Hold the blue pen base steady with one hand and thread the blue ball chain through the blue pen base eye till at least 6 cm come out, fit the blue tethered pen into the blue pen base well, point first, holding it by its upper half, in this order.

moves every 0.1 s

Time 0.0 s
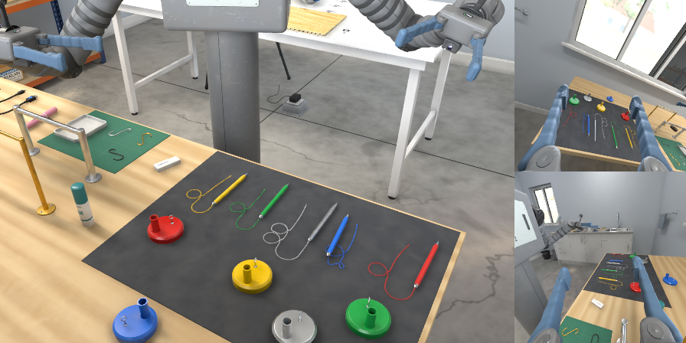C536 R410591479597507476477490403124e361629565 L576582448442507419420475555124e605616575

L500500500500500500494
R505498496499501500500 L498504495502501501500
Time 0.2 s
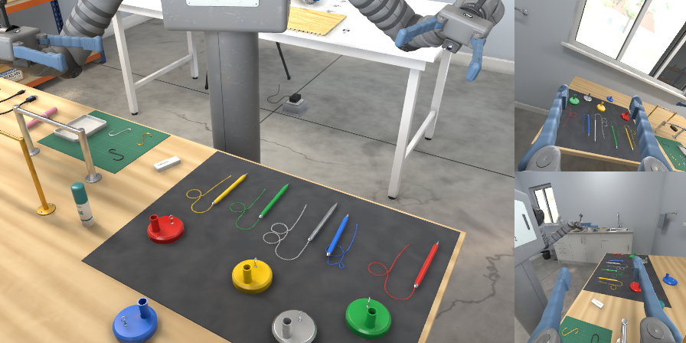C536 R410591479597507476477490403124e361629565 L576582448442507419420475555124e605616575

R513495489497503501500 L494511488504502502483
R526491479494505502500 L488520478508504504500
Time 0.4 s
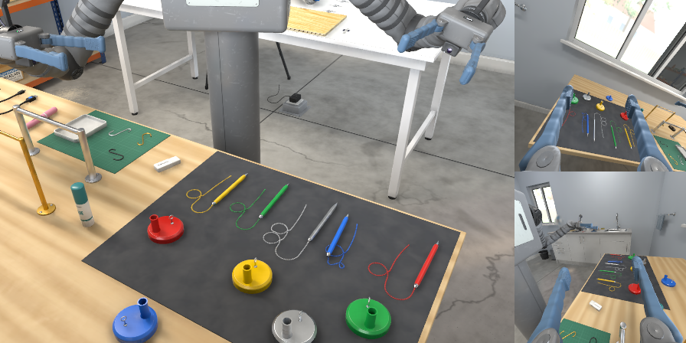C536 R413590477596507474475488404124e362630564 L575584446440508420422472556107e606616574

R537487469491508504500 L482529469512506505484
R547483461489510505500e522512465 L476537461516508505500
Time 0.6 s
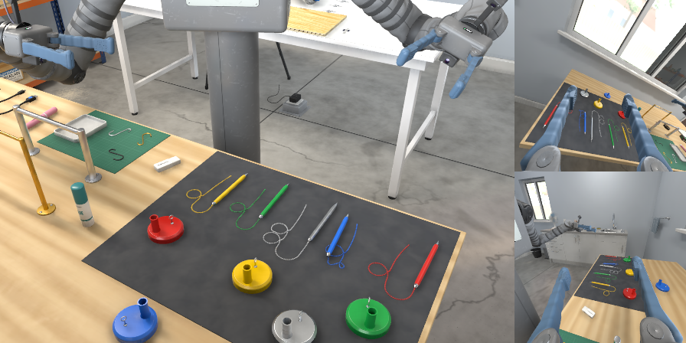C536 R420587472595508470472482406124e364631560 L572590440437512423425465557091e608614569

R553480454488512505500e526512458 L471544456519509504482
R557478450487513506500e529510453 L467549453520510500500
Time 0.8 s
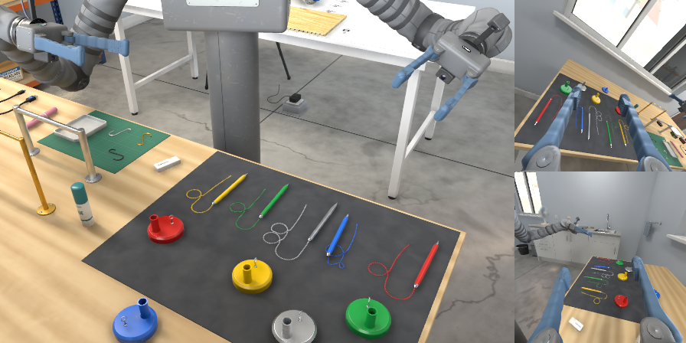C536 R429584463593509463466474409124e369633553 L566597432432519429430457557075e612611561

R558477448486514506500e530506451 L466552454521511496480
R555477450487514506500e531503452 L467552458521511491500
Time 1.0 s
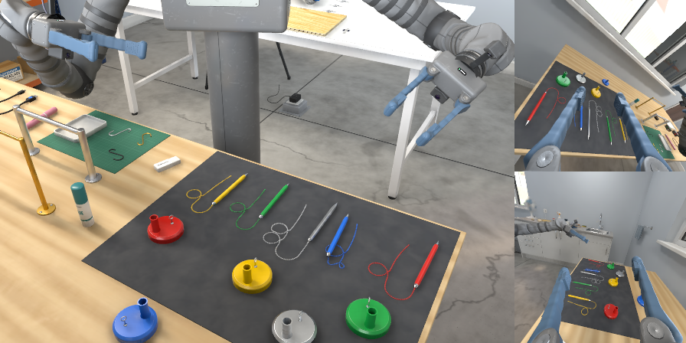C536 R437581457590509457462468413124e373634544 L562604426428526435432453556060e616606549

R551479452488513505500 L470549465521510486500e509467432
R547480454488512504500 L473546470520509483488e496481433
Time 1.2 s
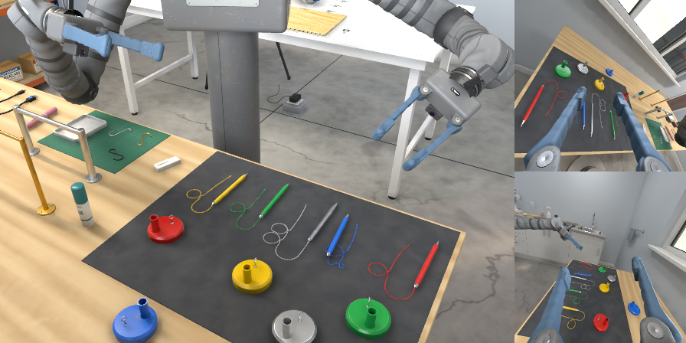C536 R448577446585508449456459420124e379634535 L555615418426541447433450555052e618600537

R547481451488512503500 L474544474519508479500e485491434
R549482448488513502500 L473543477519507476500e478493433
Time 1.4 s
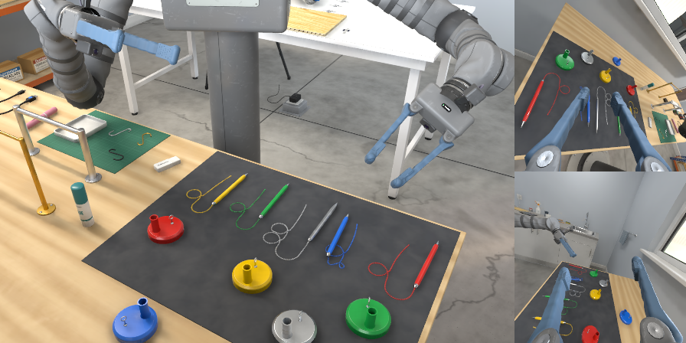C536 R456574438582506443452452427124e385634528 L550623414429556456430452553045e616599526

R550482443487513500500 L473540481519506472500e475489433
R549484439486513498500 L475537484519505470500
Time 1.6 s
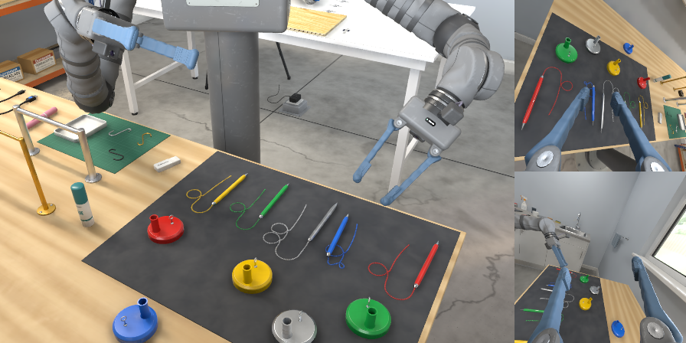C536 R465570428577501436446447434124e393634521 L545630410438571466425458551045e612597514

R545487435485512493500 L478534488518503469500
R540491433485510489500 L480531491517502469500
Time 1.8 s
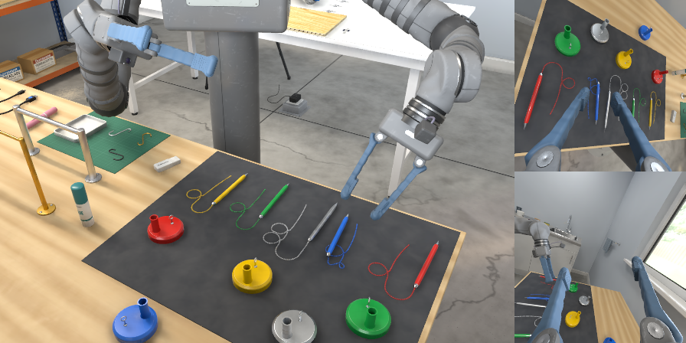C536 R473568417573492432440444443124e404634516 L541636408451584476419467548045e606595503

R530498435486508484500e562500491 L484526494515500471500
R519504439487506480500e555497493 L486521496513499474500
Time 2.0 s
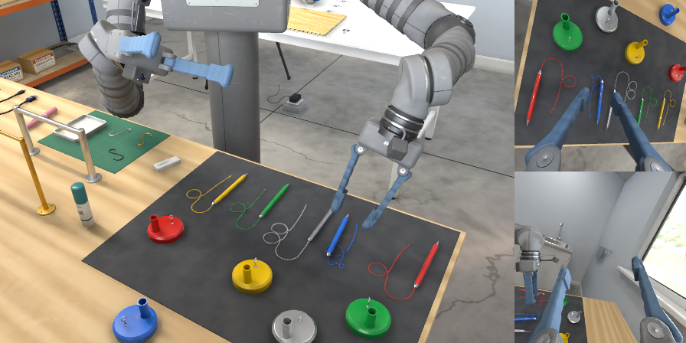C536 R478567405569479431433445450124e414633514 L538641407466593484414477546045e600592493

R509510442489504477500e548494492 L488517498511499476500
R498516443493503476500e543488488 L490514500510499479500
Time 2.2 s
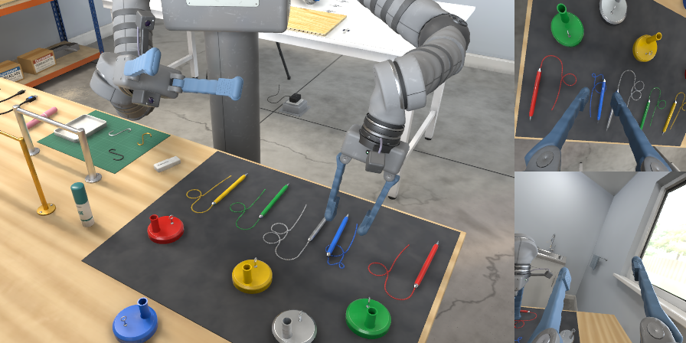C536 R480568396565466432426452454124e423632513 L536644407480597490411486544045e594589486

R489521443496503475500e543482483 L491512500509499482500
R482525441500503475500e533476477 L493510500507499485500
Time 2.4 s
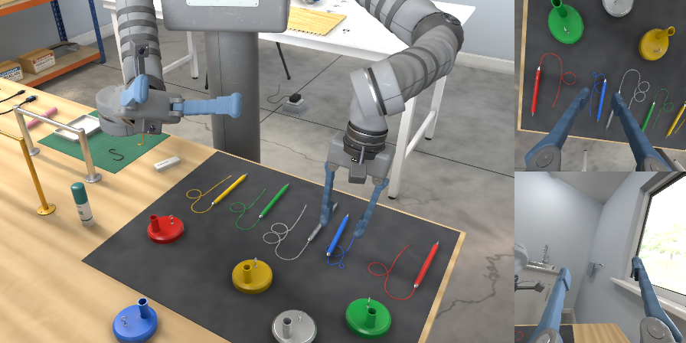C536 R478572386559455432419462455124e430629510 L535646407490599496410493543045e588587481

R476529436506505476500e524469470 L493508500506499487500
R470531432513507478500e512467467 L495506500504499491500
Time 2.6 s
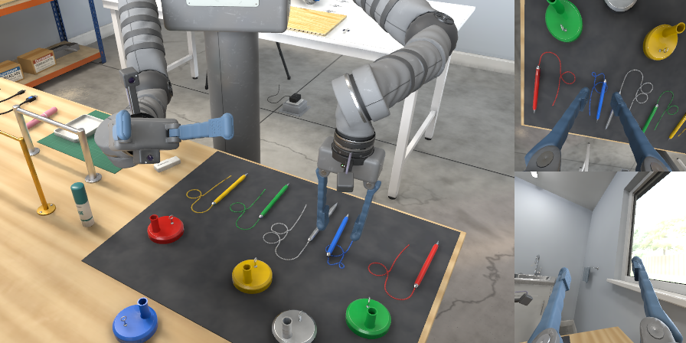C536 R475575378553450431415472455124e434624505 L534647407496600498409497542045e584585477

R467533430520510481500e508466469
R465535434525513484500
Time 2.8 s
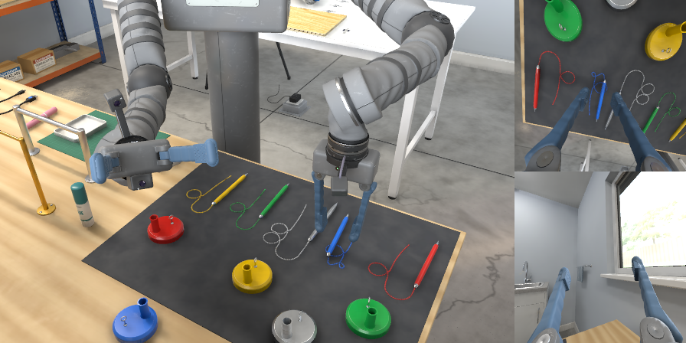C536 R468582363541453422410490458124e436618499 L534648407500600500409500542045e582584476

R463537440530515487500
R465537452529515490500
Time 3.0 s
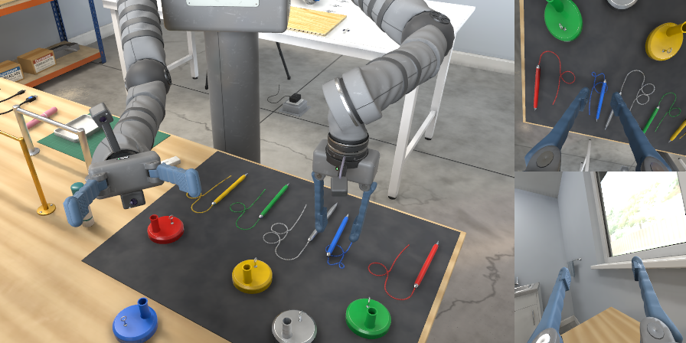C536 R464586355534461414407500463124e436613495 L534648407500600500409500542045e581584476

R470532465526513493500
R475529475522512494500
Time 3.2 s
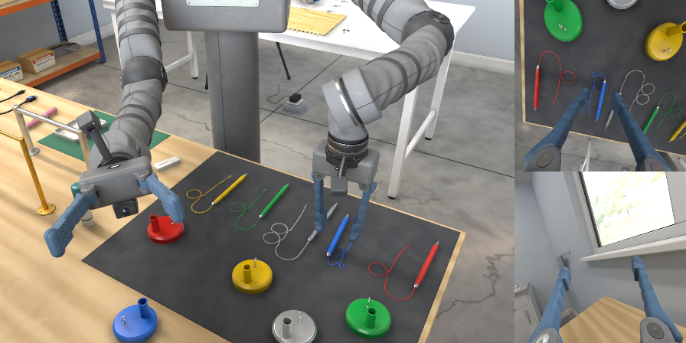C536 R458593347524477406404512473124e435611492 L534648407500600500409500542045e581584476

R477525481520511495500
R480527486519510497500e448485485
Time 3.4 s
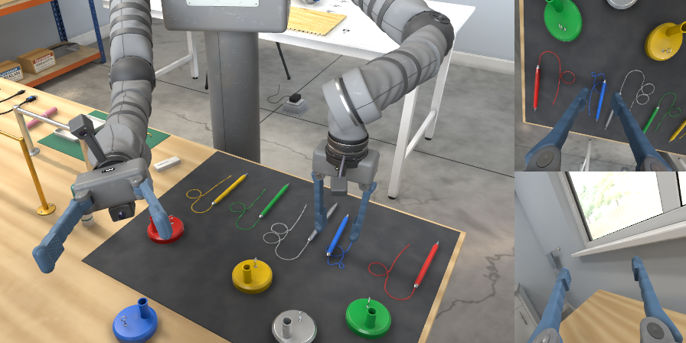C536 R455596345519485403404516479124e429610491 L534648407500600500409500542045e581584476

R482531491519509498500
R484536494520507499500
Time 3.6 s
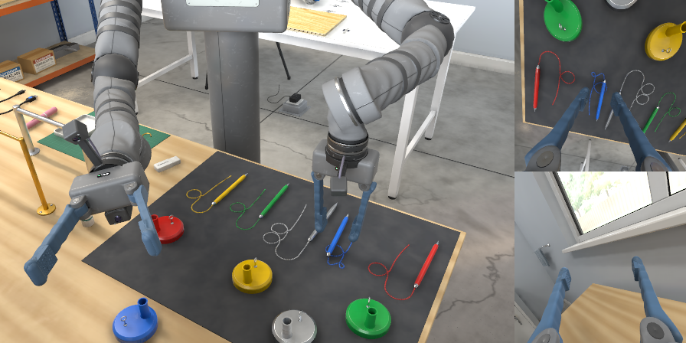C536 R451600343513495401403520486124e420607488 L533648407500600500409500542045e581584476

R487536497522506500500
R488543502526506502500
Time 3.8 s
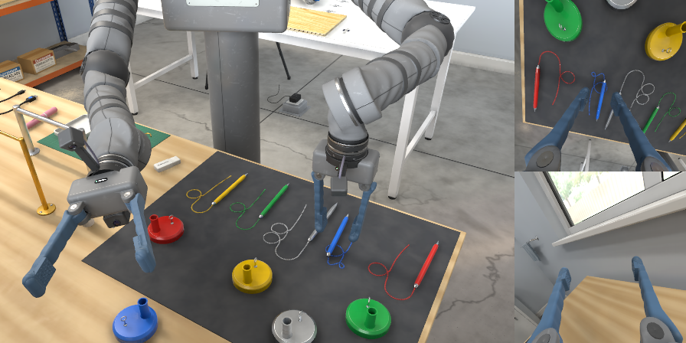C536 R448608342508510401402521494124e416605486 L533648407500600500409500542045e581584476

R491550509530505504500
R497555518534502506500
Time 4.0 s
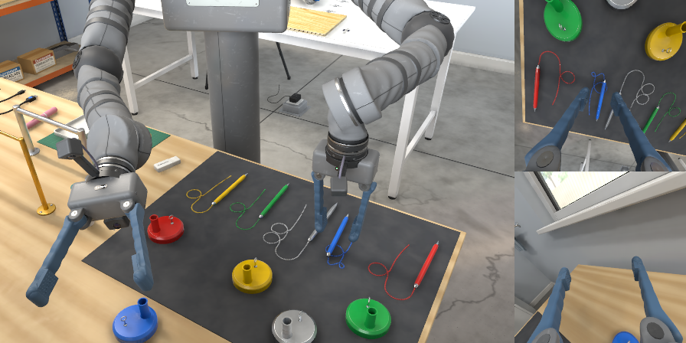C536 R447617344504527404402519501124e413602485 L534648407500600500409500542045e581584476

R501556527536499508500
R506555537536495509500
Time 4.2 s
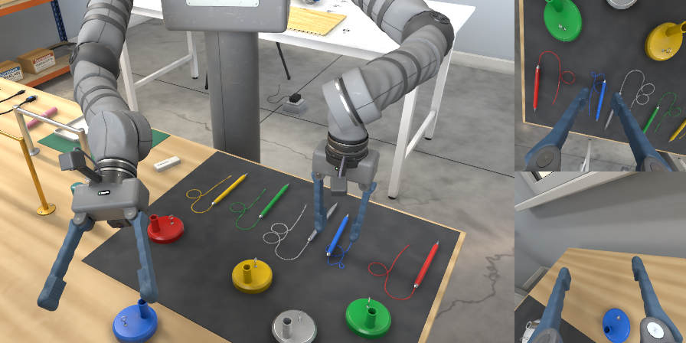C536 R447627349503547412401513504124e412599484 L534648407500600500409500542045e581584476

R509550542535493509500
R509543543531491509500
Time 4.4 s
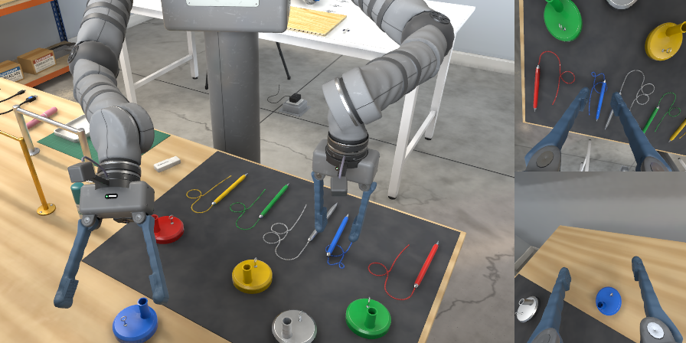C536 R448633354503560420400508503124e412599483 L534648407500600500409500542045e581584476

R509533540527491507500
R506524533521493506500e509499499
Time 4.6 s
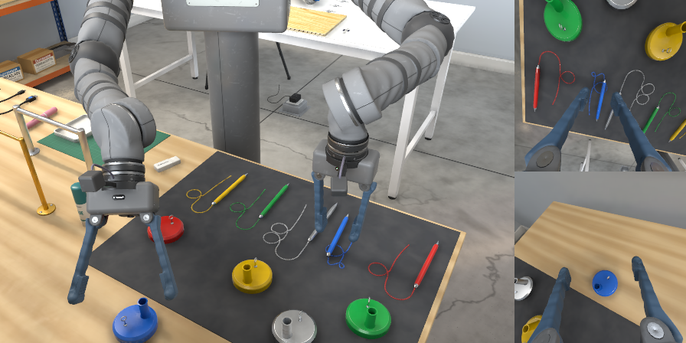C536 R449641363503574433400502497124e413598483 L534648407500600500409500542045e581584476

R505516524515495504500
R503509514509497502500
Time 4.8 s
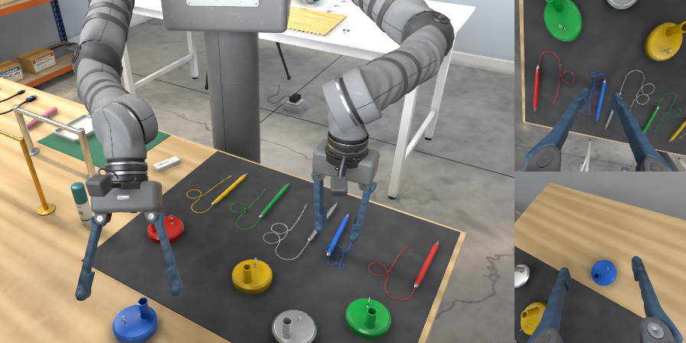C536 R450643367503579439400500494124e414598483 L534648407500600500409500542045e581584476

R501504506
hold
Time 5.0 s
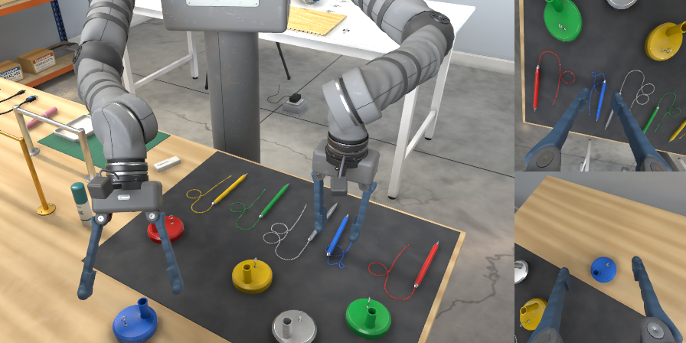C536 R450644368503581441400500494124e414598483 L534648407500600500409500542045e581584476

hold
hold
R500501499500501500464 L500501500500500500475
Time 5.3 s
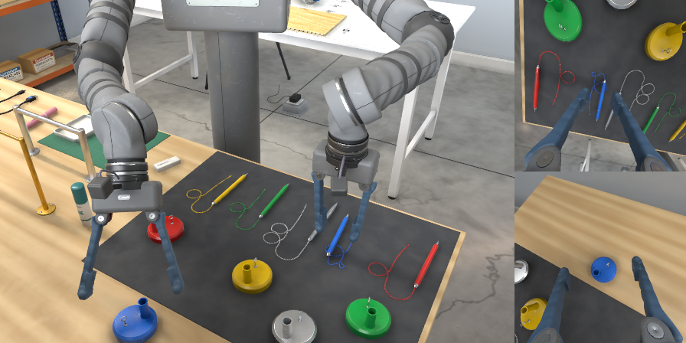C536 R450644368504581441400500494124e415598483 L534648407500600500409500542045e581584476

R499509496500502500500 L498508501499500500500
R499518493500503500500 L496516502498501501500
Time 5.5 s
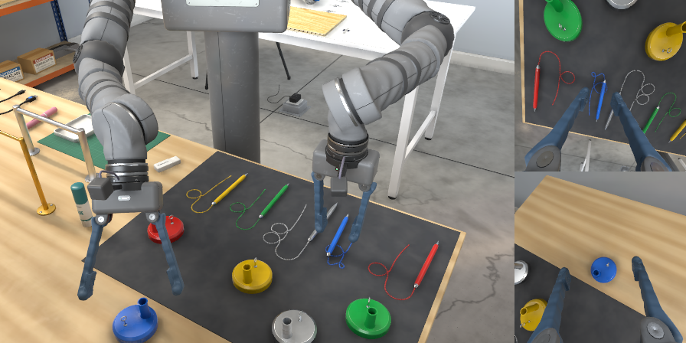C536 R450645367503581441400500495124e415598482 L533648407500600500409500542045e581585476

R498525491500503500500 L495522502498501501500
R498527492500503500500 L496525502498501501500e501508504
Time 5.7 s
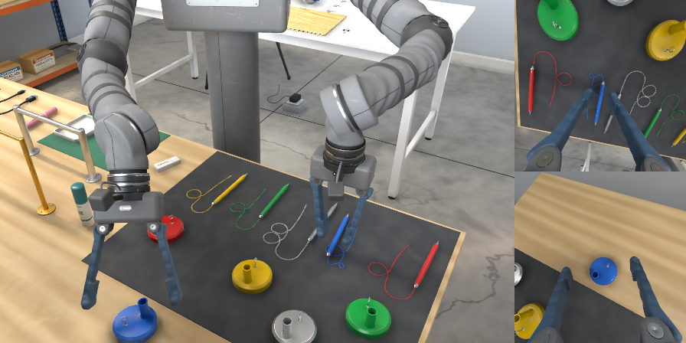C536 R450649366502581442400500496106e418596482 L533652408499600498409500542021e581587477

R498526494 L497524501e501504502
R499523497 L499520501e501502501
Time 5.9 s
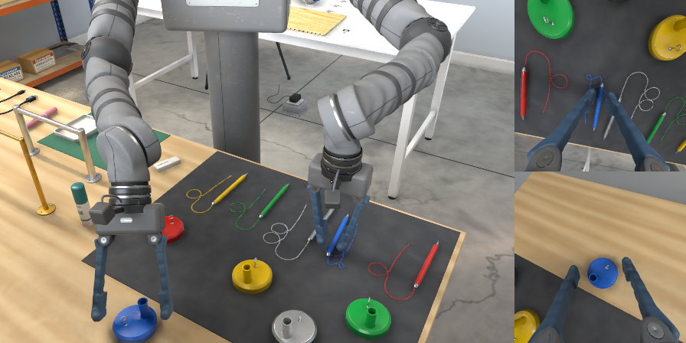C536 R449654365501581442400500498088e421595481 L532656408499600498410500543020e581588477

R500517499 L500515500
R500511500 L500511500
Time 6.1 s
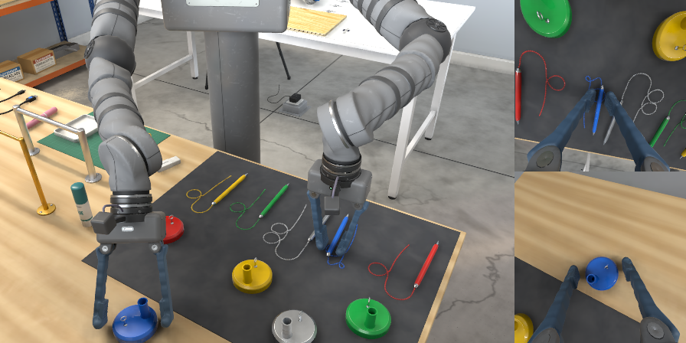C536 R449657364501581442400500498088e422595481 L532659408499600497410500543020e581588477

hold
hold
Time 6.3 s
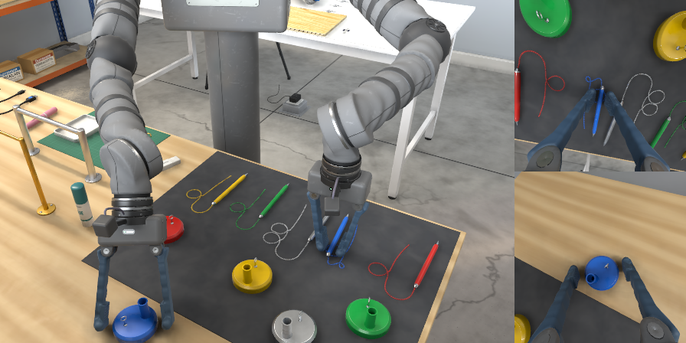C536 R449658365501581442400500498088e423595481 L532659408499600497409500542019e581588477

hold
R500501500500500500467 L500507501500500501480
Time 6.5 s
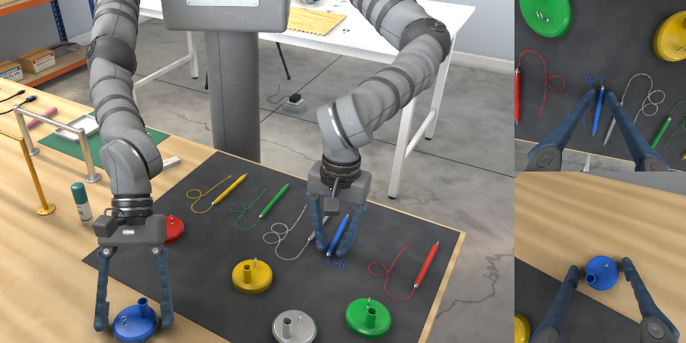C536 R449658365501581441400500498088e422595481 L532659408499600497409501542019e581588477

hold
hold
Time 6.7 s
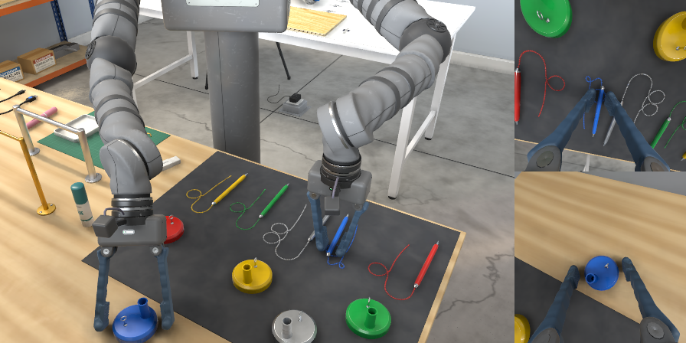C536 R449658365501581441400500498088e422595481 L532659408499600496409501542019e582588477

hold
hold
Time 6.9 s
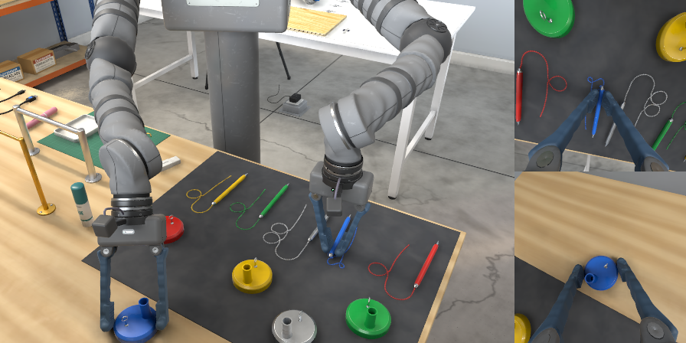C536 R450658365502581441400500498069e422595481 L533660407499600496409501542007e582588478

L496505502
hold
hold
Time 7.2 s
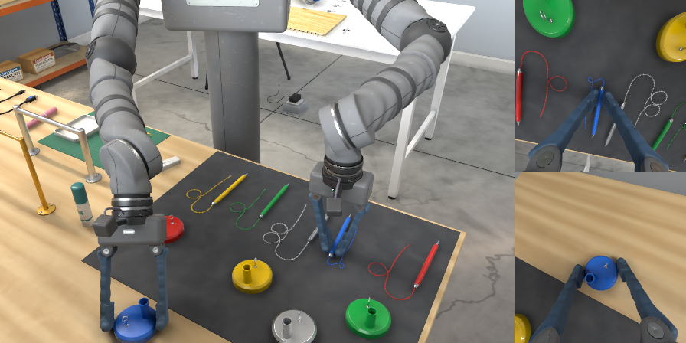C536 R450658365501581441400500498069e422595481 L533660407499600496409501542007e582588478

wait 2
L496496502
L496485503
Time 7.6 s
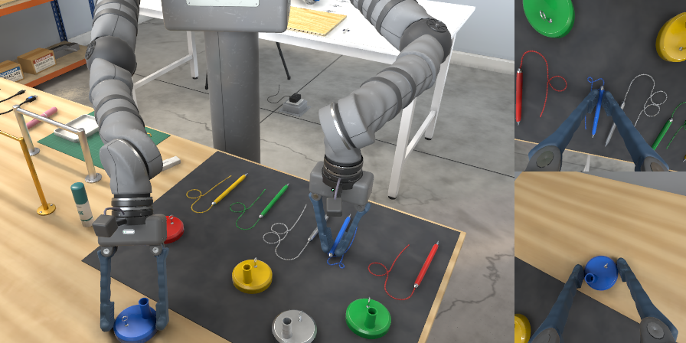C536 R450658365501581441400500498069e422595481 L532659408499600497409500542007e582588477

L500468505
R499501500500501500500 L507453508500501499500
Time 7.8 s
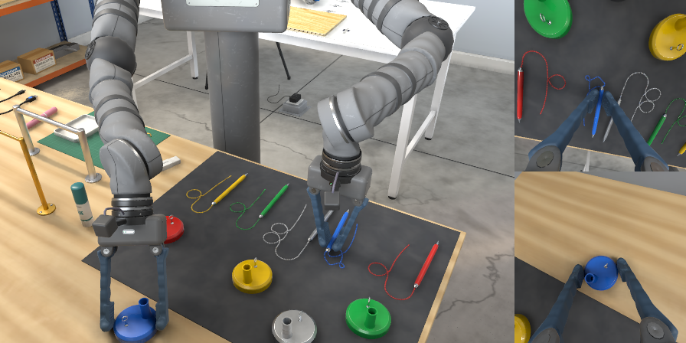C536 R449658365501581441400500498069e422595482 L532655408498600497410500543007e583586477

R499498500499503500500 L513444515499503499500
R499493500497507499500 L518440522498505498500
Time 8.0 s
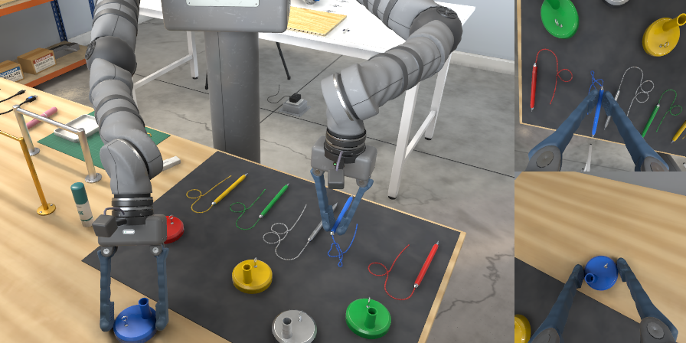C536 R449658365501581441400500499069e422596482 L534646410499600496410501544007e587581478

R499485502494512497500 L523438527497507497500
R499476503490517495500 L526438529496509496500
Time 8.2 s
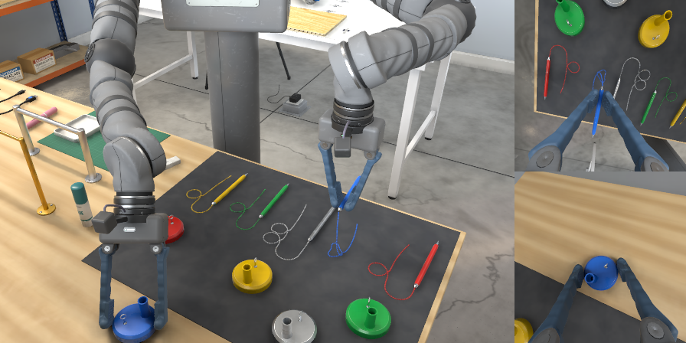C536 R449656365498579439400501505069e421598482 L537635415500600493412504547007e593575481

R499472505487520494500 L527439530495511495500
R499471506485521495500 L527439530494511495500
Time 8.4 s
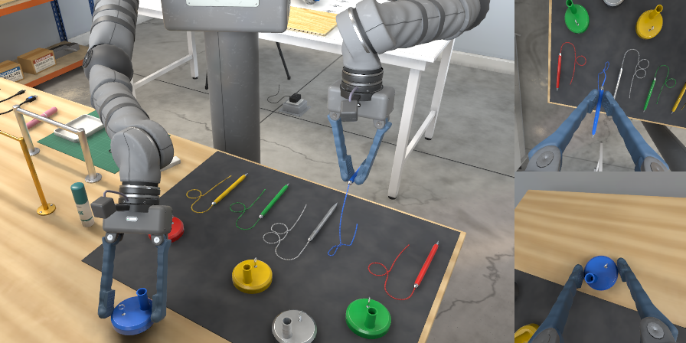C536 R449652366494575434402506516069e418602485 L542625420502599489415508552007e600569485

R500471507483521495500 L526439529494512495500
R501472508481520496500 L524439527494512495500
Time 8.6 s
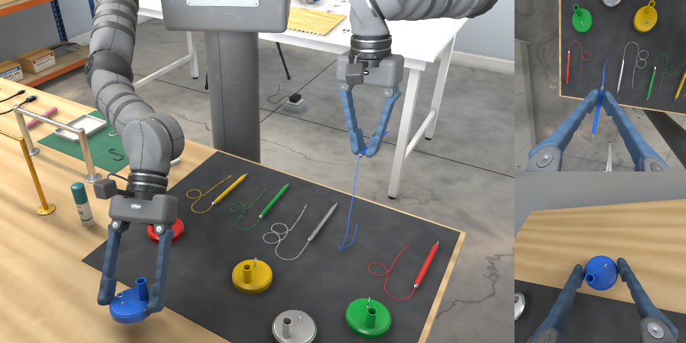C536 R449648366489571430404509525069e418606487 L545617423504599486418511556007e605564489

R501474509479518496500 L519440520495512495500
R501476510478517497500 L513443513494512495500
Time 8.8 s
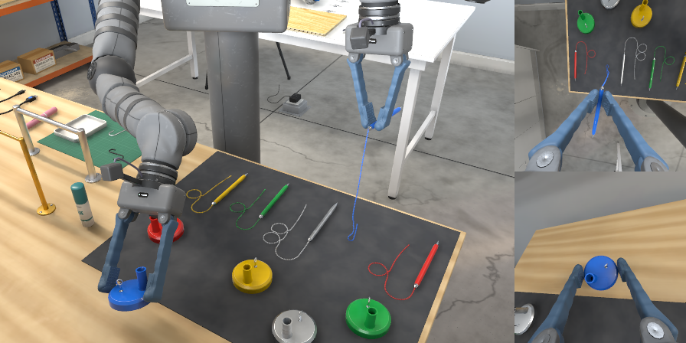C536 R449642368480560423409517537069e418610490 L550604429506598480424517562007e609558493

R501478510476515499500 L508452505494512495500
R502480511475514500500 L505463501494512495500e502485504
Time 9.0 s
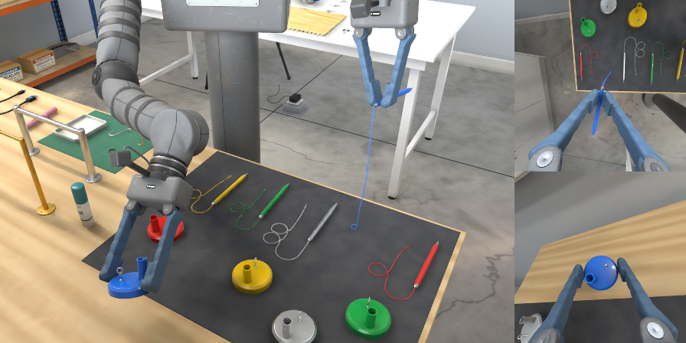C536 R449639370475553419412522541069e419614493 L551596430507597477428520566007e610554495

R503482512473512501500 L503472498494511495500
R503484512472511501500 L502478497493511495500
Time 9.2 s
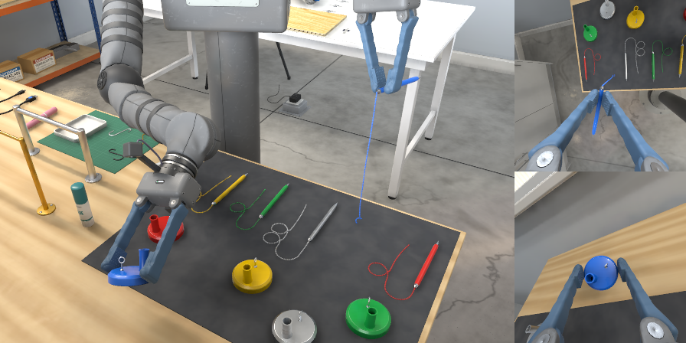C536 R449635372467536413416530545069e421617495 L552589430508596472435526571007e611552496

R503487512471509502500 L500477497493512495500
R504490513470508503500 L498474496493512495500
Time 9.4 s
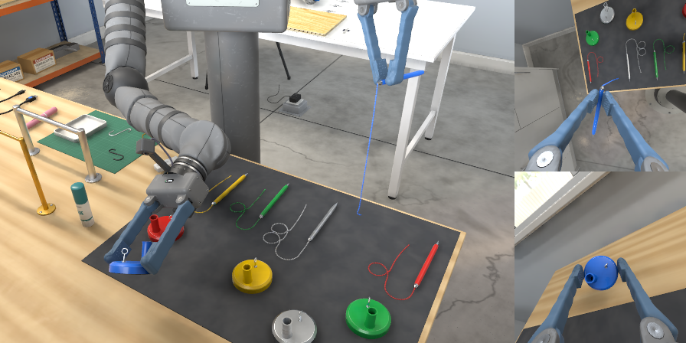C536 R450633374461521410419537544069e423619498 L553585429509594468441531574007e611550497

R504493513470506504500 L493467493493512495500
R504495513471505504500 L486461491493512495500
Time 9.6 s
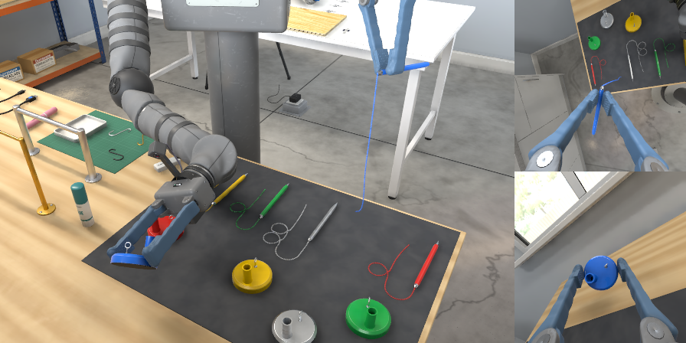C536 R450632376457504410420543541069e426621499 L552580428509592463447536577007e611548496

R503497510476503504500 L479456488493512495500
R503498507483501503500 L473454485493512495500
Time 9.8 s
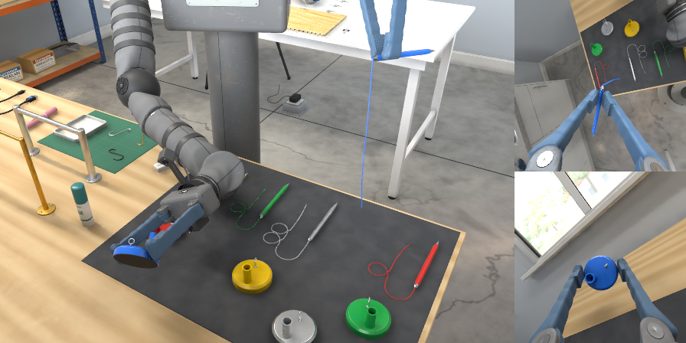C536 R451631378455488412419547535069e429621500 L549573427509591459454541579007e609544494

L465453482492512495500
R500499501496500500500 L458454479492512495500
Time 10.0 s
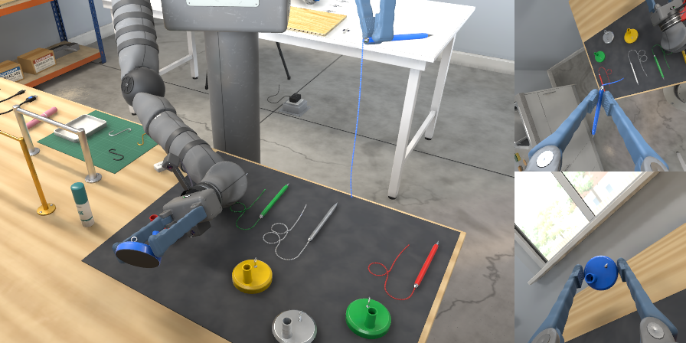C536 R451631379455481413419549532069e432620500 L543565423509588454461545580007e605540491

R500499500 L451456476492511495500e463467476
L446460474492511495500e459468476
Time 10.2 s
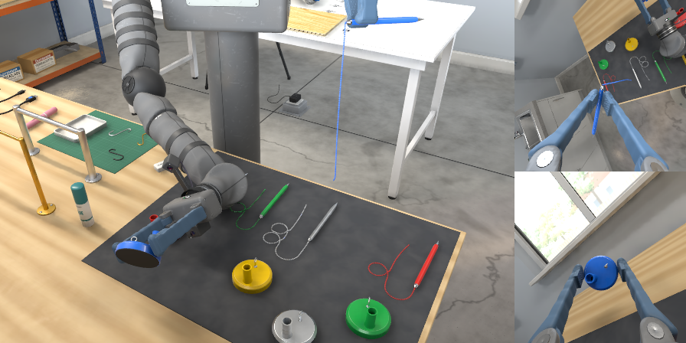C536 R451631379455481413419549531069e432620500 L535557419508586450468550581007e598534486

L441470473492512495500
L439481472492512496500
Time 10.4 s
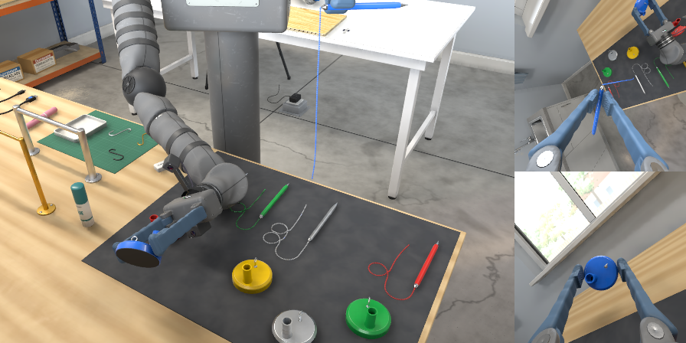C536 R451631379455481413419549531069e432620499 L528552416508584447473553580007e590529482

L438491471492512496500
L438496471492512496500e456491479
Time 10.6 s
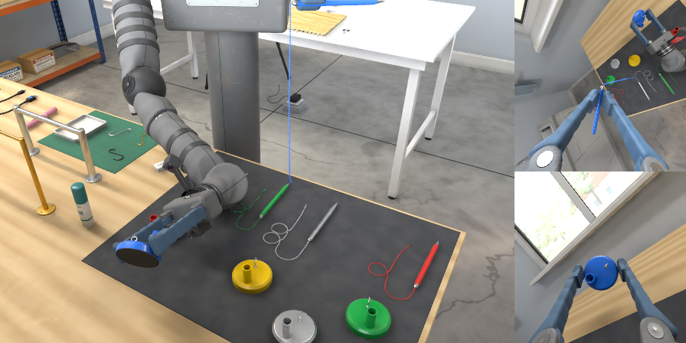C536 R451631379455481413419549531069e432620500 L514549410506581442482558579007e582527477

L437498471492512496500e455492481
L438499471493512496500
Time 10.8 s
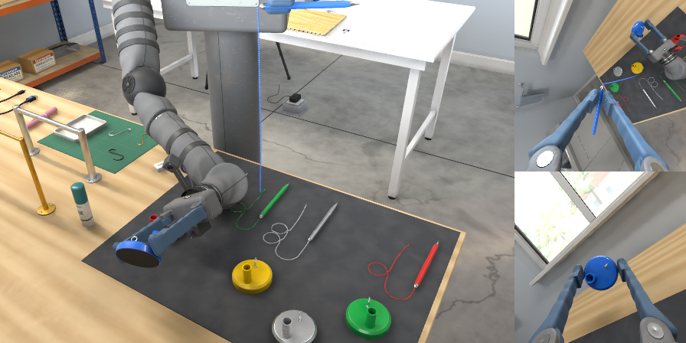C536 R451631379455481413419549531069e432620499 L504548404504578438490562578007e574525474

L437499472494510497500e451494484
L438500473495507498500e447493487
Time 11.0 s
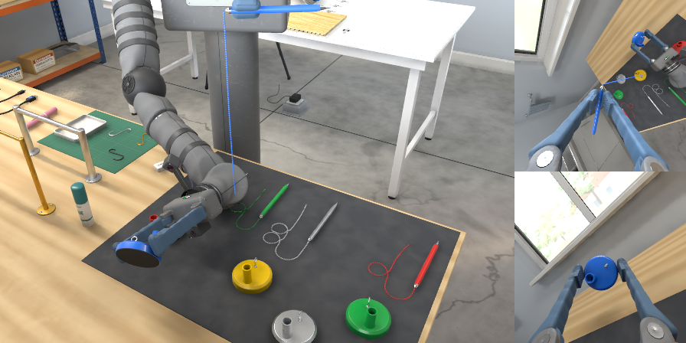C536 R451631379455481413419549531069e432620499 L493548399502576436496564576007e566524471

L438500474496504499500
L441500475
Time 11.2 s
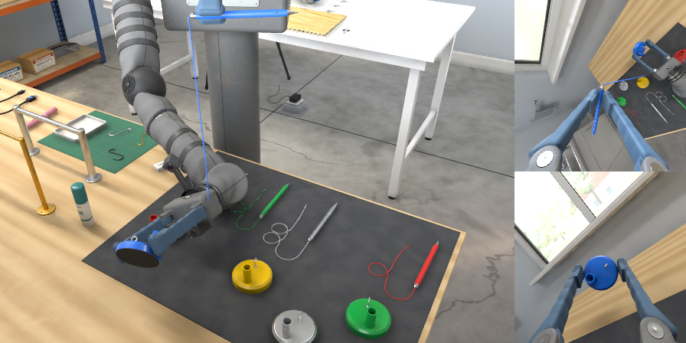C536 R451631379455481413419549531069e432620499 L482548395501575434499566575007e556522469

L447500477
L453501480
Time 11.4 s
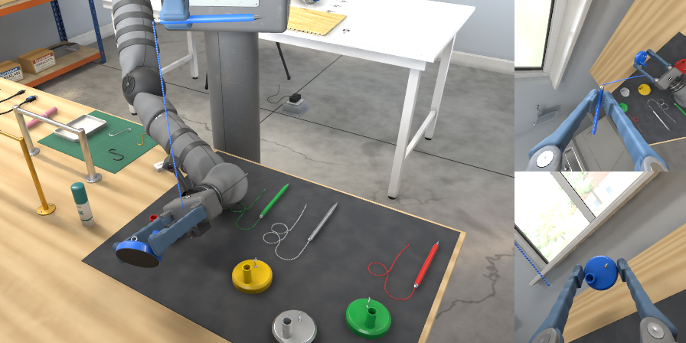C536 R451631379455481413419549531069e432620500 L472548391501575434500566575007e545522467

L460501484499501501500
L466503486
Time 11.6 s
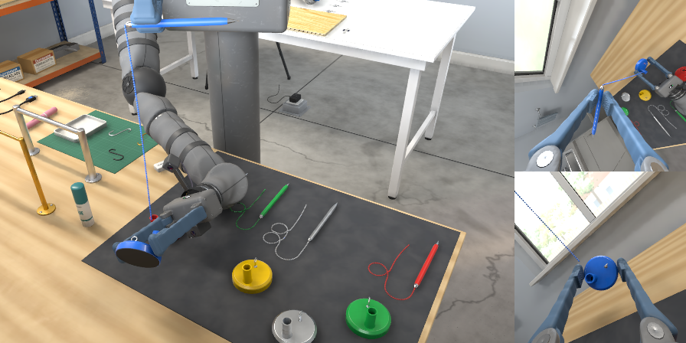C536 R451631379455481413419549531069e432620499 L465548388501575433500567575007e536522467

L474508489e471501502
L480514491
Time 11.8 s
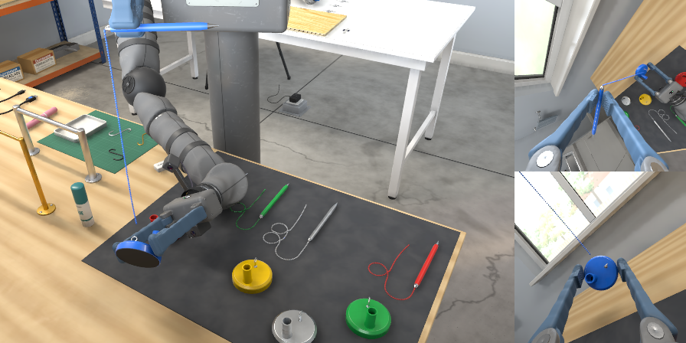C536 R451631379455481413419549531069e432620500 L460549385500575433500567575007e531522467

L488514494
L493512497
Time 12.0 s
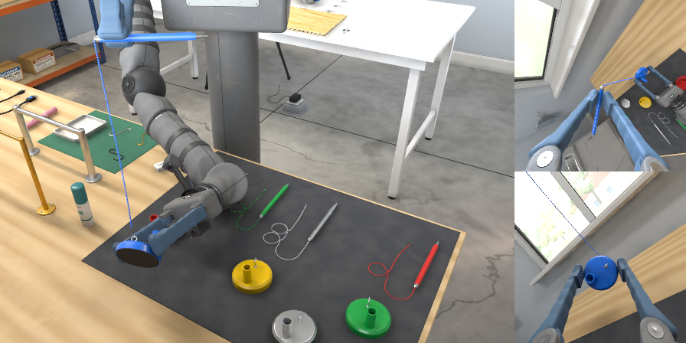C536 R451631379455481413419549531069e432620500 L457551384500574433500567574007e528523467

L497507499500500500500
hold
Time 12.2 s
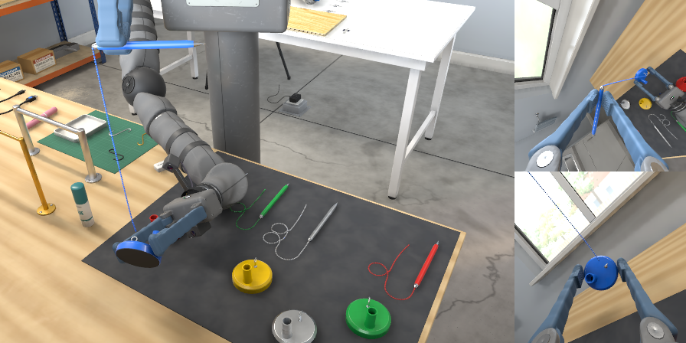C536 R451631379455481413419549531069e432620500 L456553384500574433500567574007e528524467

hold
hold
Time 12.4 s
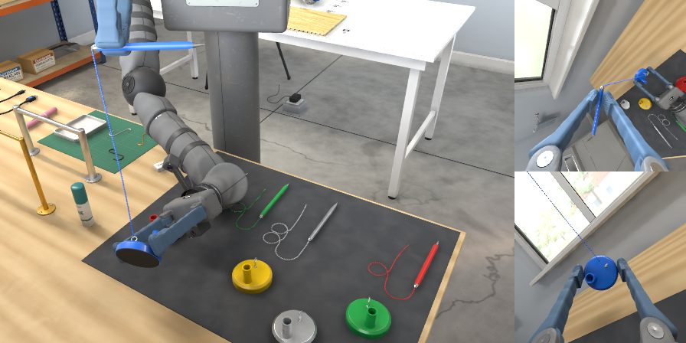C536 R451631379455481413419549531069e432620500 L456553384500574433500567574007e527524467

hold
hold
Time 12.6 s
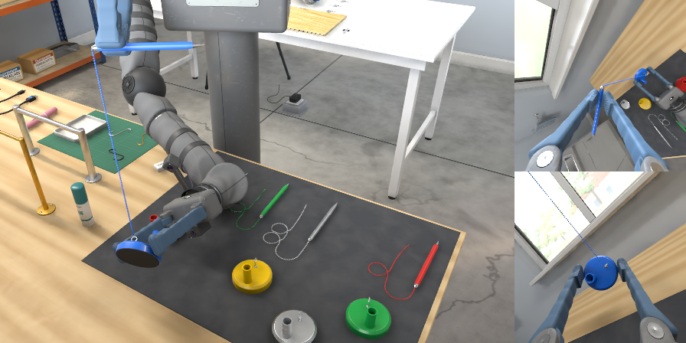C536 R451631379455481413419549531069e432620500 L456553384500574433500567574007e527524467

hold
hold
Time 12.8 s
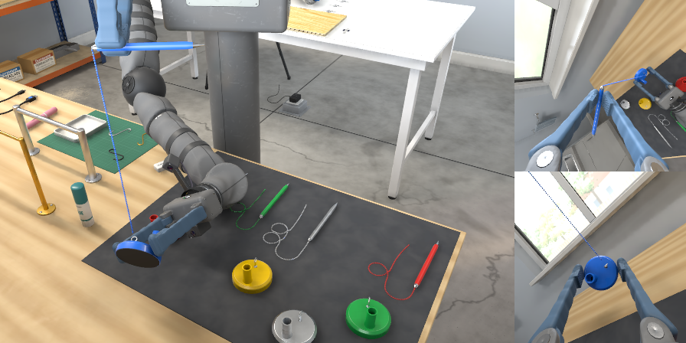C536 R451631379455481413419549531069e432620500 L456553384500574433500567574007e527524467

hold
hold
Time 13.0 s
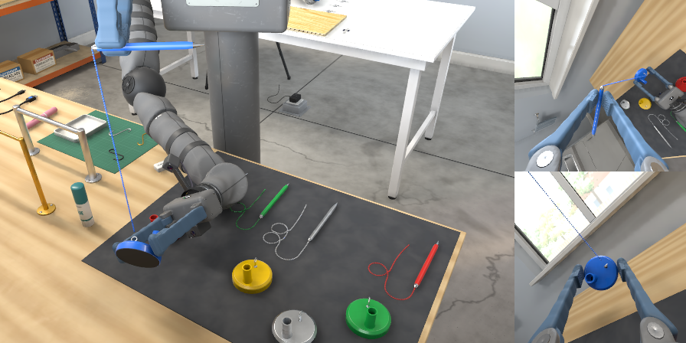C536 R451631379455481413419549531069e432620500 L456553384500574433500567574007e527524467

hold
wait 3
L499500501
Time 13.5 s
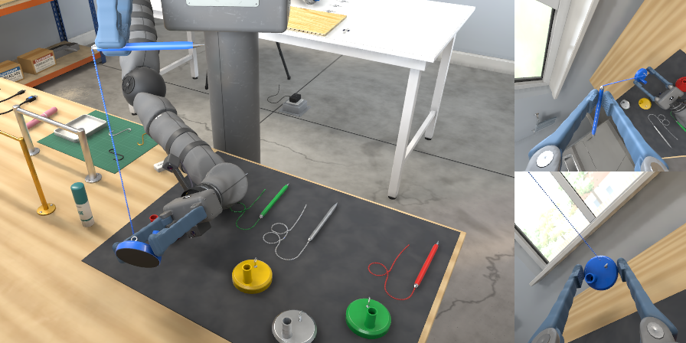C536 R451631379455481413419549531069e432620500 L456553384500574433500567574007e527524467

hold
L499501501
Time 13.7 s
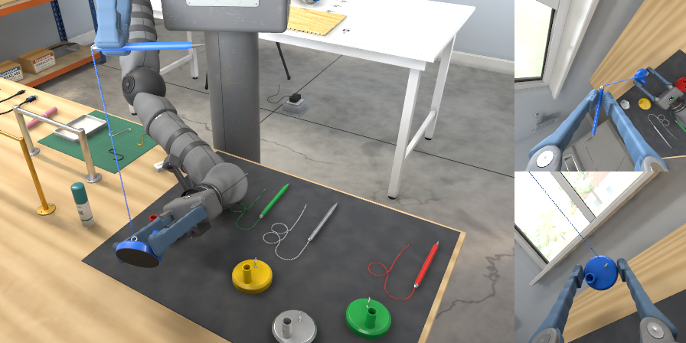C536 R451631379455481413419549531069e432620500 L456553384500574433500567574007e527524467

L499503501
L499507501
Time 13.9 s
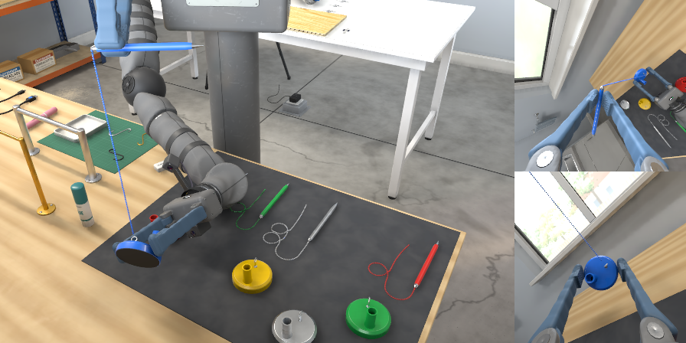C536 R451631379455481413419549531069e432620500 L456554384500574433500567574007e527524467

L499509501
L500511500
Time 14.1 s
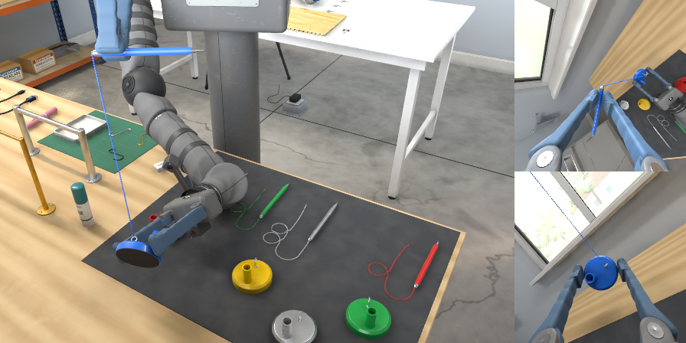C536 R451631379455481413419549531069e432620500 L456556384500574433500567574007e528525467

L500513500
L500515500
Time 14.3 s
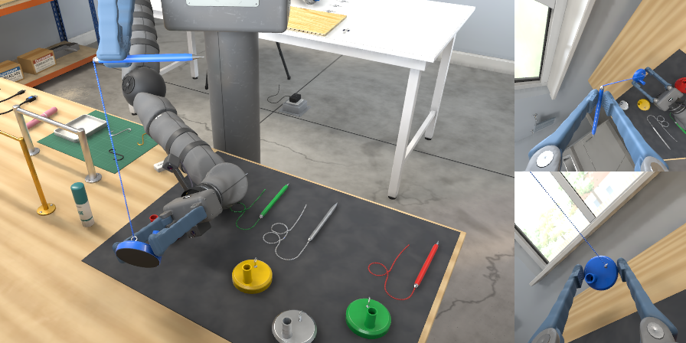C536 R451631379455481413419549531069e432620500 L456558384500574433500567574007e528526466

L500520500
L500525500
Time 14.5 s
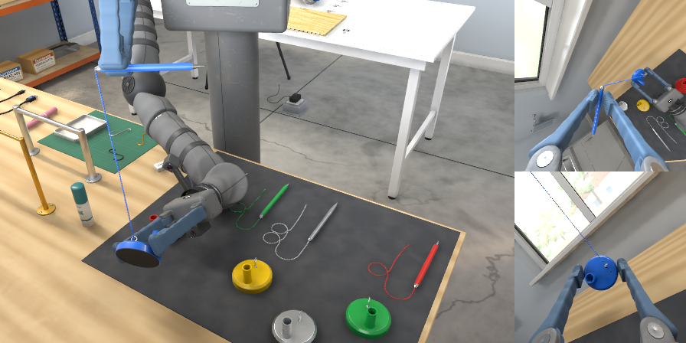C536 R451631379455481413419549531069e432620500 L456561384500574433500567574007e529527466

L500532500
L500535500e506511496
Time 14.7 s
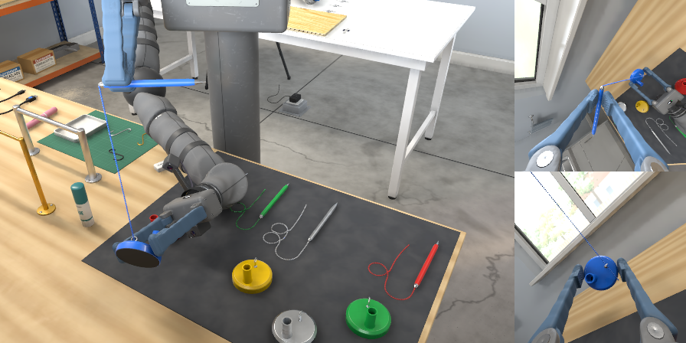C536 R451631379455481413419549531069e432620500 L456567384500574433500567574007e530530465

L500537500e506511496
L500537501
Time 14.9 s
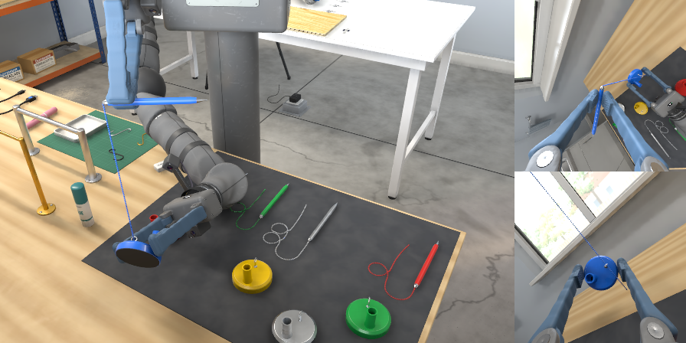C536 R451631379455481413419549531069e432620500 L456573384500574433500567574007e530531464

L500538501
L501536500
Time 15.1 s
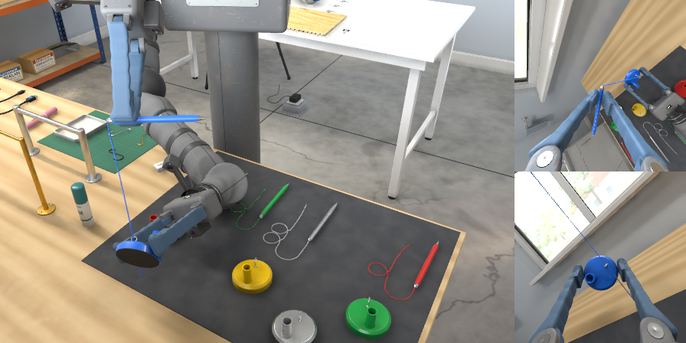C536 R451631379455481413419549531069e432620500 L456578384500574433500567574007e531534463

L500533500
L500528500
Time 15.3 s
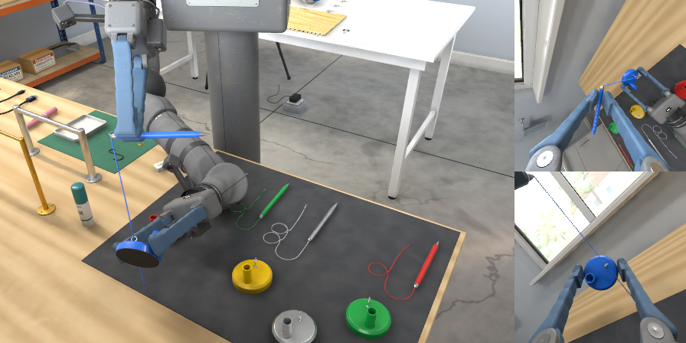C536 R451631379455481413419549531069e432620500 L456586384500574433500567574007e532537462

L500520500e501504499
L500511501e500498500
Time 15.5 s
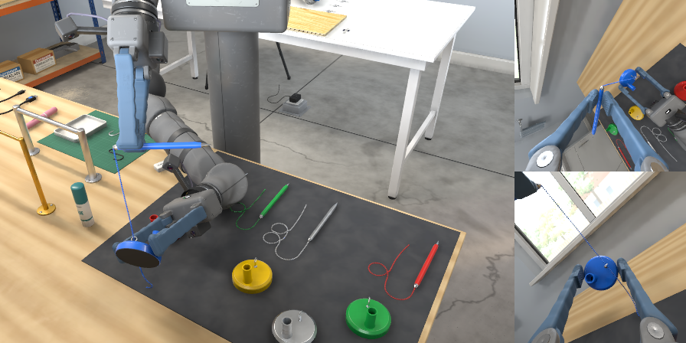C536 R451631379455481413419549531069e432620500 L456589384500574433500567574007e532539462

Le500495501
hold
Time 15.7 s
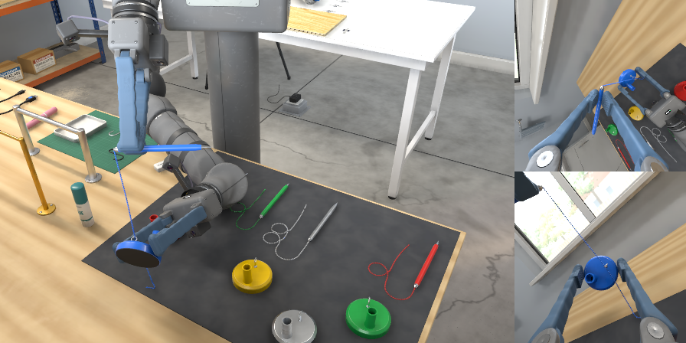C536 R451631379455481413419549531069e432620500 L456590385500574433500567574007e532538462

hold
hold
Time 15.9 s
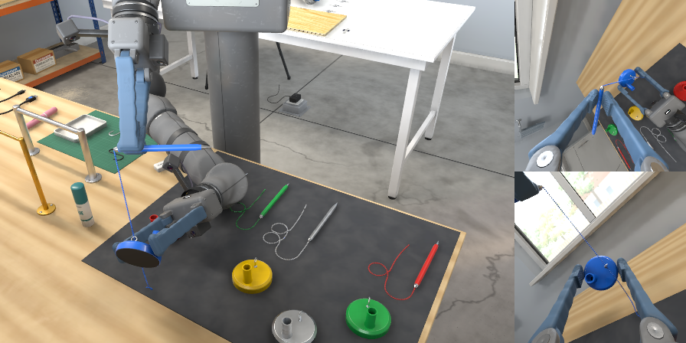C536 R451631379455481413419549531069e432620500 L456590385500574433500567574007e532538462

hold
hold
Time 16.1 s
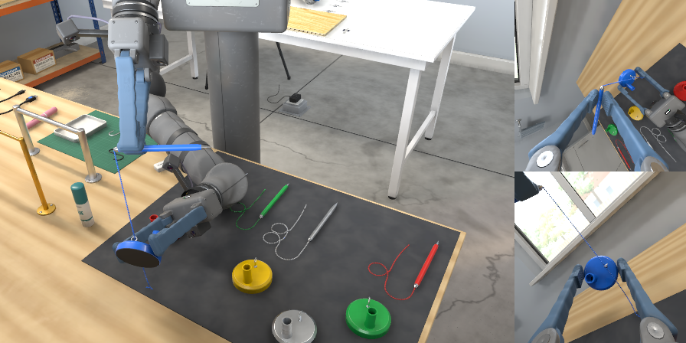C536 R451631379455481413419549531069e432620500 L456590385500574433500567574007e532538462

hold
hold
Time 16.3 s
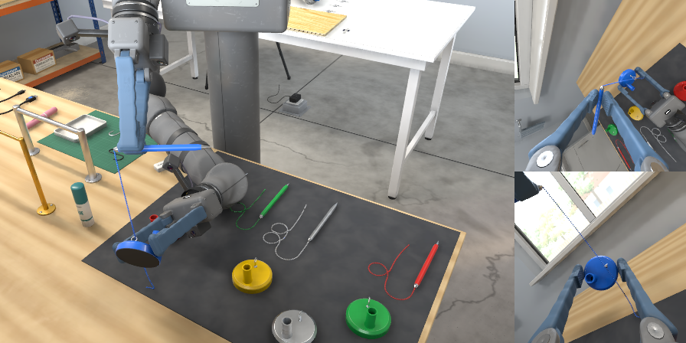C536 R451631379455481413419549531069e432620500 L456590385500574433500567574007e532538462

hold
hold
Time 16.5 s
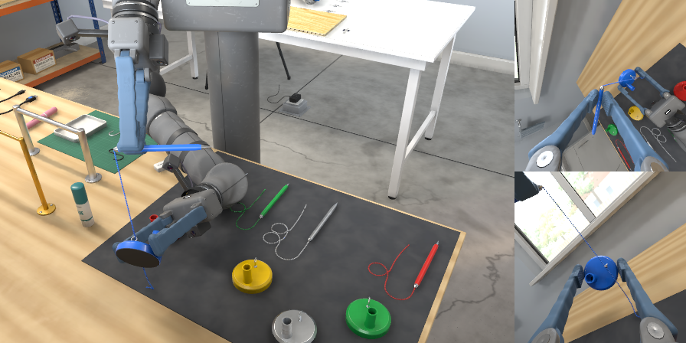C536 R451631379455481413419549531069e432620500 L456590385500574433500567574007e532538462

hold
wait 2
R500503498507498503500 L501502496500500502500
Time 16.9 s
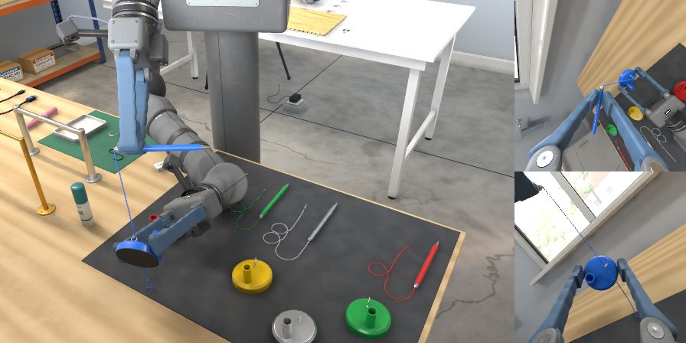C536 R451631379455481413419549531069e432620500 L456590385500574433500567574007e532538462

R500507496514495505500 L501504492501501506500
R500511495522493508500 L501509485501502512500
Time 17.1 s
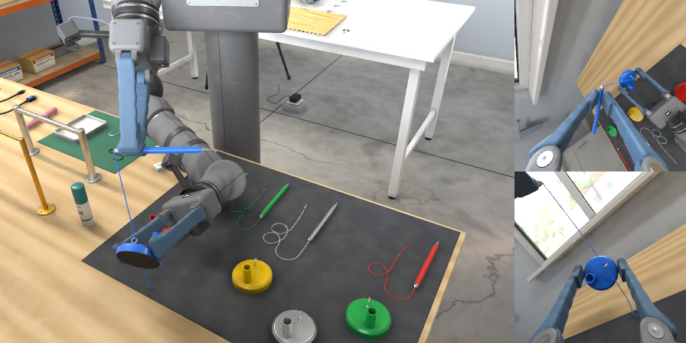C536 R451632379457486411417545533069e429621500 L456590383498575433499567575007e533539462

R502514494525491509500 L501513479502502517500
R503515493525490510500 L503519473503503522500
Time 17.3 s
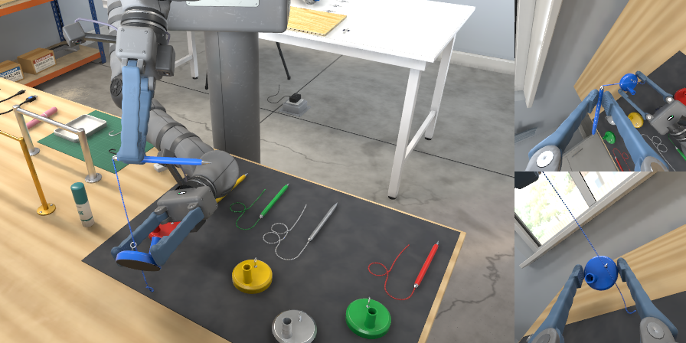C536 R451634378462497408413535535069e423622501 L456592380491575434493565575007e536543461

R503516493524490509500e476496495 L503521470503503526500
R503516493522491508500 L503522469503503529500
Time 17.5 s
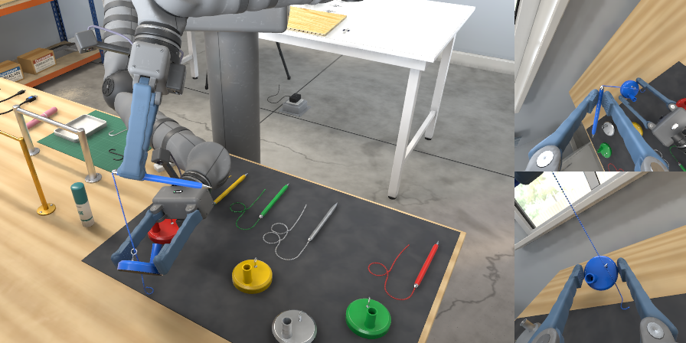C536 R452637376467509406409525534069e419622500 L456596375479574436486562577007e541551460

R503516493520492507500 L503521471502503530500
R503516493518493506500 L503521474502504530500
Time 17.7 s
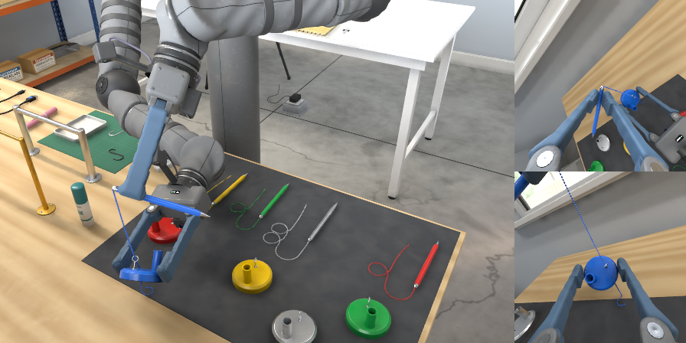C536 R452640375471520406407517532069e416621499 L456600370465571438476557579007e546559461

R502516493515495506506 L503521478502504530500
R502517493513496505500 L502520482502504530500
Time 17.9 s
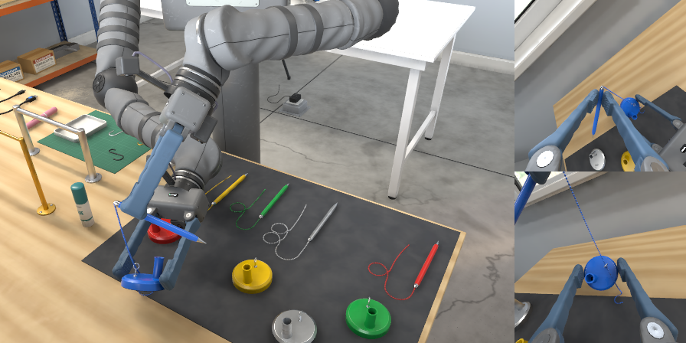C536 R453643374473528408405510530069e416619497 L457603366452565441469551580007e549568462

R502517492511496504500 L502520486503503530500
R502517493509497503500 L502519491503503530500
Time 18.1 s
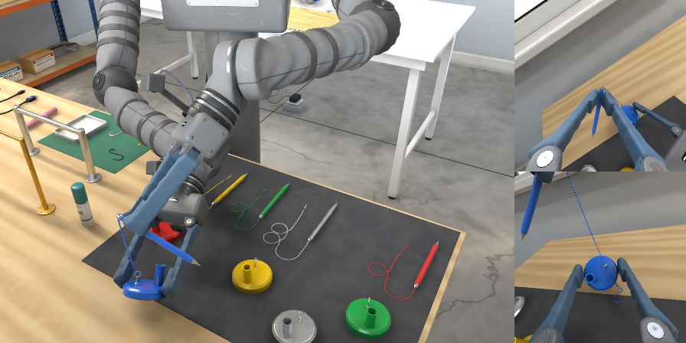C536 R453645373474532409405506529069e417618496 L457606364443559442464545582007e551576463

R502516492507497502500 L502519495503503529500
R504516488506498502500 L503518499502502529500
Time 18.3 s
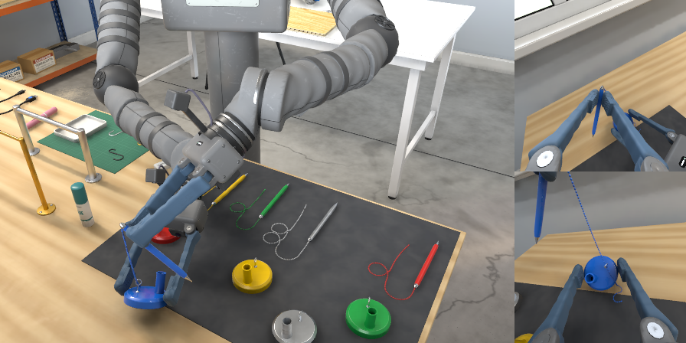C536 R453649371476537410404503527069e418616495 L457610362430546446457534584007e552584465

R505516484 L502518502502502529500
R505516484503499501500 L502518506503502530500
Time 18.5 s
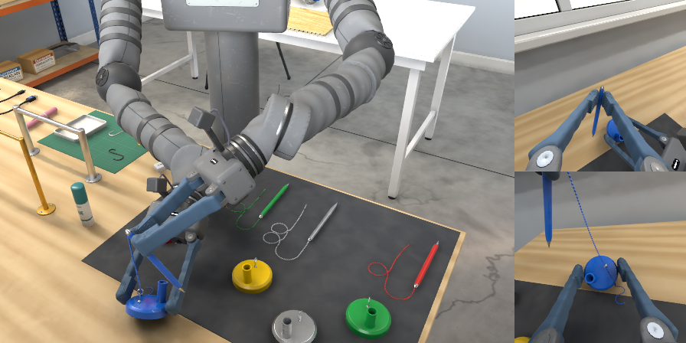C536 R454652368476539411404501527069e421614493 L458613363423535447453525585007e552593469

R503514488 L502517509503503529500
R501511493 L502515511502503527500
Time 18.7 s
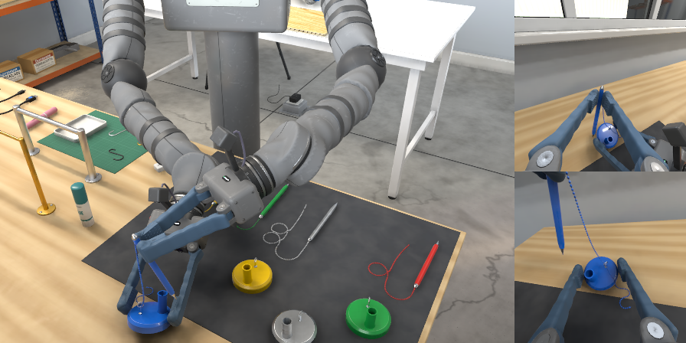C536 R455654366476540412404500526069e424611491 L458615363418525449452517586007e549601472

R501508497 L501513511502503524500
L501509509501502519500
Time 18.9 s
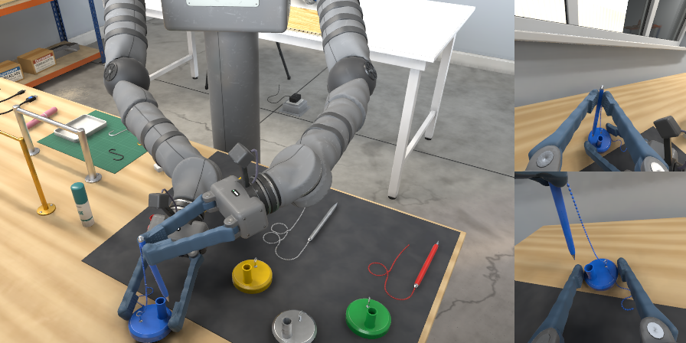C536 R455657365476541412403500526070e426611491 L459619366413510451451507587007e545607475

L501506507501501513500
L500502504500500507500
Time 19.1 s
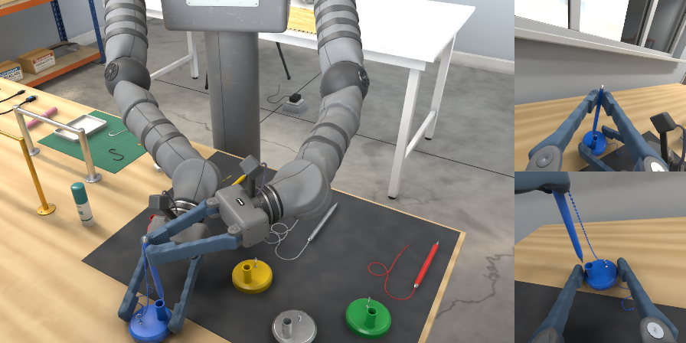C536 R455657365476541412403500526069e426610491 L459620367413502452452502587007e543610477

hold
L500499500500500501500
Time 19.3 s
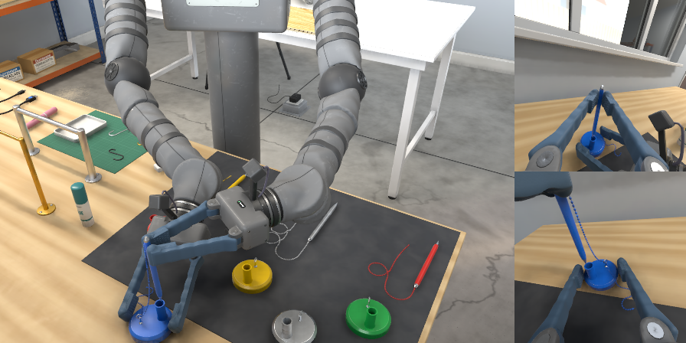C536 R455657365476541412403500526069e426610491 L459620367413500451451500587007e542611478

L500500500
hold
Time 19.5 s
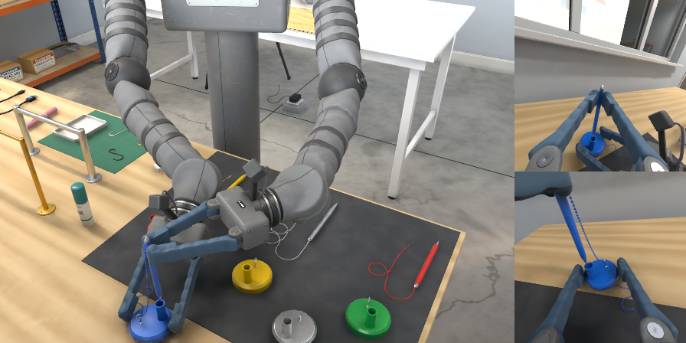C536 R455657365476541412403500526069e426610491 L459620367413500451451500587007e542611478

hold
hold
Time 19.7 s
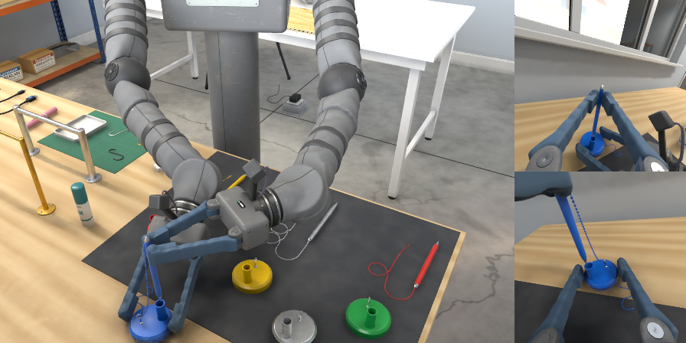C536 R455657365476541412403500526069e426610491 L459620367413500452452500587007e542611478

hold
hold
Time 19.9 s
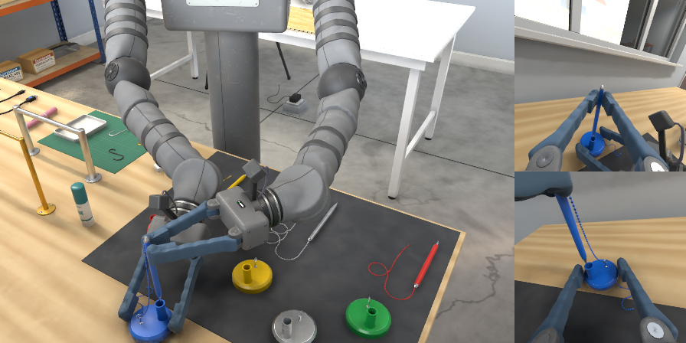C536 R455657365476541412403500526069e426610491 L459620367413500452452500587007e542611478

hold
hold
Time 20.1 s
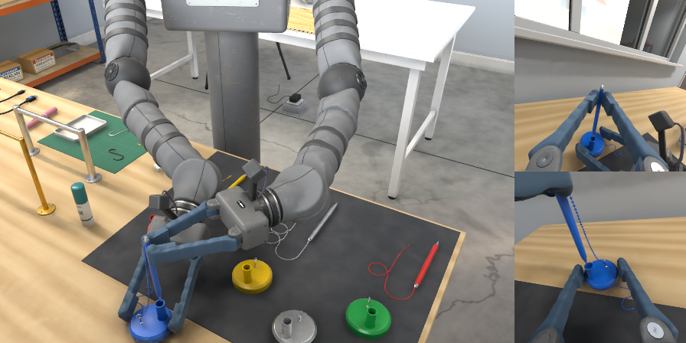C536 R455657365476541412403500526069e426610491 L459620367413500452452500587007e542611478

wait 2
L499504500
L498508500
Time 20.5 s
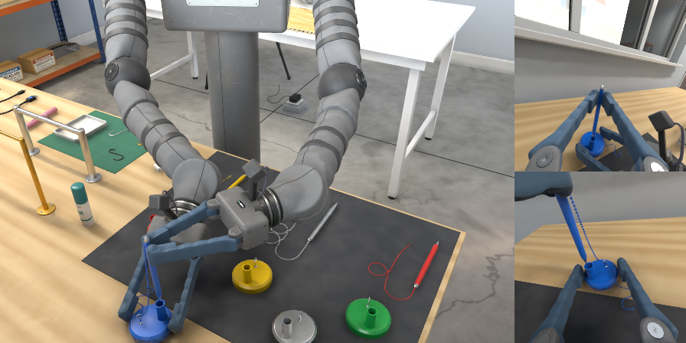C536 R455657365476541412403500526069e426610491 L459620367413500452452500587007e542611478

L498512501
L498514501
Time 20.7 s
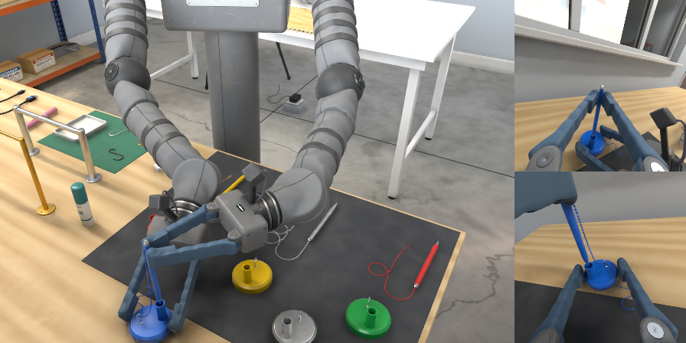C536 R455657365476541412403500526069e426610491 L458622367413500452452500587007e541611478

L499515501
L499515500
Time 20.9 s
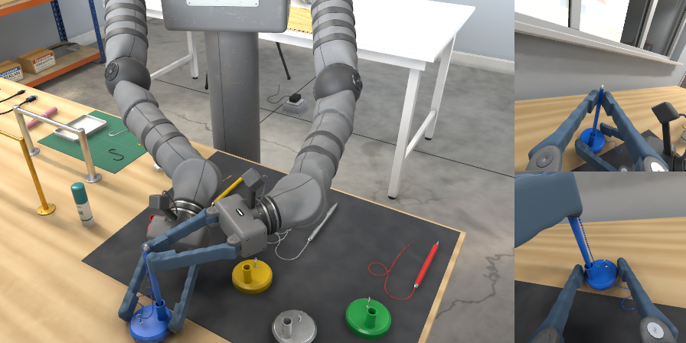C536 R455657365476541412403500526069e426610491 L458625368412500452452500588007e540611478

L500515500
L500514500
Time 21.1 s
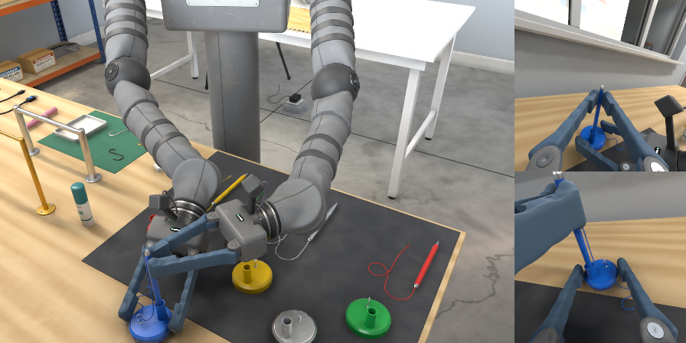C536 R455657365476541412403500526069e426610491 L458627368412500452452500588007e538611478

L500510500
hold
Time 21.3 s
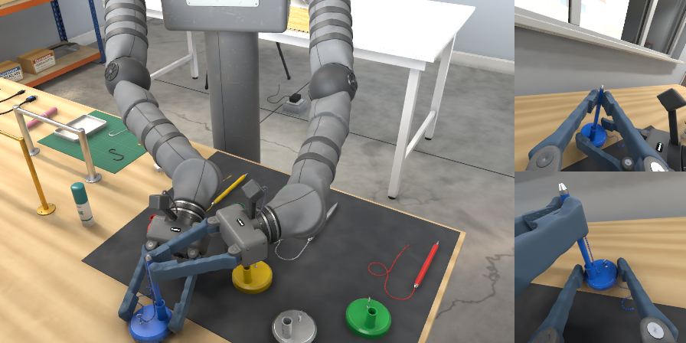C536 R455657365476541412403500526069e426610491 L458629368412500452452500588007e537611478

hold
hold
R500500500500500500519 L500502500500500500523
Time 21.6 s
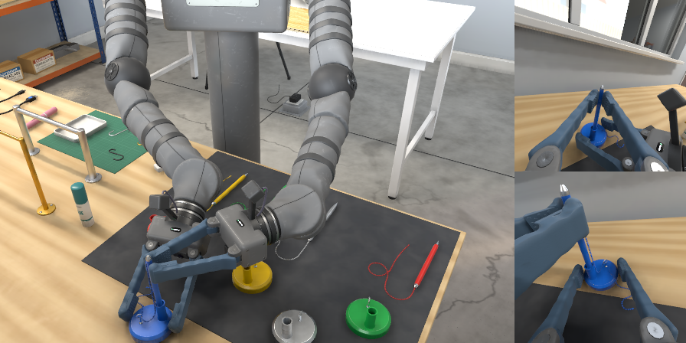C536 R455657365476541412403500526069e426610491 L458630368412500452452500588007e537610478

hold
hold
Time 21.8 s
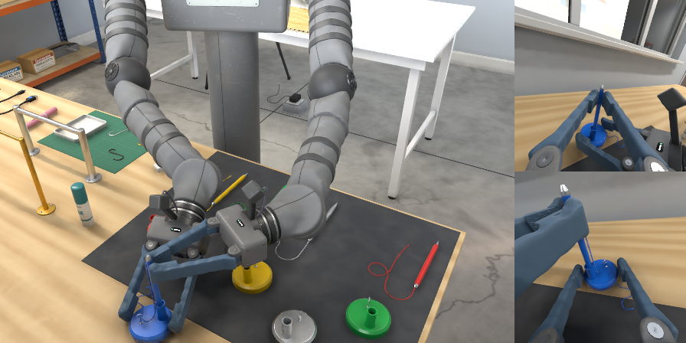C536 R455657365476541412403500526073e426610491 L458630368412500452452500588007e537610477

hold
hold
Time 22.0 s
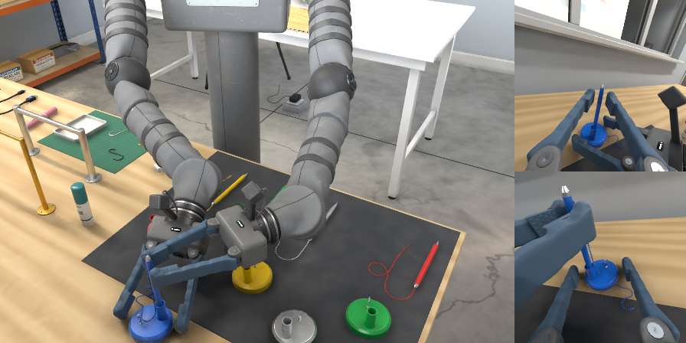C536 R455657365476541412403500526088e426610491 L458630368412500452452500588029e537610477

hold
L502500500
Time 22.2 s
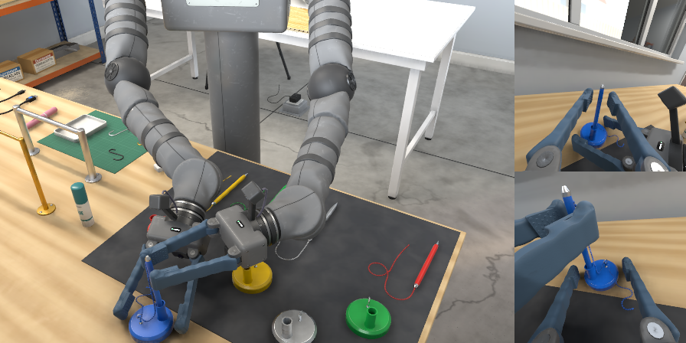C536 R455657365476541412403500526088e426610491 L458630368412500452452500588030e537610477

L508500503
R500499501 L516500508
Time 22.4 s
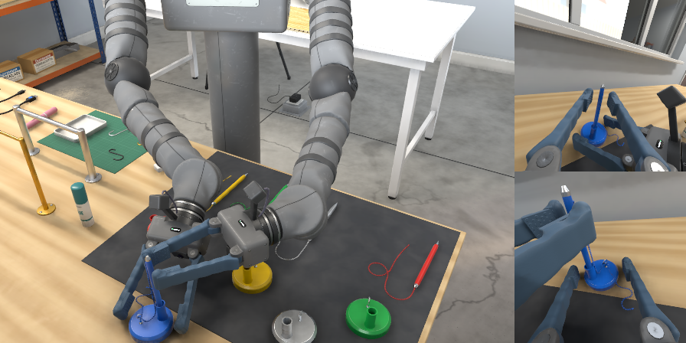C536 R455657365476541412403500526088e426610491 L460630368413500452452500587030e538611478

R502493505 L522497512
R504485511 L525492514
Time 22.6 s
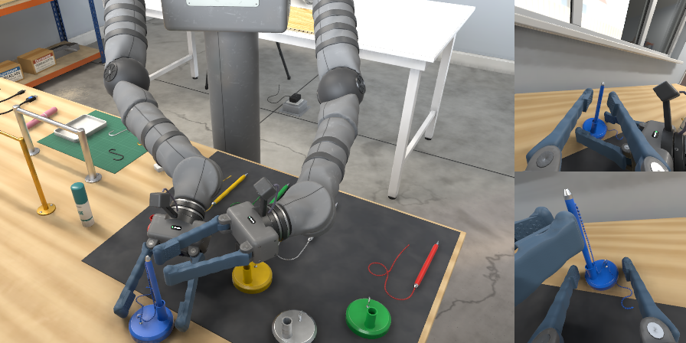C536 R456656366476541412403500526088e425611491 L463630370413500451451500587030e542614480

R506479522 L529482516
R508476532 L533474519
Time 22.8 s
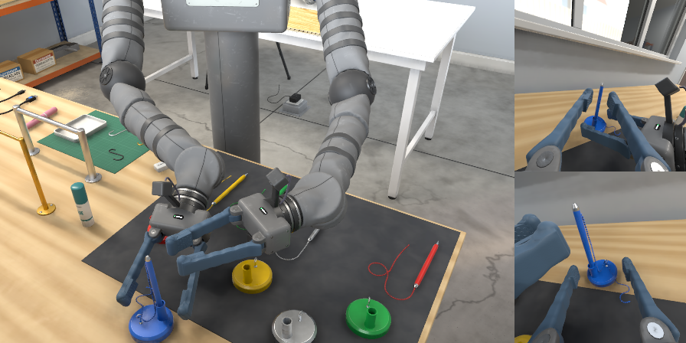C536 R457652370477541412403500526088e422613492 L469626373413500451451500587030e549616483

R509475537 L534470520
R509477537 L532471519
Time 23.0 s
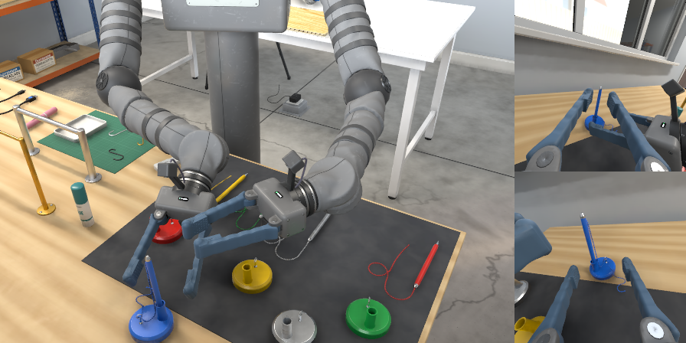C536 R458647377477541412403500525088e419618496 L475621376413500451451500587030e558618486

R507483531 L526476515
R506488523 L519482511
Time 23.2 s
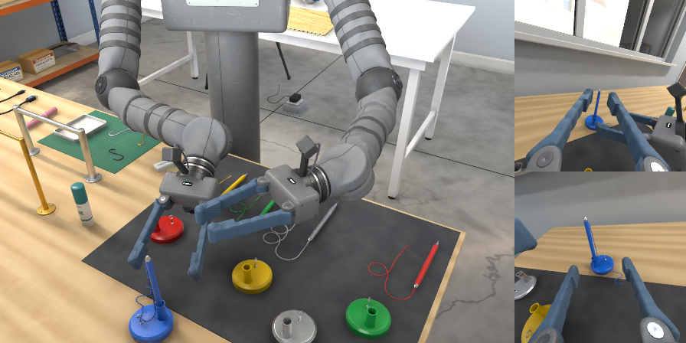C536 R460644382477541412403500525088e417621499 L479617379413500451451500587030e565618489

R503493513 L511489507
R501497506
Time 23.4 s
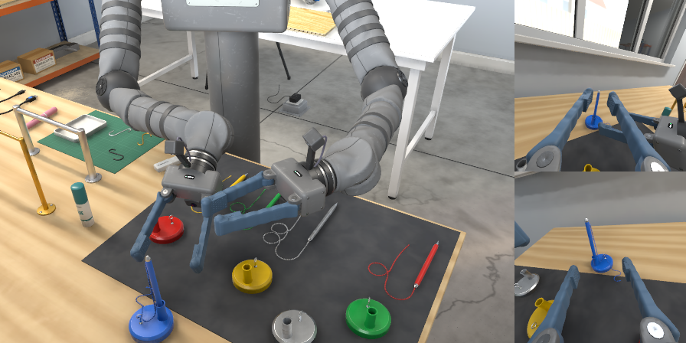C536 R460643384477541412403500525088e416622500 L481615380413500451451500587030e568617490

hold
hold
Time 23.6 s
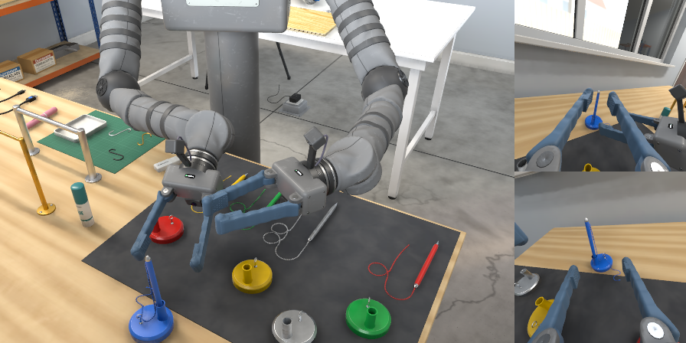C536 R460643385476541412403500526088e416623501 L481615380413500452452500587030e568617490

hold
hold
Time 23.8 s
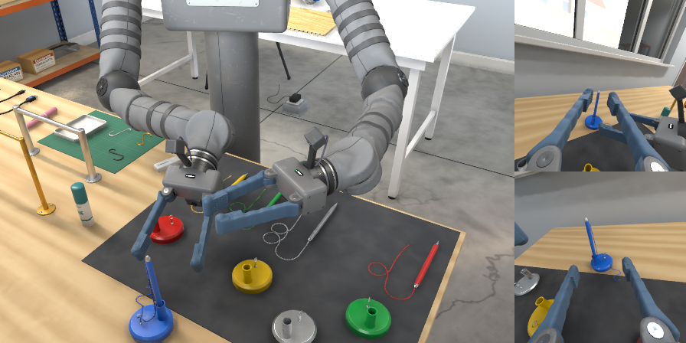C536 R460643385476541412403500526088e416623501 L481615380413500452452500587030e568617490

hold
hold
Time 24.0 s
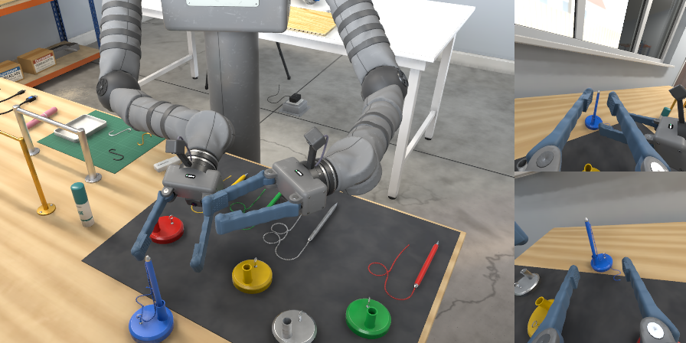C536 R460643385476541412403500526088e416623501 L481615380412500452452500588030e568617490

hold
hold
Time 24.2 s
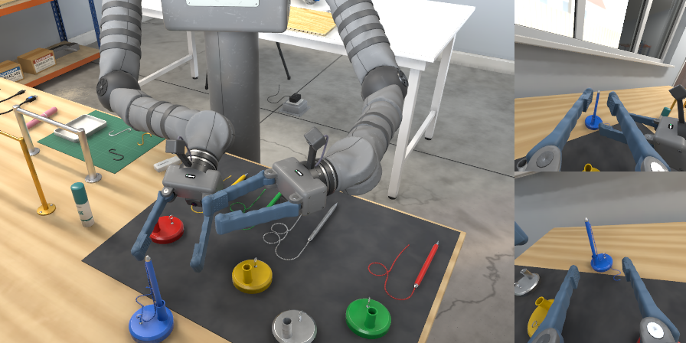C536 R460643385476541412403500526088e416623501 L481615380412500452452500588030e568617490

done
